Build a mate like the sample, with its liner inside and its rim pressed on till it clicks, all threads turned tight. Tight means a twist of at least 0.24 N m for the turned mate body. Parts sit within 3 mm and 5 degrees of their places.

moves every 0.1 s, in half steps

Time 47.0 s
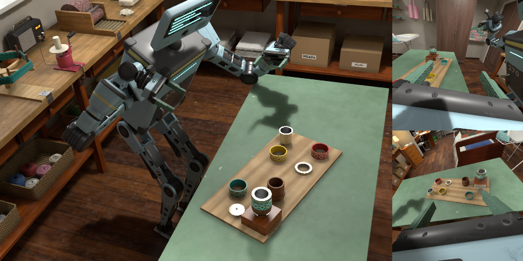C537 R463735611582549472467501406110e366757597 L554758701446507416417509555110e544810781

hold
hold
L498502493504500501500
L495502485509500502500
L493504478513500503500
L489506470520500504500
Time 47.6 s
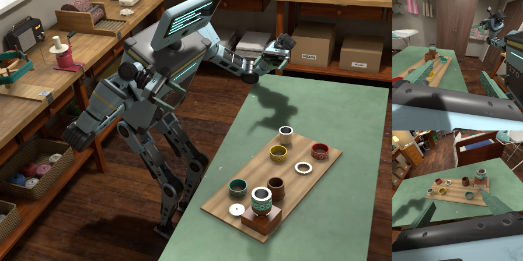C537 R463735611582549472467501406110e366757597 L553759698445511417417505555110e545809780

L489508461526498504500e521476481
L485512456530496505500
L484516452534494506500
L485518450539490504500
L488520450541486501500
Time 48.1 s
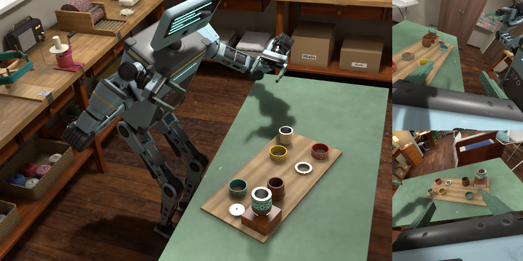C537 R463735611582549472467501406110e366757597 L549763685448534421414485549110e552800775

L491524452543480502500e530450481
L495526456543476500500e529446485
L501528462542470497500e527442484
L509530465541466496500e524442484
L515530471536462494500e523440486
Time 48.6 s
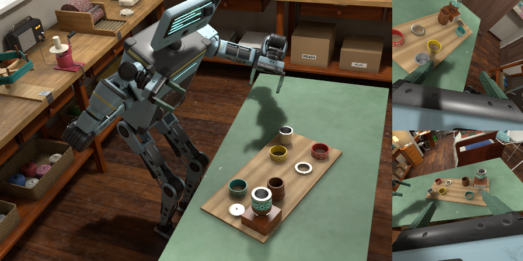C537 R463735611582549472467501406110e366757597 L548769675465562430406472522110e560785769

L524526476532458491500e520440489
L530522484528456489500e516438490
L536518489523454488500e514440493
L541516493517454486500e511442496
L541510498513456485500e508446497
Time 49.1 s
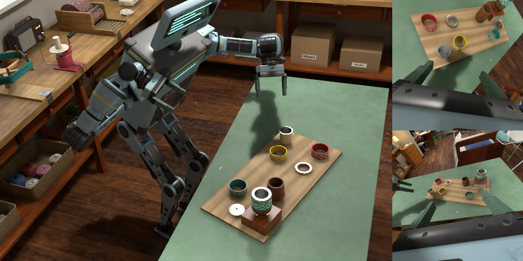C537 R463735611582549472467501406110e366757597 L557777669502583444406483471110e564769767

L543504502510458485500e506450500
L542502507506462487500e504456501
L540500508503468487500e503462503
L535498509502472489500e502468501
L529494506501478490500e500472500
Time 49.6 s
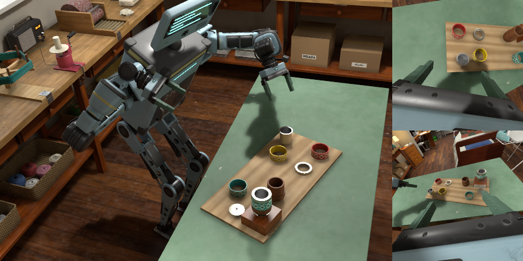C537 R463735611582549472467501406110e366756597 L568777670531583454420497440110e565757767

L522498505501484493500e500478503
L515498505500490494500
L506498502500494497500
hold
hold
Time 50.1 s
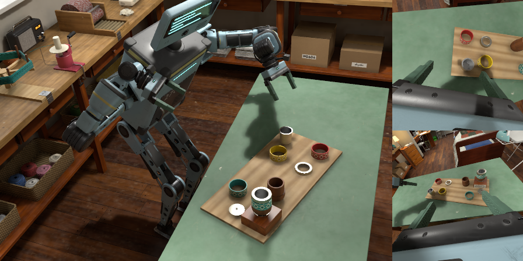C537 R463735611582549472467501406110e366757597 L572777671538582458426500433110e565754767

hold
hold
B501497500
B502494500
B503491501
B503488501
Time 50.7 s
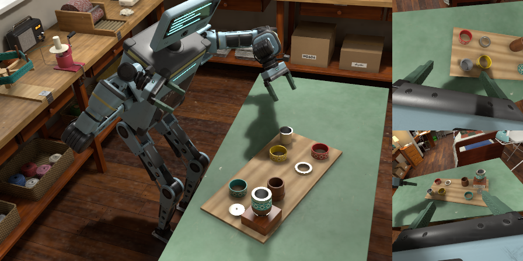C537 R463735609582549472467501406110e366757595 L571777669538582458426500433110e564754765

B504485501
B505482501
B507479501
B507477501
B508475502
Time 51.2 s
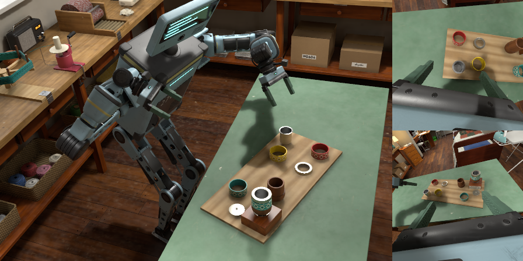C537 R460735599582549472467501405110e363757584 L568777659538582458426500433110e561754755

L500500500 B508472502
B509470502
B510468502
B510466502
B510465502
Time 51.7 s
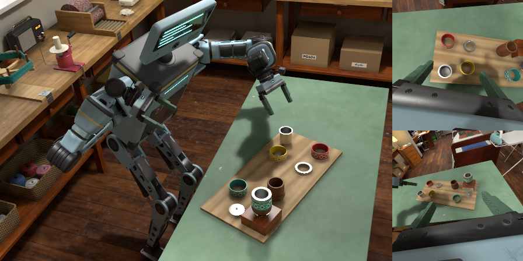C537 R455735585583549473468501405110e358757567 L563777646539582458426500432110e555754740

B511464502
B512463502
B512462502
B511461502
B511461503
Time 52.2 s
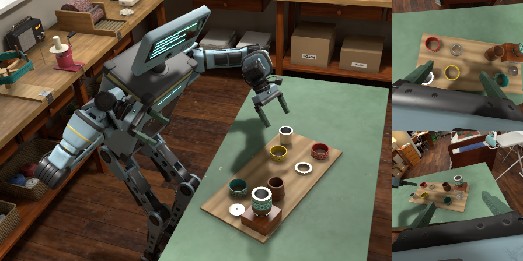C537 R450735564583550474469501405110e352757546 L557777626539582458427500432110e548754720

B512461503
B512461502
B511462502
B511463502
B511464502
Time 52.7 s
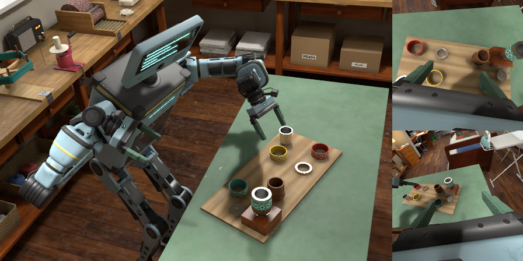C537 R443735541583549474470501405110e347757524 L550777604540582459428500431110e540754700

B511466502
B510467502
B509469502
B509471502
B508473502
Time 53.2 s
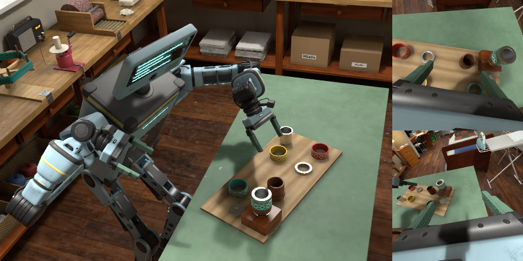C537 R438735524583549475471501404110e342757506 L544777588540582459428500430110e535754683

B507475502
B507477501
B506480501
B505483501
B504486501
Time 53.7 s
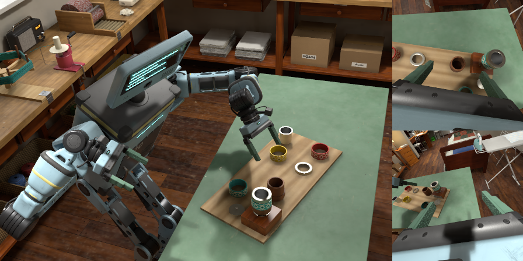C537 R435735512583549476471501404110e339757494 L541777576540582459429500430110e531754672

B504489501
B503492501
B501495500
hold
hold
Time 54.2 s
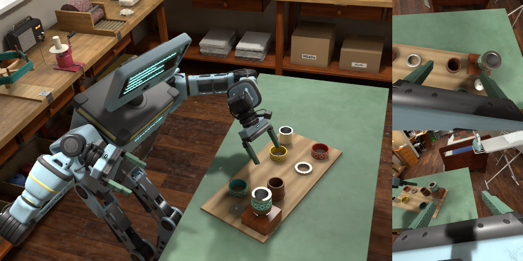C537 R434735508583549476471501404110e338757490 L540777573540582459429500430110e529754668

hold
hold
hold
hold
hold
hold
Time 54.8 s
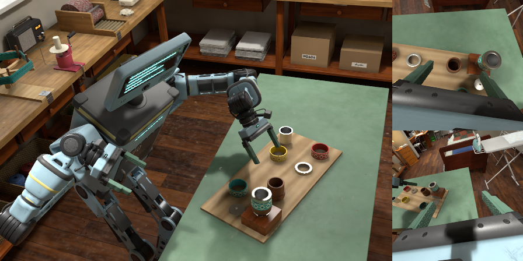C537 R434735509583549476471501404110e338757490 L540777573540582459429500430110e529754669

L504512498508502507500
L507526495516504512494
L512536492523506517500
L513542490526508519490
L515544492526510522500
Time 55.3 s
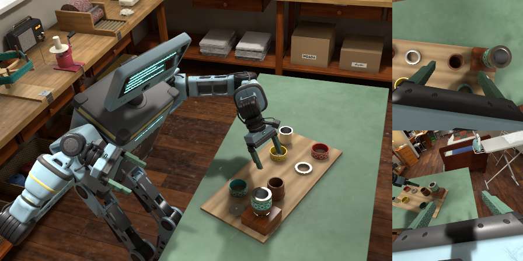C537 R434735508583549476471501404110e338757490 L542784571528592472425503433100e529754662

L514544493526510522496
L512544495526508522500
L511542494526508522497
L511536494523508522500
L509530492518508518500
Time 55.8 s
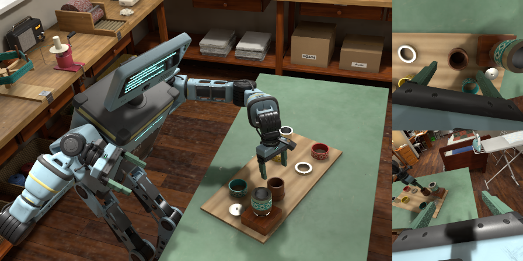C537 R434735508583549476471501404110e338757490 L546795570506600494420501441093e527756647

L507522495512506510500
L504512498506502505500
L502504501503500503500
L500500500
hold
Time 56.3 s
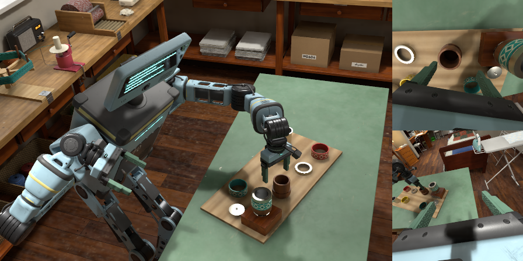C537 R434735509583549476471501404110e338757490 L547799569500600500418500443093e525756642

hold
hold
L507504501
L514506502
L511506499
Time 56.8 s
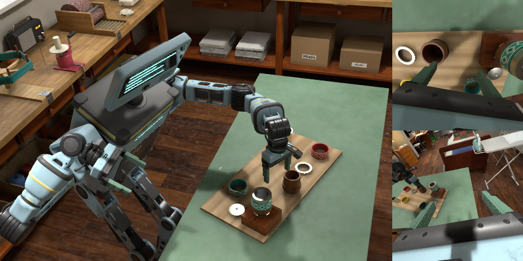C537 R434735508583549476471501404110e338757490 L548799569500600500418500443093e525756642

L506502500
hold
L500500500
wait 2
L524500512
L547500525
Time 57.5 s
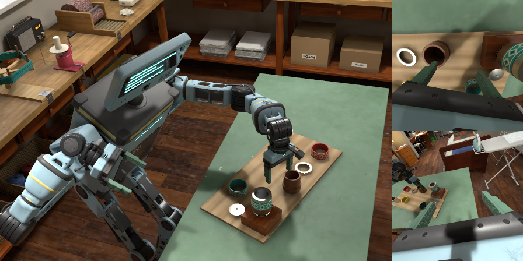C537 R434735508583549476471501404110e338757490 L551799570500600500418500443093e525756642

L559500532
L556502533
L539500523
L521500510
L509500502
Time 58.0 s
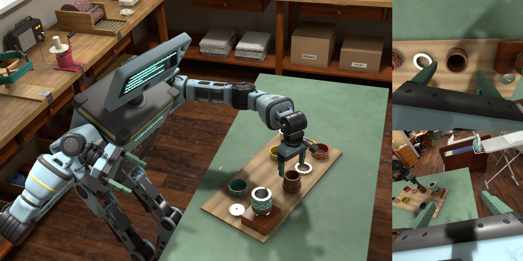C537 R434735509583549476471501404110e338757490 L563800576500600500418500443093e525755643

hold
L502498501
hold
hold
hold
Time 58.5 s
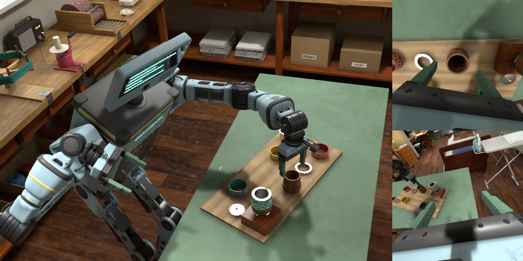C537 R434735508583549476471501404110e338757490 L564799576500600500418500443093e525755643

L500518500
L500534500
L500542500
L501540498
L500538500
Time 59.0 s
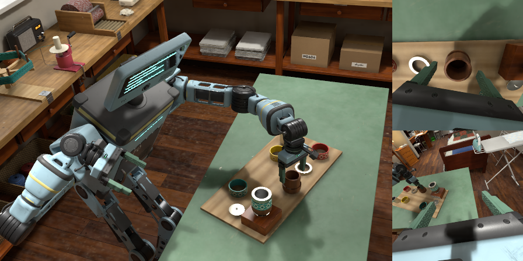C537 R434735508583549476471501404110e338757490 L564809576500600500418500443093e525759643

L500532500
L502518501
hold
hold
L500500500500500500460
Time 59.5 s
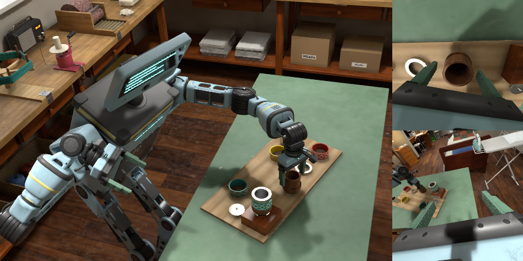C537 R434735508583549476471501404110e338757490 L564812576500600500418500443093e525761643

hold
hold
hold
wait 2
L498496499
L497476497
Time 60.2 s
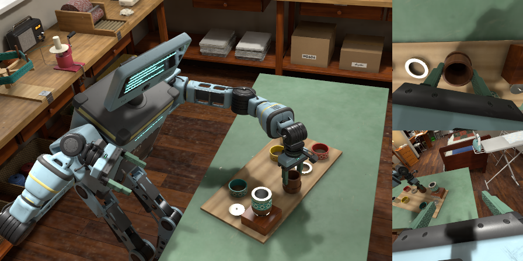C537 R434735508583549476471501404110e338757490 L564812576500600500418500443063e525761643

L491454498
L475436495500506500500
L457430492500514500500
L438434486500518500500
L424444484500518500500
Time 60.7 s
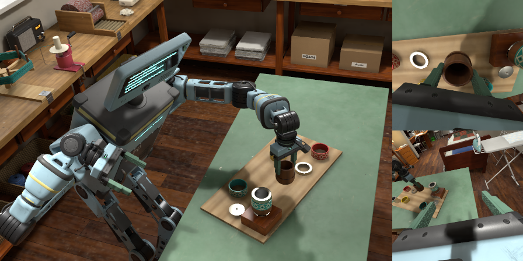C537 R434735508583549476471501404110e338757490 L555796574501600500413500450063e526754645

L412464483502518501500
L406482480500516500500e500486506
L403500478499516502500e500486500
L405510479500518503500e498496490
L418520482500516503500e498508487
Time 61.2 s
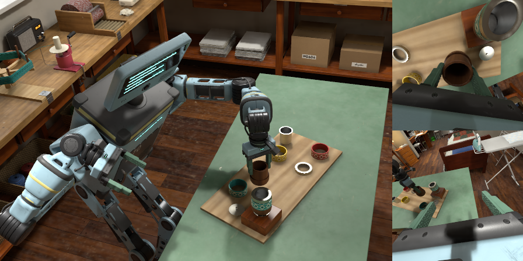C537 R434735508583549476471501404110e338757490 L532792570500600500407500463063e526751646

L435522486500512500500
L458516490
L478508495500504500500
L491504498
hold
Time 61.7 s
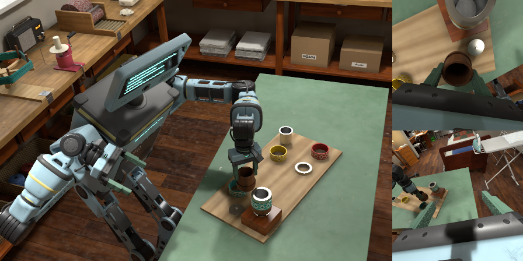C537 R434735508583549476471501404110e338756490 L519796568500600500404500471063e525753644

L500500500
hold
hold
L494500489500490500500
L486500480500478500500
L479502472500470500500
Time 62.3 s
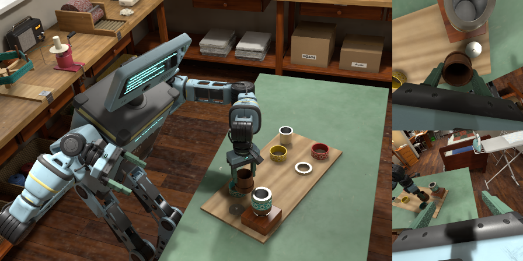C537 R434735508583549476471501404110e338756490 L517796565500600500408500461063e525753641

L478502468500464500500
L476502466500462500500
L476502466500462500500
L478502468500464500500
L481506470500466500500
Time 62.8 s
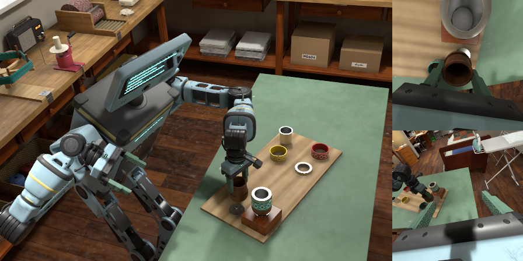C537 R434735508583549476471501404110e338756490 L511797556500600501425500434063e521753632

L486514477498474499500
L489522485498486499500
L494530492499494502500
L498534499
L502528501500500500500
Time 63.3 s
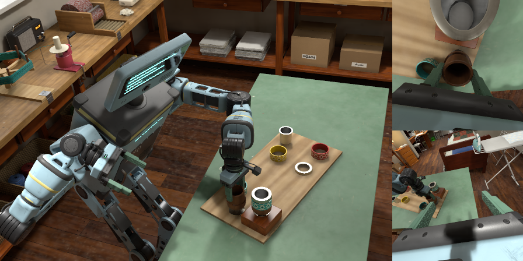C537 R434735508583549476471501404110e338756490 L508804553500600500435500424063e519757629

L500522500
L498520499
L500518500
L500510500
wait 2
L502508501
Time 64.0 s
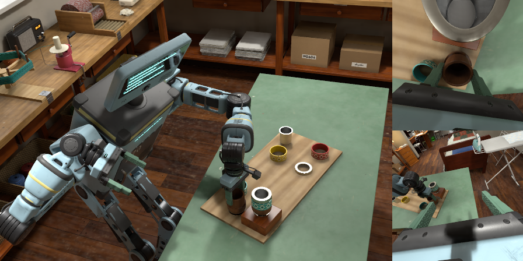C537 R434735509583549476471501404110e338756490 L508808553500600500435500424063e519759629

L502510501500508500500
L502510501500544500500
L502510501500584500500
L502510501501604498500
L500510500501608498500
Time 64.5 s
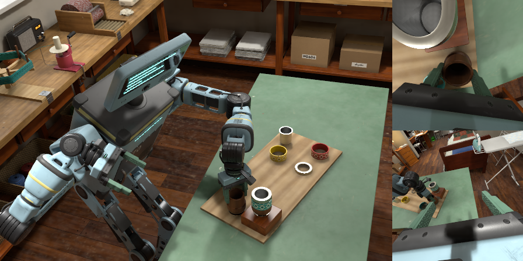C537 R434735509583549476471501404110e338756490 L508808553500600500405500467062e519759629

L502510501500608500500
L502510501500608500500
L500510500501608498500
L500510500501608498500
L502510501500608500500
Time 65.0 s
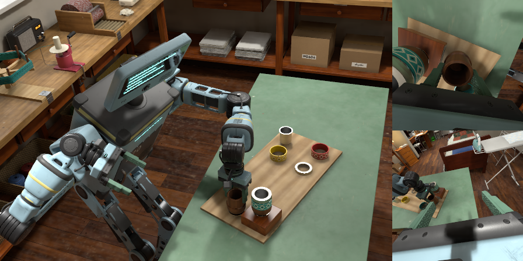C537 R434735509583549476471501404110e338756490 L508808553500600500416500554062e519758629

L500510503500608500500
L500510503501610498500
L502510501503608500500
L502510501503608500500
L500510503501608498500
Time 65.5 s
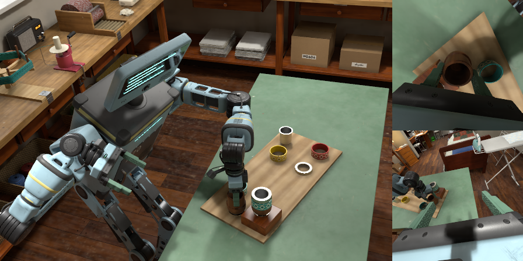C537 R434735508583549476471501404110e338756490 L508808552500600500512500599062e519757629

L500510503501610498500
L500510503501610498500
L502510501503608500500
L502510501503604500500
L500510503501584498500
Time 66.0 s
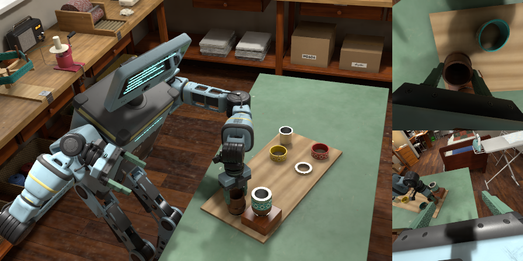C537 R434735509583549476471501404110e338756490 L508808552500600500590500544062e519757629

L500510503500560500500
L500504503502534501500
L502498501503512500513
L502498501
hold
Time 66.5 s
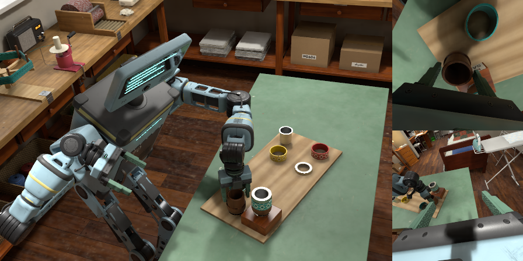C537 R434735508583549476471501404110e338756490 L508808553500600500599500516075e519757629

hold
hold
hold
L500500500500454500500
L500500500499410502500
L500500500499394502500
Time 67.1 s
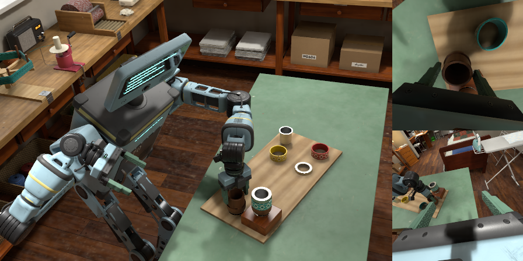C537 R434735508583549476471501404110e338756490 L508808553500600500583500556075e519757629

L500500500500394500500e500494503
L500500500500394500500
L500500500500392500500
L500502500500394500500
L500500500500394500500
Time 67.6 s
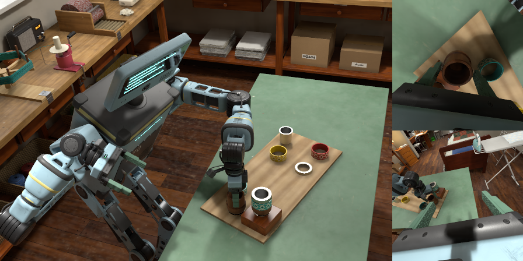C537 R434735508583549476471501404110e338757490 L508808553500600500496500600075e519756629

L500500500499392502500
L500500500499392502500
L500500500500394500500
L500500500500394500500
L500500500500394500500
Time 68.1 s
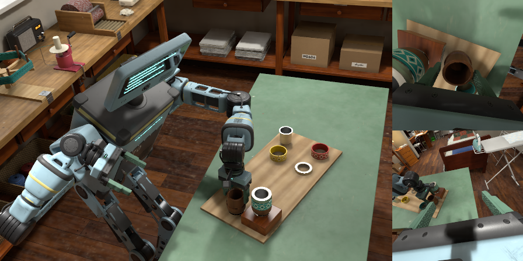C537 R434735508583549476471501404110e338757490 L508808553500600500413500549075e519757629

L500500500500392500500
L500500500500394500500
L500500500500394500500
L500500500500392500500
L500500500500392500500
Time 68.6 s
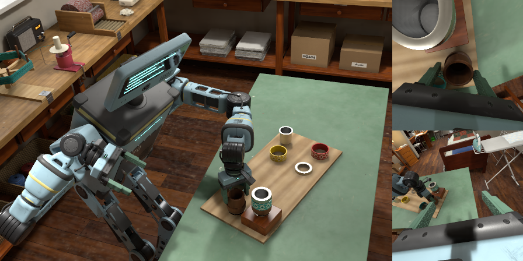C537 R434735508583549476471501404110e338757490 L508808553500600500412500452075e519758629

L500500500499394502500
L500500500500394500500
L500500500500394500500
L500500500500392500500
L500502500500392500500
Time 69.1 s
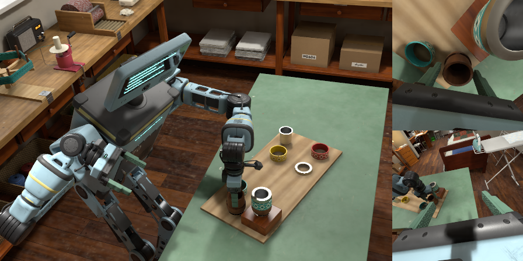C537 R434735508583549476471501404110e338757490 L508808553500600500495500400075e519759629

L500502500500394500500e500498500
L500500500500394500500
L500498500500396500500
L500500500500416500500
L500500500500442500500
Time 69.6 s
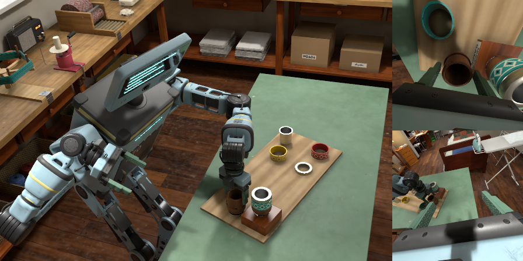C537 R434735508583549476471501404110e338757490 L508808553500600500575500433075e519760629

L500500500500468500500
hold
hold
L500500500499502502478
hold
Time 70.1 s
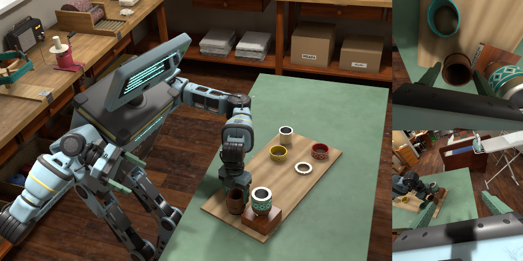C537 R434735508583549476471501404110e338757490 L508808553500600500580500440068e519760629

L500500500500500500500
hold
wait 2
L500506500
L500512500500508500500
L500512500500546500500
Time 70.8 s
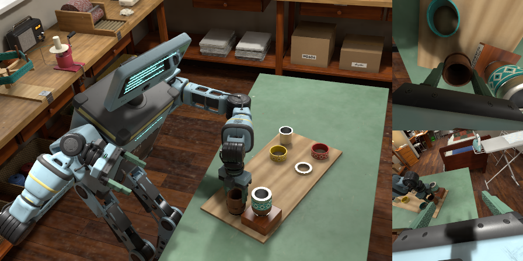C537 R434735509583549476471501404110e338757490 L508808553500600500579500439063e519760629

L500512500500586500500
L500512500501604498500
L500512500501608498500
L499512502501608498500
L499512502501608498500
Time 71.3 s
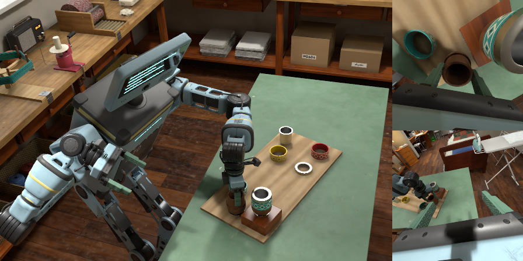C537 R434735509583549476471501404110e338757490 L508808552500600499500499400063e519759629

L500512503503610500500
L500512503503610500500
L500512503501608498500
L500512503501608498500
L500512503501608498500
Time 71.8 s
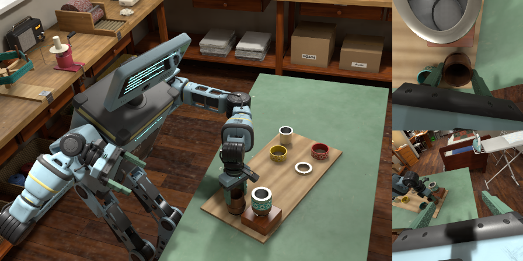C537 R434735509583549476471501404110e338757490 L508808552500600499420499440063e519758629

L502512504504608498500
L502512504503608497500
L502512504501608498500
L503512503501608498500
L503512503503610497500
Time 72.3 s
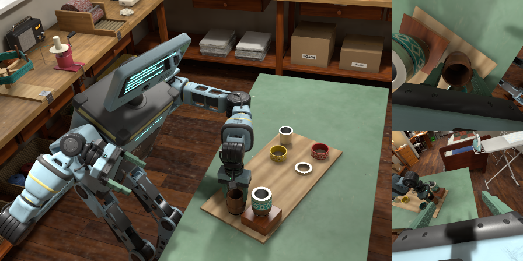C537 R434735509583549476471501404110e338757490 L508808552500600499406500535063e519758629

L505512504501610498500
L505512504501608498500
L506512502501608498500
L504512501501608498500
L504512501501608498500
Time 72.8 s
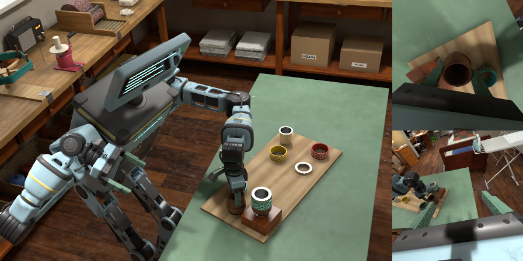C537 R434735509583549476471501404110e338757490 L508808553499600500491500600063e519757629

L504512501500610497500
L504512501498608499500
L504512501500608500500
L504512501500608500500
L503512500500604500500
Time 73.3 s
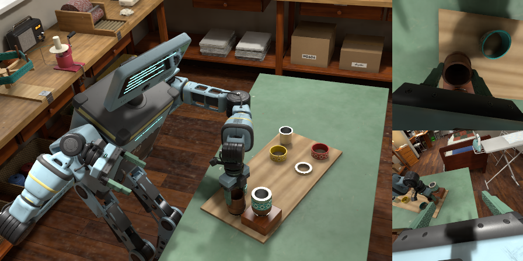C537 R434735509583549476471501404110e338757490 L508808553500600500580500560063e519757629

L503512500500586500500
L503510500500560500500
L503504500500532500500
L503500500500512500513
L500498500
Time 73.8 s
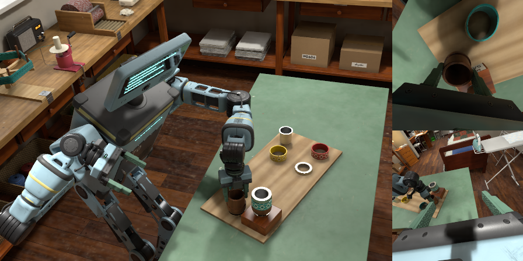C537 R434735508583549476471501404110e338757490 L508808553499600500599501516068e519757629

hold
hold
hold
hold
L500500500500456500500
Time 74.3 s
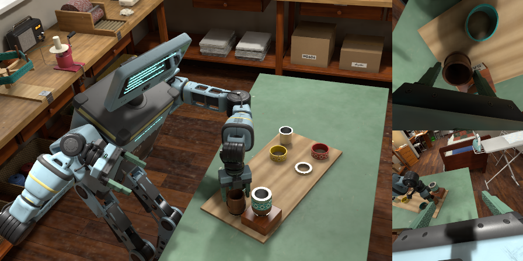C537 R434735508583549476471501404110e338756490 L508808553500600500598500520076e519756629

L500500500500410500500
L500500500500394500500e500494500
L500500500500394500500
L500500500500394500500
L500502500500392500500
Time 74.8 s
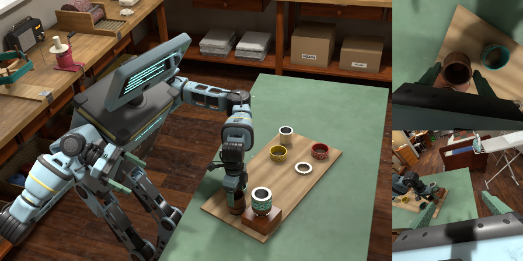C537 R434735508583549476471501404110e338757490 L508808553500600500536500593076e519756629

L500500500500392500500
L500500500500394500500
L500500500499394502500
L500500500499394502500
L500500500500394500500
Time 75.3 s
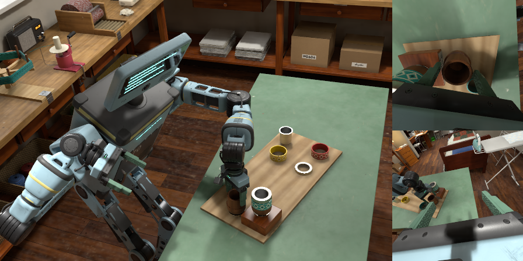C537 R434735508583549476471501404110e338757490 L508808553500600500440500580076e519757629

L500500500500392500500
L500500500500392500500
L502500501500394500500
L500502500500392500500
L500502500500394500500
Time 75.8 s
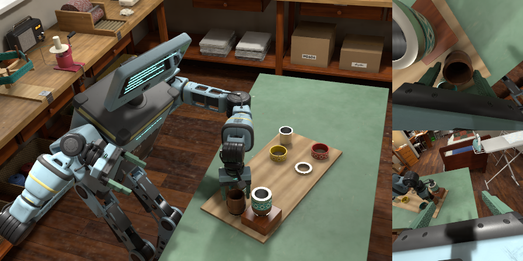C537 R434735508583549476471501404110e338757490 L508808553500600500400500500076e519757629

L500500500500392500500
L500500500500392500500e500494500
L500500500500394500500
L500500500500394500500
L500500500500394500500
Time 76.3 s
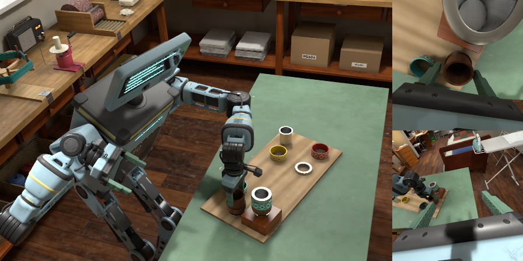C537 R434735508583549476471501404110e338757490 L508808553500600501456500410076e519757629

L500500500500394500500
L500500500500394500500
L500500500500392500500
L500500500498392499500
L500500500500396500500
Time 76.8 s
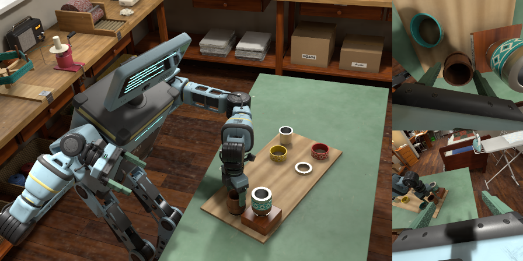C537 R434735508583549476471501404110e338757490 L508808553500600500553500415076e519758629

L500500500499418502500
L500500500500440500500
L500500500500468500500
hold
hold
L500500500500500500478
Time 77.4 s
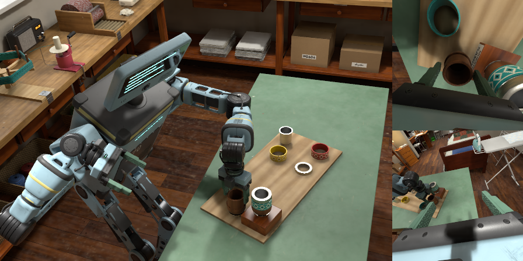C537 R434735508583549476471501404110e338757490 L508808553500600500580500440076e519759629

hold
hold
hold
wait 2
L500506500
L500512500500508500500
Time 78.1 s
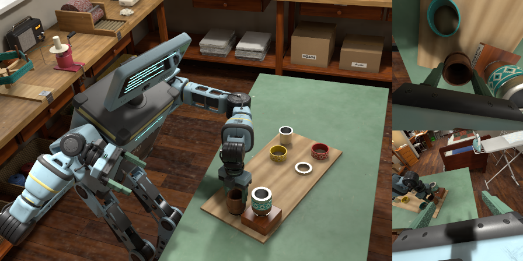C537 R434735508583549476471501404110e338757490 L508808553500600500580500441063e519759629

L500512500500546500500
L500512500500586500500
L500512500500604500500
L499512502501608498500
L499512502501608498500
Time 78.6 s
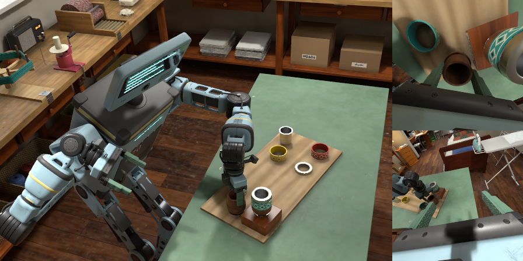C537 R434735509583549476471501404110e338757490 L508808553500600500520500402063e519758629

L499512502500610500500
L500512503502610501500
L500512503503610500500
L500512503501608498500
L500512503501608498500
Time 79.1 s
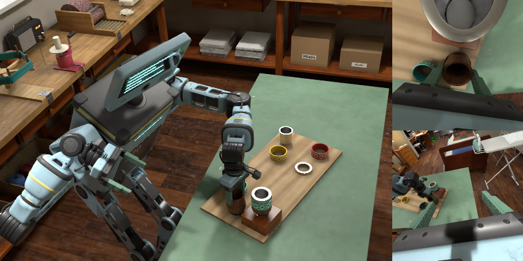C537 R434735508583549476471501404110e338757490 L508808552500600499427499432063e519758629

L500512503501608498500
L500512503503608500500
L500512503503608500500
L502512504501608498500
L503512503501610498500
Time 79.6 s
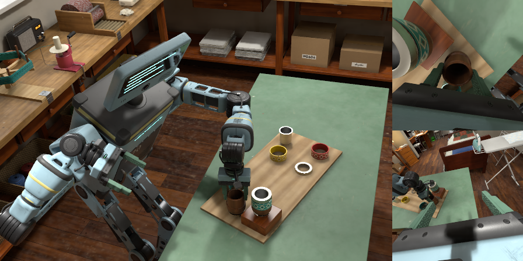C537 R434735508583549476471501404110e338757490 L508808552500600499403500526063e519757629

L503512503501608498500
L503512503501608498500
L503512503501608498500
L503512503501608498500
L504512501501608498500
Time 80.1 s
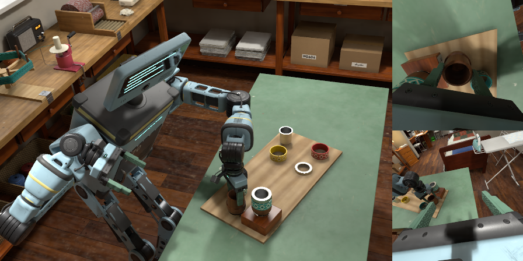C537 R434735509583549476471501404110e338757490 L508808553500600500471500596063e519757629

L504512501501608498500
L504512501501608498500
L504512501500608500500
L504512501500608500500
L504512501498608499500
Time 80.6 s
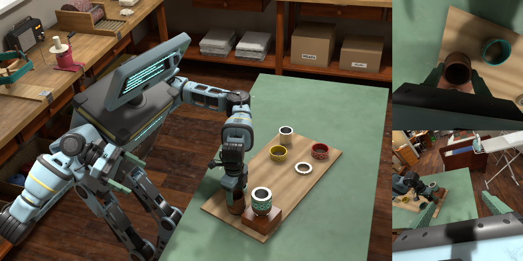C537 R434735509583549476471501404110e338757490 L508808553500600500566500575063e519756629

L503512500498604499500
L503512500500586500500
L503512500500562500500
L503506500500532500500
L502500501500512500513
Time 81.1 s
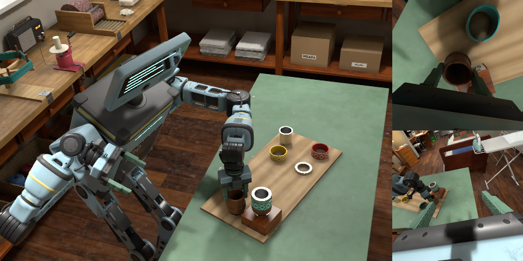C537 R434735509583549476471501404110e338757490 L508808553500600500598500517063e519756629

L502498501
hold
hold
hold
hold
L501500498500454500500
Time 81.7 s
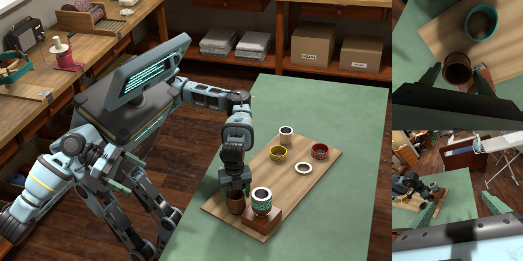C537 R434735508583549476471501404110e338757490 L508808553500600500599500516076e519756630

L500500500500410500500e500494500
L498500499500394500500
L500500500500394500500
L500500500500394500500
L500500500499392502500
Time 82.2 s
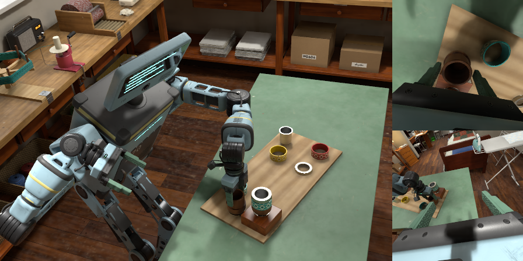C537 R434735508583549476471501404110e338757490 L508808553500600500545500589076e519755629

L500500500499392502500
L500502500500392500500
L500502500500394500500
L500500500500394500500
L500500500500394500500
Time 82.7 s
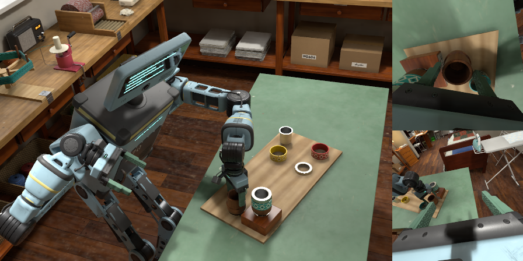C537 R434735508583549476471501404110e338757490 L508808553500600500448500585076e519756629

L500500500499392502500
L500500500499394502500e502496501
L500500500500394500500
L500500500500394500500
L500500500500392500500
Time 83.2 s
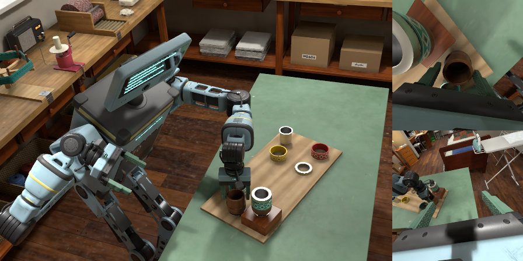C537 R434735508583549476471501404110e338757490 L508808553500600500400500501076e519756629

L500500500500392500500
L500500500500392500500
L500500500500394500500
L500500500499394502500
L500500500499394502500
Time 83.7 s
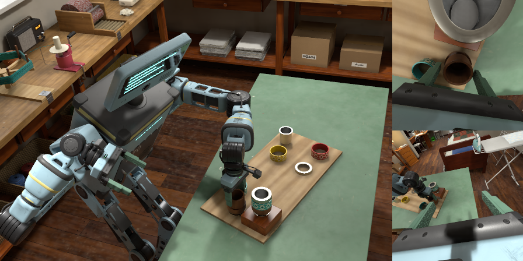C537 R434735508583549476471501404110e338757490 L508808553500600500447500415076e519757629

L500500500500392500500
L500500500500392500500
L500502500500394500500
L500502500500394500500
L500500500500398500500e500496503
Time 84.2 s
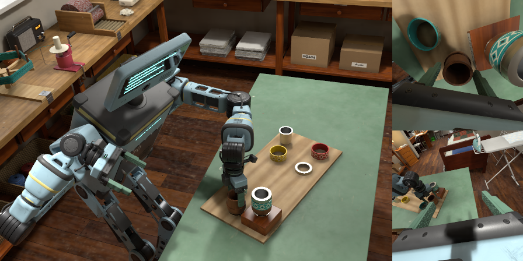C537 R434735508583549476471501404110e338757490 L508808553500600500544500410076e519758629

L500500500500416500500
L500500500500440500500
L500500500499468502500
hold
hold
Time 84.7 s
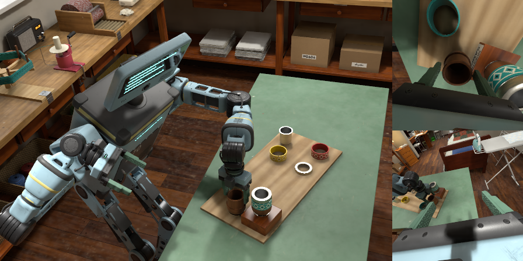C537 R434735508583549476471501404110e338757490 L508808553500600500580500440076e519757629

L499500502500502500477
hold
hold
hold
hold
hold
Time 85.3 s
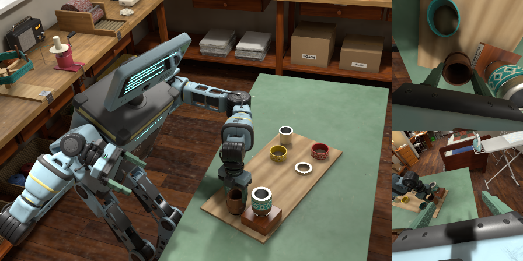C537 R434735508583549476471501404110e338757490 L508808553500600499580500440063e519757630

R514510502501494498496 L500506500
R530522505501488498488 L500512500501506498500
R546534505500484497500 L501512498501546498500
R556544506501480496493 L500512500501588498500
R559548508502478494500 L502512501501606498500
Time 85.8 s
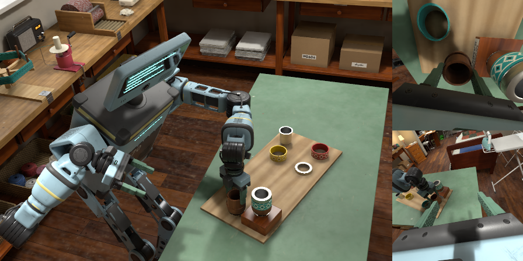C537 R444742510587548486483502402091e340761489 L508808553500600500556500417063e519757629

R560548510502478494494 L502512501501612498500
R558548513502478494500 L502512501501612498500
R554550514502478494500 L500512503501610498500
R552552519502476494500e529534494 L500512503501612498500
R551552520501476493500e536550494 L500512503501612498500
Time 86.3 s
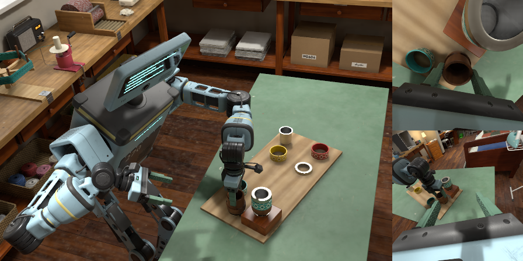C537 R459756513590543506505504400085e344767488 L508808553500600499457499410063e519757629

R550554522502476491500 L500512503501612498500
R546556523502476491500 L502512501503612500500
R544556525502478491500 L502512501503610500500
R544556525502478491500 L500512503501612498500
R542556525502476491500 L502512504501612498500
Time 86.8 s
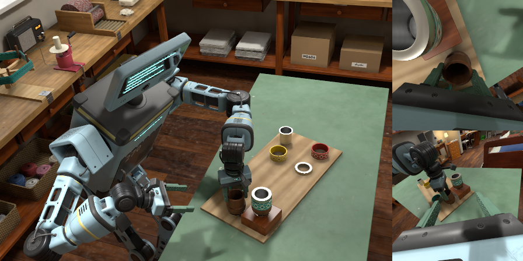C537 R471770519590536525525505403085e355785489 L508808552500600500402500482063e519756629

R540556527501476490500 L503512503501610498500
R536556528501478490500 L503512503501610498500
R533556529502480491500 L503512503501612498500
R529558530502480491500 L503512503501612498500
R525560535502480491500 L503512503501612498500
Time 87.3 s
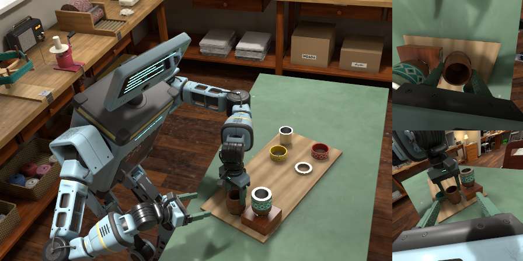C537 R482787527584527546547503412085e364799494 L508808553500600500443500582063e519756629

R521558540501480490500 L504512501501610498500
R522556542501482490500 L504512501501612498500
R523550538501488493500 L504512501501612498500
R525544532500494497500 L503512500500608500500
R531536529 L500512500500592500500
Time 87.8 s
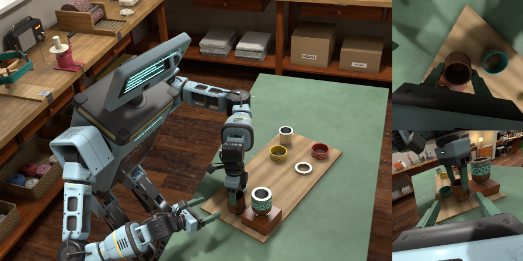C537 R488801538579521558559500419085e370811502 L508808553500600500541500591063e519756629

R533530526500498500500 L500508500500572500500
R528522519 L500490500500542500500
R519514511 L500468500
R510508506 L498440499500504500500
R505504504 L497428500
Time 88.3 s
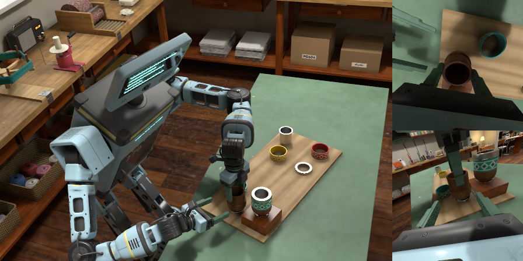C537 R494807542578521558560500420085e377815506 L508802553500600500569500572063e519752629

L498436499500500500500
L500452500
L500470500
L500484500
L500492500
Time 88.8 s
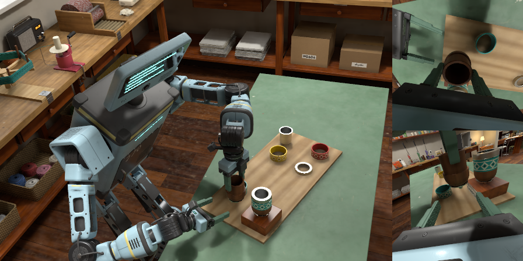C537 R495807543578521558560500420085e377815506 L508790553500600500569500572063e518747629

hold
hold
hold
R525498514
R550498527
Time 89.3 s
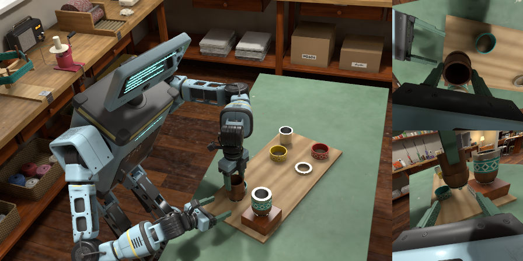C537 R498807545578521559560500420085e379815506 L508790553500600500569500572063e518746629

R559498532
R553498530
R542498528
R532498525
R520500514
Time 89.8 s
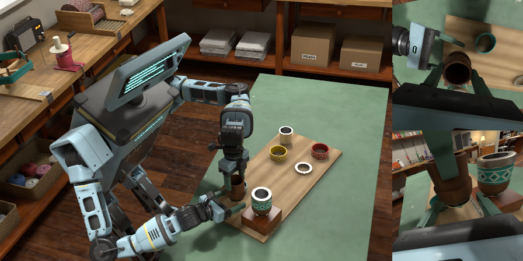C537 R511806552578521559560500420085e393817510 L508790553500600500569500572063e518746629

hold
hold
R498500499500502500461
hold
R499500502500500500500
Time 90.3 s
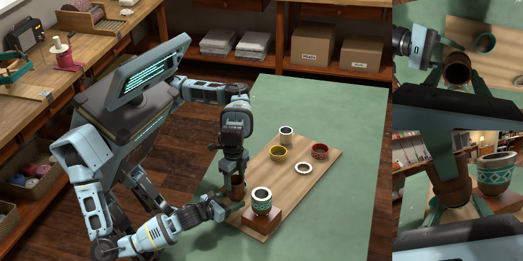C537 R511806552579521558559500419061e394817511 L508790553500600500569500572063e518746629

hold
hold
hold
L500498500500504500500
L500500500500526500500
R499500502 L500500500500552500500
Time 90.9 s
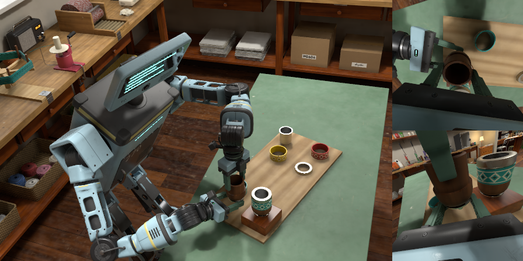C537 R511807552579521557559500419059e394817511 L508790553500600500578500563063e518747629

R496498505 L500498500500562500500
R495498506 L500498500500564500500
L500500500500566500500
L500500500498562499500
L497498497498540499500
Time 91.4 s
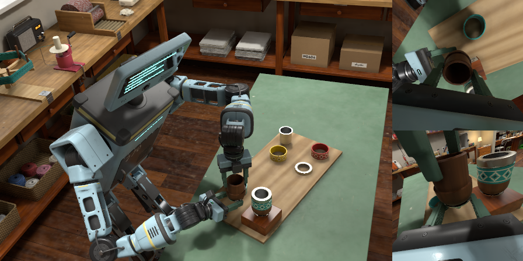C537 R510807552580521556557500418058e393817511 L508790553500600500599500514063e518747629

L498500499500518500500
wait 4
R500498503
hold
hold
L498502499500502500513
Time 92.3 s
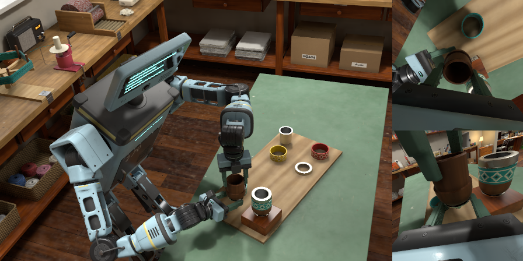C537 R510806553579521557558500419058e393817511 L508790553500600500599500511062e518747628

R502498501
L500500500
hold
L502500501500480500500e500492503
L502500501500444500500
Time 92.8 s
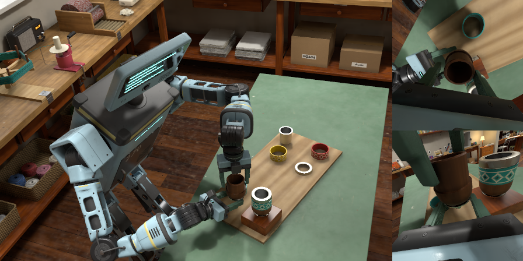C537 R510806553579521558559500420058e394817511 L508790553500600500599500516075e518747628

L500500500500418500500
L500502500499410502500
L500500500499422502500
L499498502500444500500
L499498502500468500500
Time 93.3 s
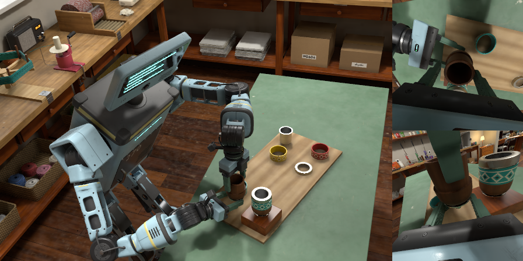C537 R510806553579521558559500420058e394817511 L508790553500600500565500576075e518746629

L498500499500488500500
hold
hold
L500500500500500500478
hold
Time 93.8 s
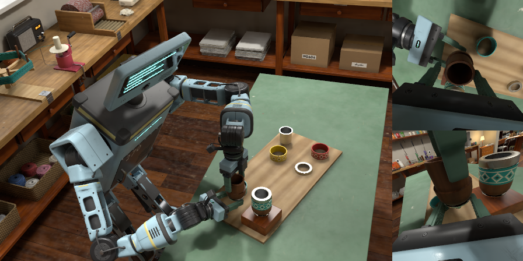C537 R510806553579521558559500419058e394817511 L508790553500600500560500580069e518746629

hold
hold
L498500499500516500500
L498500499500546500500
L498500499497566500500
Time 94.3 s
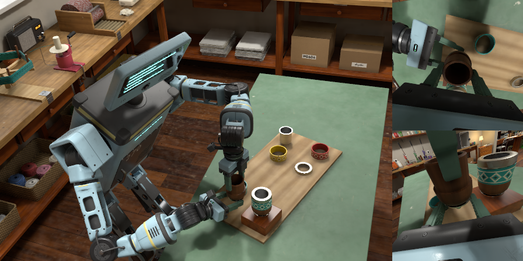C537 R511806552580522556558500418058e393817511 L509790553501600502571498570063e518746628

L498500499496576502500
L498500499499582502500
L498498499499580502500
L496500499499562502500
L496500499499536502500
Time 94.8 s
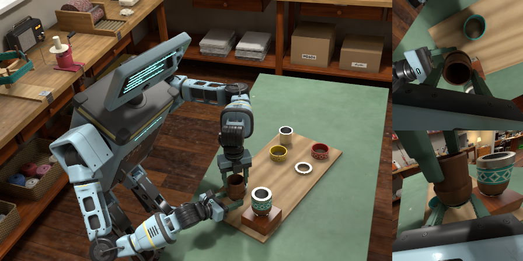C537 R510806552580521556557500418058e393817511 L509790553500600500599500516064e518747629

hold
hold
R500498503500496500527
hold
hold
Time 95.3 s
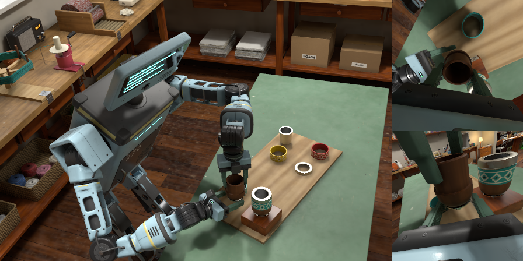C537 R510806553580521557558500419074e393817511 L508790553500600500599500510063e518747628

hold
R496502499 L502498501500492500500
R480500486 L502498501500454500500
R464496472 L500498500500414500500
R446492459 L498498499500396500500
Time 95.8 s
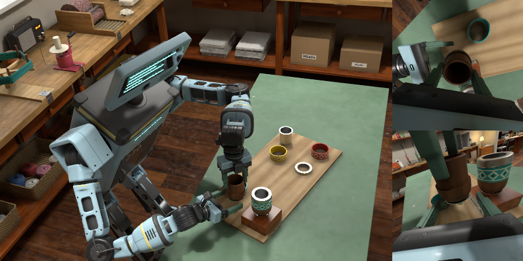C537 R508806551579521558559500419085e389816509 L508790553500600500594500533063e518747629

R437492454 L500500500500398500500
R446494462 L500510500500430500500e500494500
R464496474 L500522500500462500500e502502501
R482498487 L502534501500472500500
L502542501500470500500
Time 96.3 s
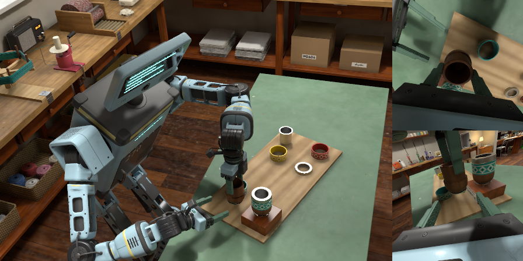C537 R494804541579521558559500419085e376814504 L508794553500600500553500585063e519748629

L500540500500470500500
L500538500500470500500
L500528500500474500500
L500520500500482500500
L500516500500490500500
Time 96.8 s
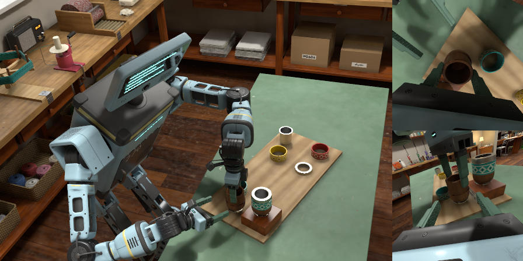C537 R494804541579521558559500419085e377814504 L508804553500600500528500596063e519753629

L500516500
L500516500
L500516500
L500510500
hold
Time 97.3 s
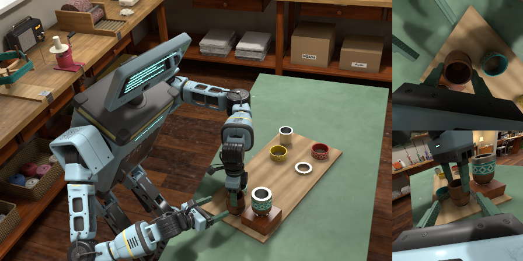C537 R494804541579521558559500419085e377814504 L508808553500600500526500597063e519755629

hold
hold
hold
R500502497
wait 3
L500502500500500500525
hold
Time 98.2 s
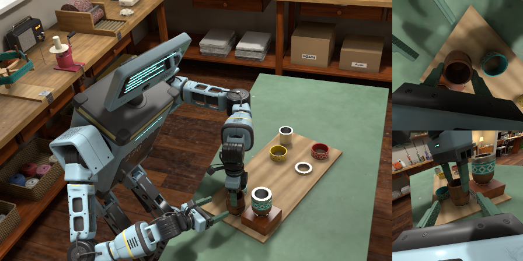C537 R494804541579521558559500419085e376814504 L508808553500600500526500597063e519755629

hold
hold
hold
hold
L500500500500476500500
L500500500499432502500
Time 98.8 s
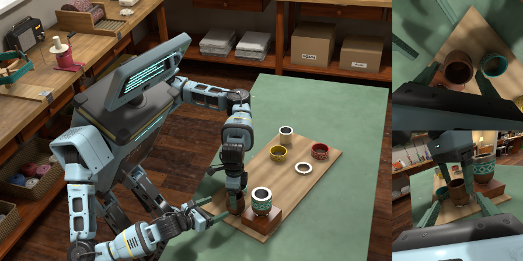C537 R494804541579521558559500419085e376814504 L508809553500600500519500598088e519755629

L500500500499402502500
L502500501500390500500
L500498500500390500500
L500498500499392502500
R492488493 L500500500499390502500
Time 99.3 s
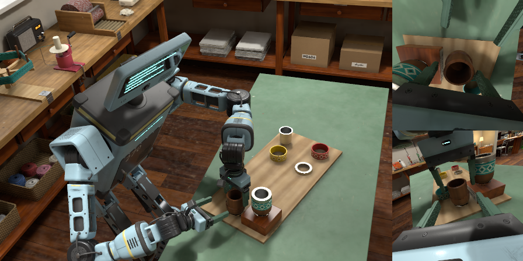C537 R494804541579521558559500419085e376814504 L508808553500600500428500569088e519756629

R479464485 L500500500500390500500
R473436482499502504500 L498484499500416500500
R481414492498506509500 L497458500500460500500
R493400505497510513503 L505444510498486499500
R504400517497514519500 L516448527498488496500e512464526
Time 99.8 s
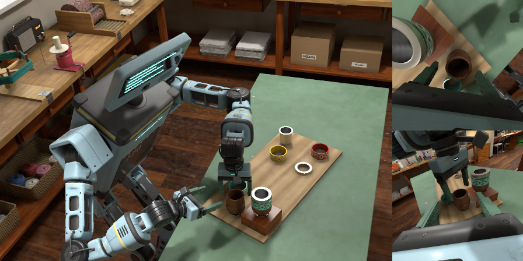C537 R489786539580526554555502417088e377803496 L509801553501600500401501515088e520752630

R510400522496516520500 L527460545498480493497
R512398523496516520500 L537478561498474490500
R515402526496516520504 L544490572498470487497
R517404533496518523500 L547494577498466487500
R523414546496520523500 L546494579495466488500
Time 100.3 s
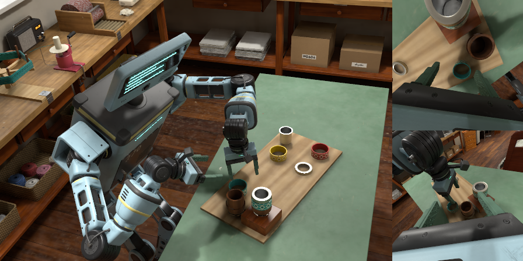C537 R493758546580544540540509409092e402785490 L519795570511599498401511490083e526747647

R529432564496522520500 L544496578494468489500
R533462578494522519500 L542498573494468489500
R538496585494520519500 L542498571494466489500
R536534581496520517500 L542498568492468488500
R529568567496522517500 L542498571492468488500
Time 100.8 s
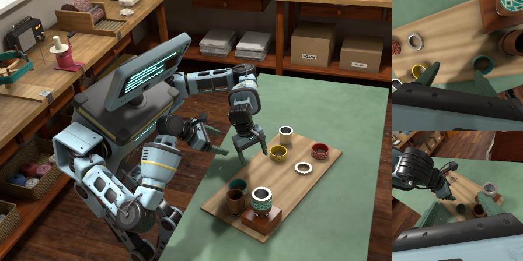C537 R502752567577560522520510402092e431767502 L531794590523597496411519459083e529748669

R519590548494524519500 L541498572491468489500e496500575
R512602532496522517500 L544498572489468488500e492500577
R507608522495522515500 L545498573489468488500e488502579
R506610518495520515500 L542498573489470488500
R506608518495520515500 L541502572486470488500
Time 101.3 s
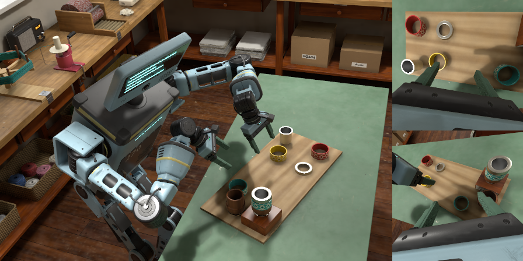C537 R506780576569573503497507400092e439775512 L543793610535594495430522432083e527748690

R504610517494520513500 L541504569486468488500
R506604518494520513500e513520527 L542504571486470488500
R505596515495518512500e516504521 L541506569485470490500
R504574511495514509500e511510520 L541510572484470488500
R501544508498508506500e506516518 L545516573484472488500
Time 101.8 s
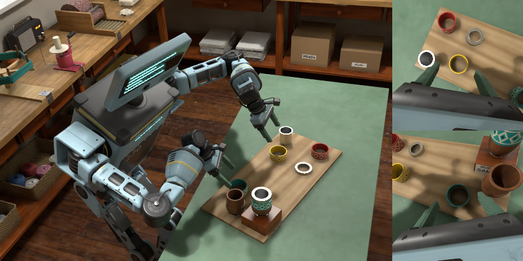C537 R508807580559580488479501402092e442781519 L555795629546588493456517412083e519752710

R500520503499504502500e501508508 L544520575482472490500
R500510500 L542524573481470489500
R500502500 L538524567482474490500
L534522558484478491500
L526516543488482492500
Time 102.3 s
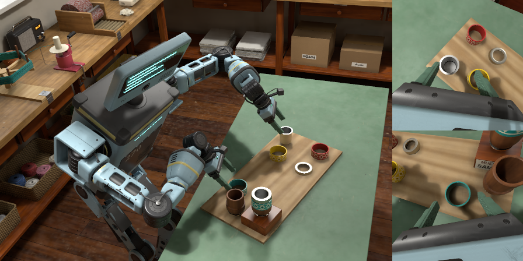C537 R508810580558580486477500403092e442783520 L566801648556582491480503402083e508756725

L515510526493488496500
L508504512
L503500505498498499500
hold
hold
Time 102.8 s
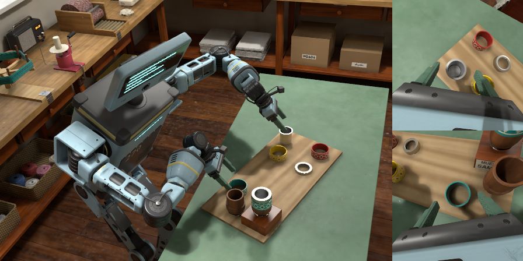C537 R508810580558580486477500403092e442783520 L568802652558581492486500401083e506756727

hold
R510516498
R520532496
R524542494
R525542495
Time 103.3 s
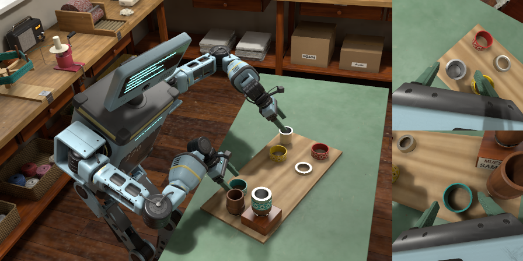C537 R512817579558580486477500403092e442785521 L568802652558581492486500401083e506756727

R522538495
R517530496
R510518498
hold
hold
hold
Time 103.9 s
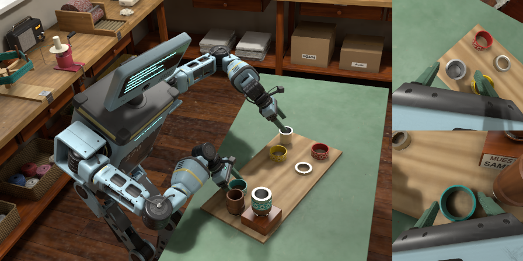C537 R515822579558580486477500403092e441788522 L568802652558581492486500401083e506756727

hold
R501500498502500501477
hold
R500500500
hold
R500500500500500500496
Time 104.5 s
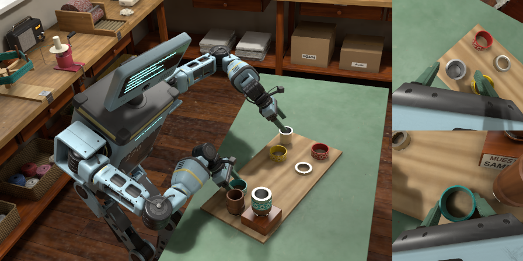C537 R515822579558580487477500403071e441788522 L568802652558581492486500401083e506756727

R500500500500500500496
R500496500
R501476498
R504452498
R512432492
R520418486
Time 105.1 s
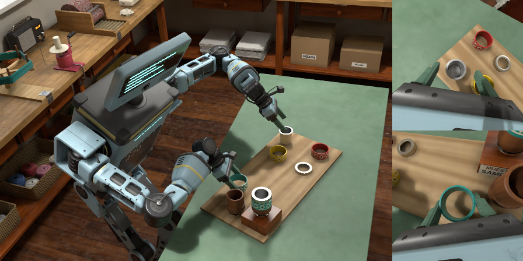C537 R516813578558580487477500403071e443783522 L568802652558581492486500401083e506756727

R526410482
R528406479497502500500
R528404479
R530404481
R530404478
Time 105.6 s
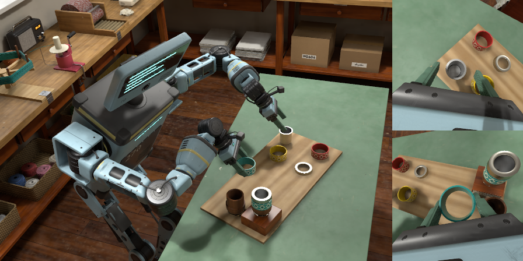C537 R524787572558580486477499403071e448768522 L568802652558581492486500401083e506756727

R530404478
R524410476
R516424472
R497464466
R480506462
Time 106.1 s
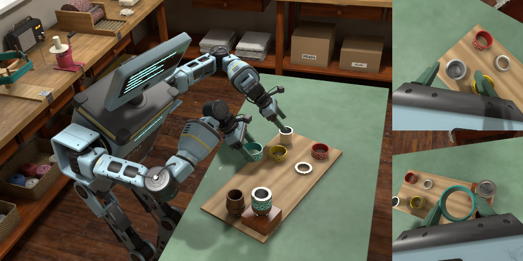C537 R529766566558580486477500403071e449756522 L568802652558581492486500401083e506756727

R464546462
R453572465
R450584470
R451584471
R457574473
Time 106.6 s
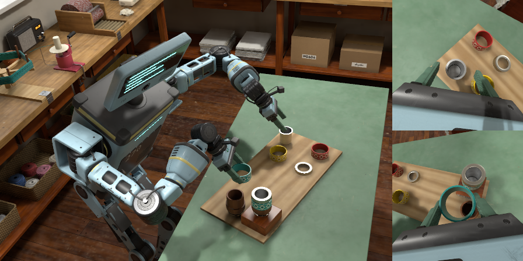C537 R517782557558580486477500403071e438769509 L568802652558581492486500401083e506756727

R463562479
R475540486
R487522494
R494510498
L500502500
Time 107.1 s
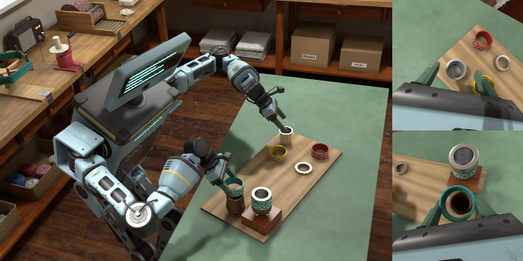C537 R510795552558580485477499403071e431776504 L568802652558581492486500401083e506756727

hold
hold
hold
hold
R504514498
R507526495
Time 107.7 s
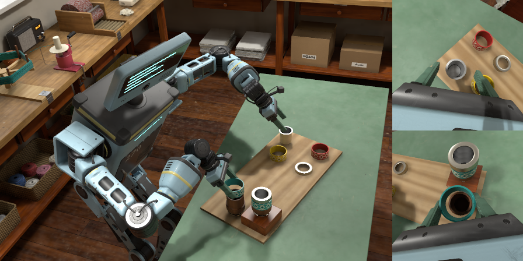C537 R511797552558580485477499403071e431776505 L568803652558581492486500401083e506756727

R505526497
R501522498
R500526500
R500530500
R500536500
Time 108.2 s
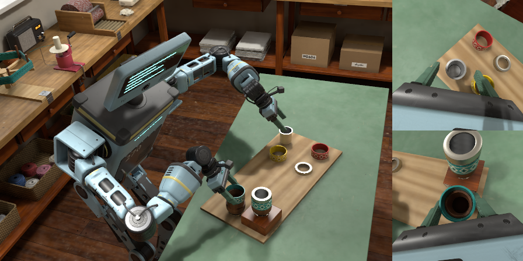C537 R511803552558580485476499403071e430780505 L568803652558581492486500401083e506756727

R499540502
R499534502
R500522500
R500510500503498500500
hold
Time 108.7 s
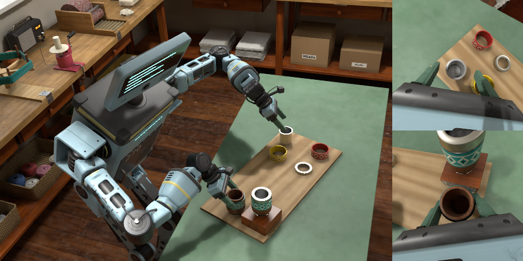C537 R511810552559580487477501403071e428784505 L568803652558581492486500401083e506756727

hold
hold
R500504500499500502521
Re503492497
hold
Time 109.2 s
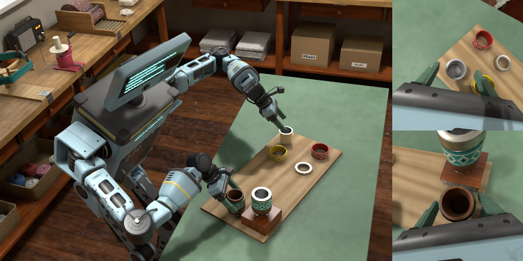C537 R511811552558580486477500403092e428784504 L568803652558581492486500401083e506756727

hold
R496484502
R489458504
R480432499500502500500
R474414488502504501500
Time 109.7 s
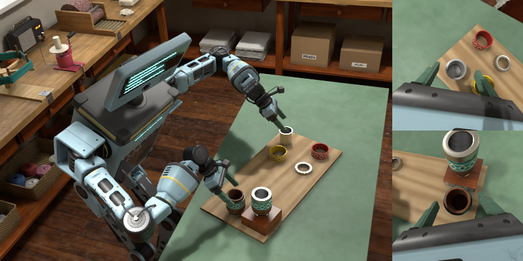C537 R508800552558580486476500403092e429779503 L568803652558581492486500401083e506756727

R468412470502506501500
R465420449500510503500
R462436431500512503500
R455458417500512503500
R451482410500512503500
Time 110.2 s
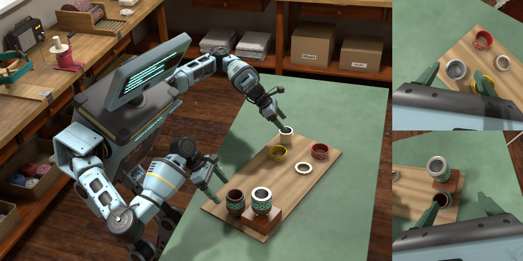C537 R497782534555581481467500406092e421770495 L568803652558581492486500401083e506756727

R448500408500514503500
R451524410500514503500
R456546420502512501500
R464552435502510501500
R474546454499508502500
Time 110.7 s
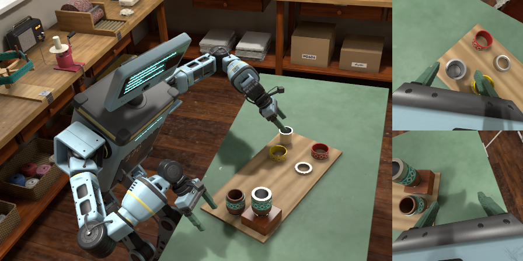C537 R485790514551582476457501410092e399774486 L568803652558581492486500401083e506756727

R485532474e467504493
R494514489500502500500
hold
hold
hold
L507516501
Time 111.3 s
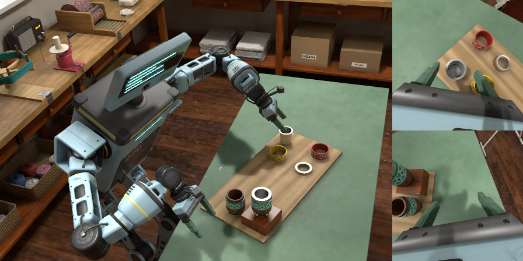C537 R483794511551582475455500411092e394774485 L568803652558581492486500401083e506756727

L514530499
L517536499
L514532499
L507518501
hold
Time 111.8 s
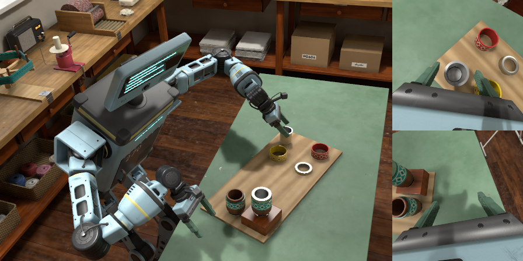C537 R483794511551582475455500411092e394774485 L572810651558581492486500401083e507758726

hold
hold
L500498500500500500474
hold
L500500500
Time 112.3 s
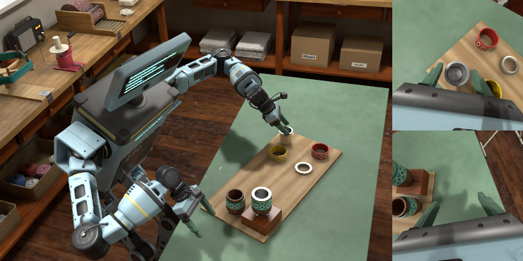C537 R483794511551582475455500411092e394774485 L572810652558581492486500401060e507758726

hold
L500496500
L498478496
L494454489500502500500
L478440468500508500500
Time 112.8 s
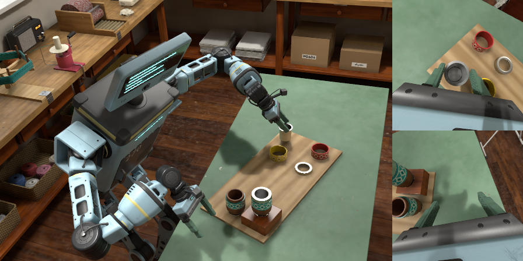C537 R483794511551582475455500411092e394774485 L570803650558581491485500401058e507757726

L462436446502514501500e518482482
L452438433500516503500
L452438427500516503500
L447450423502516501500
L444460418500518500500
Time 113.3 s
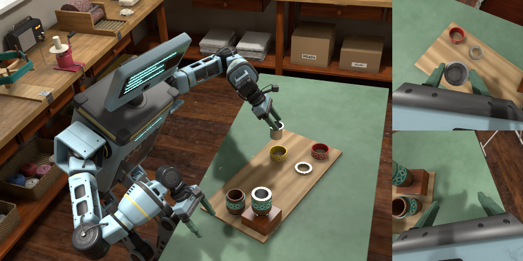C537 R483794511551582475455500411092e394774485 L557788631555582483470501405058e514752717

L440472414499518502500e535482443
L438482412499518502500e535480435
L438492410500518500500
L438498410500518500500
L438500410500518500500
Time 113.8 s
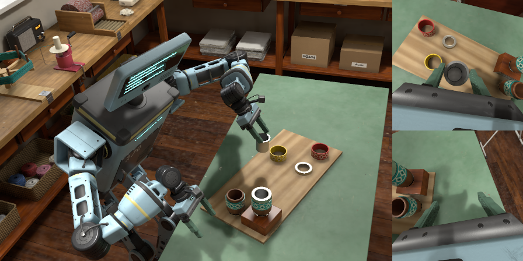C537 R483794511551582475455500411092e394774485 L539784607551582474454500411058e524749699

L438500410500518500500e526488414
L437498411499516502500e520486409
L438496412497516500500e514490410
L438498412498518499500e509488407
L440496414498516499500
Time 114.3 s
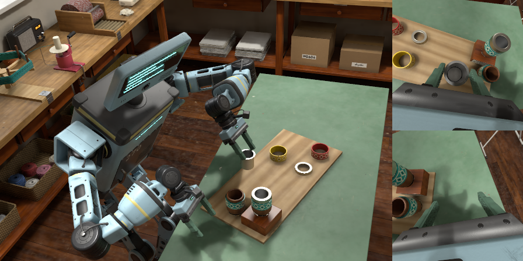C537 R483794511551582475455500411092e394774485 L522784582547582465440500420058e529746674

L443496419498514499500
L451494431498512499500
L467496453500510500500
L484498476500506500500
L495498490
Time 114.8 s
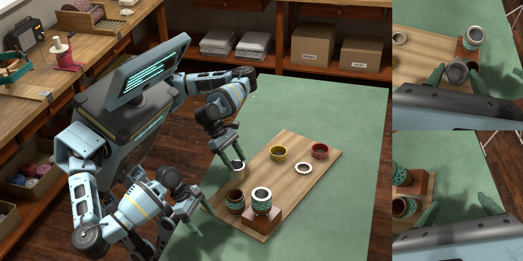C537 R483794511551582475455500411092e394774485 L512783569544581462434500425058e528745657

L497500497
L498500499
hold
hold
L495502475
L491502450
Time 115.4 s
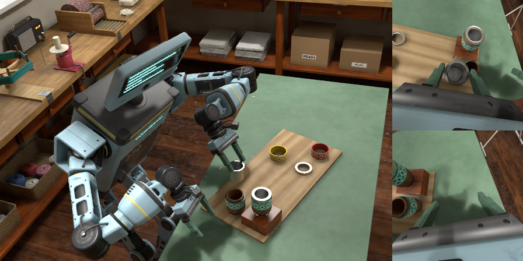C537 R483794511551582475455500411092e394774485 L512783567544581461434500425058e527745654

L486504430e484494433
L487506426
L492512448
L495518475
L498520493
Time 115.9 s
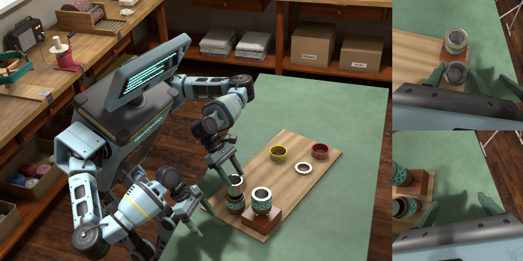C537 R483794510551582475455500411092e394775485 L509786552544581462434500425058e524745640

L500518500
L500520500
L500524500
L500536500
L502546501
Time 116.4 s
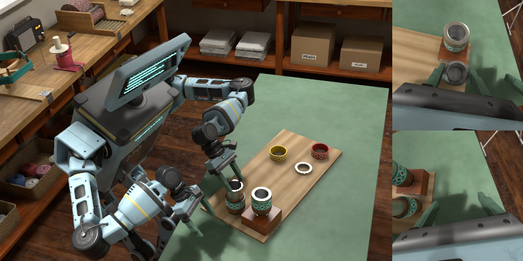C537 R483794511551582475455500411092e394775485 L509793552544581461434500425058e524749640

L502544501
L500534500
L500526500
L500518500
L500510500
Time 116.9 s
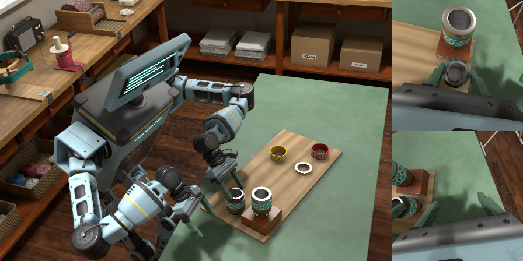C537 R483794511551582475455500411092e394775485 L509801552544581461434500425058e524755640

hold
hold
L500500500500500500524
hold
hold
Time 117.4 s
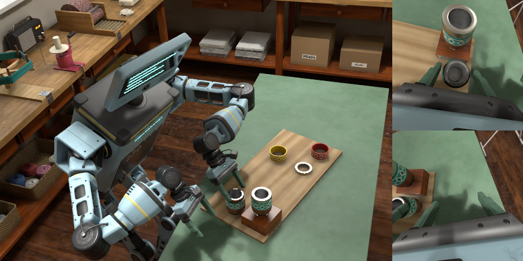C537 R483794511551582475455500411092e394775485 L509802552544581461434500425081e524755640

hold
L499496502
L499478507e502480507
L503456515500500500504
L526444531500496500500
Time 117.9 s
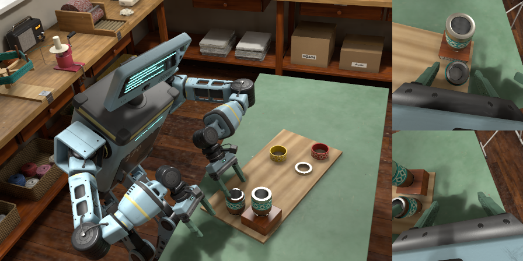C537 R483794511551582475455500411092e394774485 L510795554544581461434500425082e525751642

L553442546500492500508
L567446555500494500500
L571454558500494500510
L575464560500492500500e510484574
L578478562500492500500e506486576
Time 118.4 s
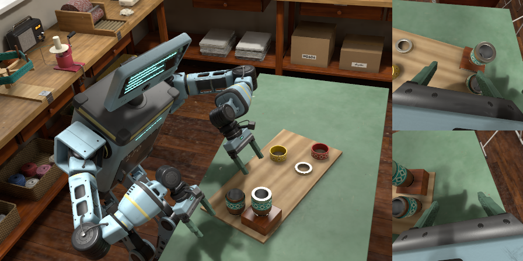C537 R483794511551582475455500411092e394775485 L529783569547581464439500421092e528746660

L580486563501492498500
L581494565501492498500
L580504563500492500500
L581510565498490499500
L578520562498490499500
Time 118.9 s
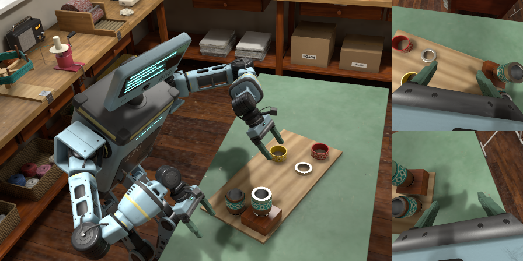C537 R483794511551582475455500411092e394774485 L551783587550580468446500416092e528748680

L575534560498492499500
L571550556501492498500e492520546
L563562549501492498500e493520533
L556572543498492499500
L550578540498492499500
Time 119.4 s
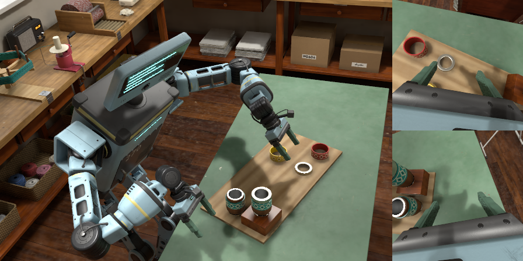C537 R483794511551582475455500411092e394774485 L569800600553580471452500412092e526754691

L541574535501492498500
L535560527500494497500
L523540517
L511520509500498500500
L505506504
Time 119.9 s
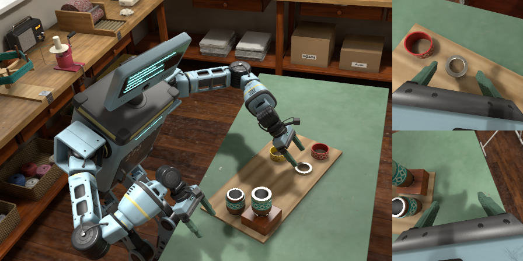C537 R483794511551582475455500411092e394774485 L576811606554580474456500410092e525760694

hold
L500502500
hold
hold
hold
L507514495
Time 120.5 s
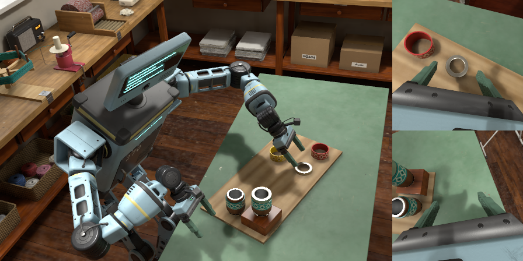C537 R483794511551582475455500411092e394774485 L576812606554580474456500410092e525761694

L513530490
L518540489e506508481
L519538490
L519532490
L514528493
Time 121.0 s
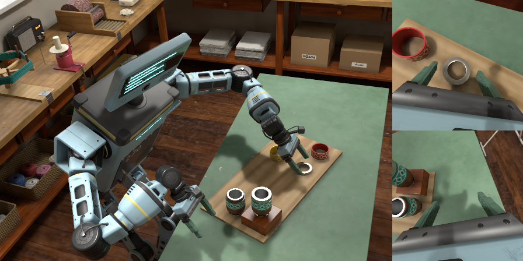C537 R483794511551582475455500411092e394774485 L581821603554580474456500410092e526764690

L507516495
hold
L502500501
hold
hold
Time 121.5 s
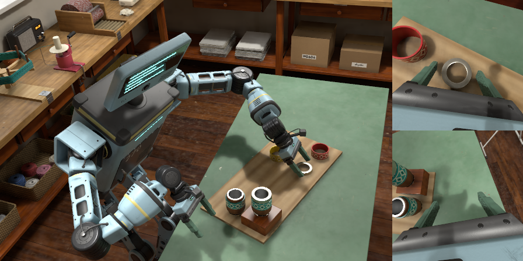C537 R483794511551582475455500411092e394774485 L582823602554580474456500410092e527765689

hold
L500500500500500500468
hold
hold
hold
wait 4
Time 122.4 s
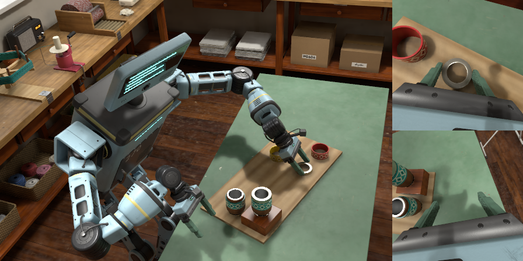C537 R483794511551582475455500411092e394774485 L582823602554580474456500410070e527765689

L498486499
L494462498
L479442490500502500500
L456430478500506500500
L438428471500510500500
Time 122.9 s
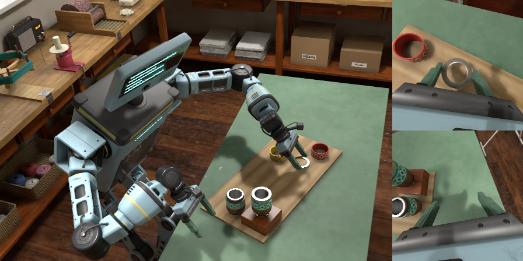C537 R483794511551582475455500411092e394774485 L577812600554580472454500411070e527761690

L428430464500510500500e503468497
L419444459502510501500e505470485
L412458456502512501500e505480478
L407474455499512502500e506488468
L401486452499510502500e507492461
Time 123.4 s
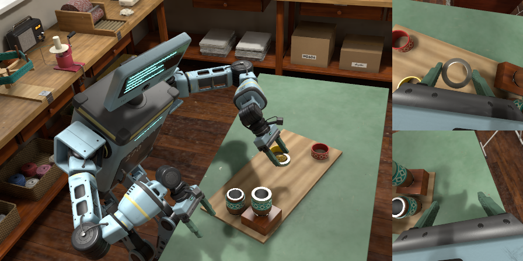C537 R483794511551582475455500411092e394774485 L554798590551580467445500416070e528755685

L401494452500510500500e508496454
L401496452500512500500e507498448
L401500452502512501500e505498439
L401496452500510500500e503494432
L404496455500508500500
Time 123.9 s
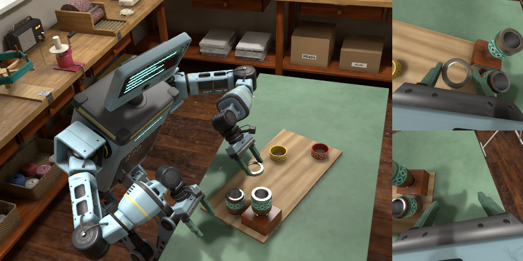C537 R483794511551582475455500411092e394774485 L526797577547580462437500422070e529753670

L413496460500508500500
L434492467499508502500
L460496479
L481500492500502500500
L493500496
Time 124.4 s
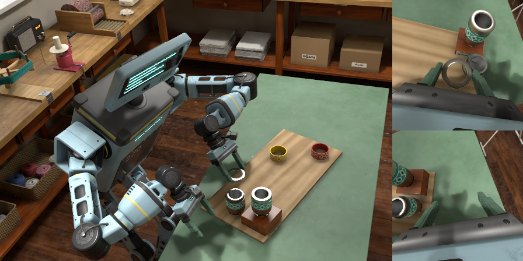C537 R483794511551582475455500411092e394775485 L511796570545580460433500426070e529753657

hold
L500500500
hold
hold
L498502475
L496502446e491498450
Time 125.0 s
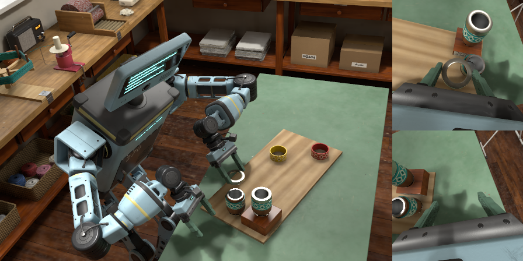C537 R483794511551582475455500411092e394775485 L510796566545580460433500426070e528753655

L493504425e485496434
L493506423e481500431
L493512447
L497518473
L499518492
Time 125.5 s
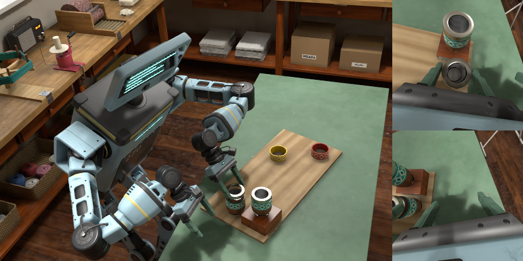C537 R483794510551582475455500411092e394774485 L509799552545580460433500426070e524754640

L501518498
L500518500
L500518500
L500518500
L500518500
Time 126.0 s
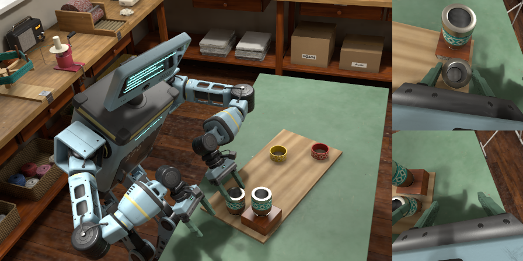C537 R483794511551582475455500411092e394774485 L509803552546579459433500426070e524757640

L499526502
L499532502
L499532502
hold
hold
hold
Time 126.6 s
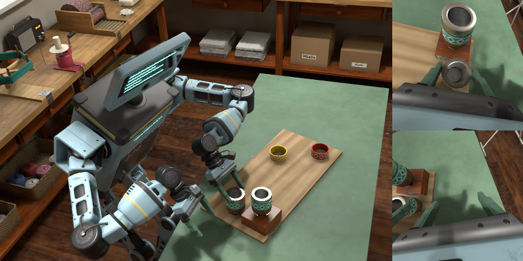C537 R483794511551582475455500411092e394774485 L509803552546578458433500426070e524758641

L502514501
L500502500
L500488500
L500476500
L499476502
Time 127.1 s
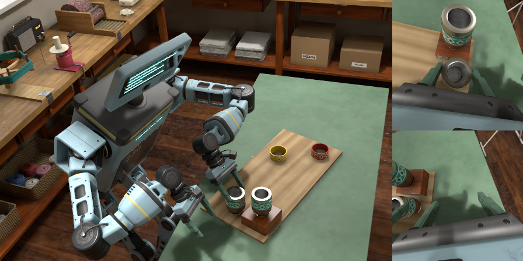C537 R483794510551582475455500411092e394774485 L509801552545580460433500426070e524757640

L499484502e500484500
L500490500
L500494500
hold
hold
L500508500
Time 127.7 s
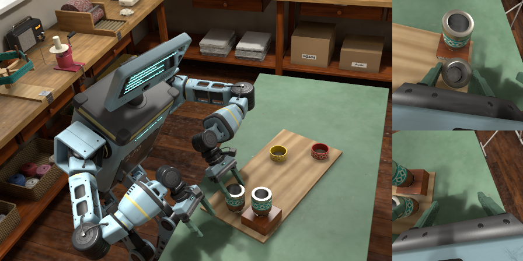C537 R483794511551582475455500411092e394774485 L509799552545580460433500426070e524754640

L500516500
L499520502
L499516502
L500510500
hold
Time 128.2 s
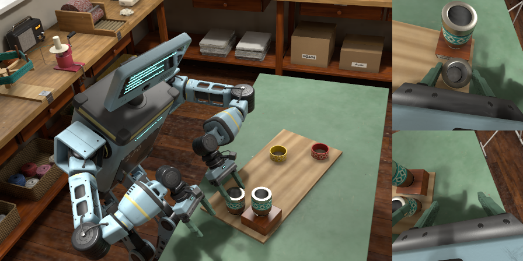C537 R483794511551582475455500411092e394774485 L509804552545580460433500426070e524757640

hold
L500502500500500500522
hold
hold
hold
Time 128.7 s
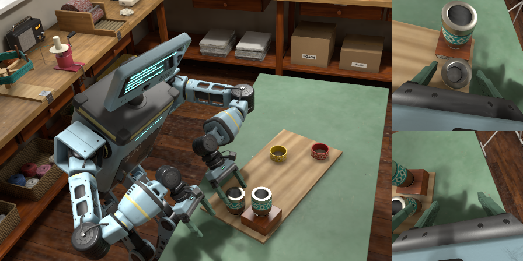C537 R483794511551582475455500411092e394774485 L509804552545579459433500426092e524757640

L497490503
L491468508
L477448520
L460438534
R500500500 L448440545e499458504
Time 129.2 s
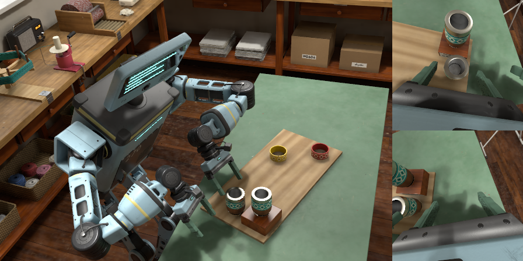C537 R483794511551582475455500411092e394774485 L504794556545579459433500426092e525752641

L443444548
L449452544
L461466533
L477480520
L491492508
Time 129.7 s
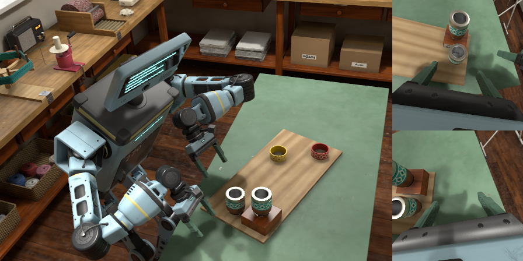C537 R483794511551582475455500411092e394774485 L492783567545579459433500426092e524745642

hold
hold
hold
hold
hold
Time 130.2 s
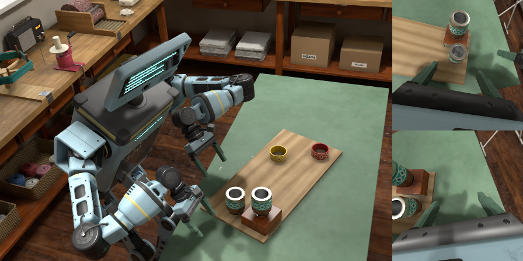C537 R483794511551582475455500411092e394774485 L492783567545579460433500426092e524744641

hold
hold
hold
hold
hold
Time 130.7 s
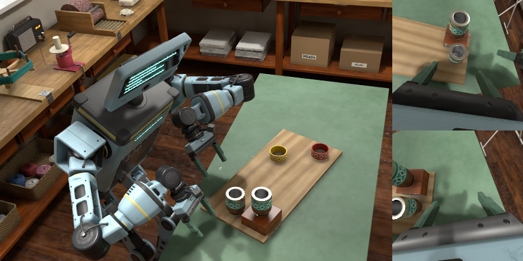C537 R483794511551582475455500411092e394774485 L492783567545579460433500426092e524744641

done
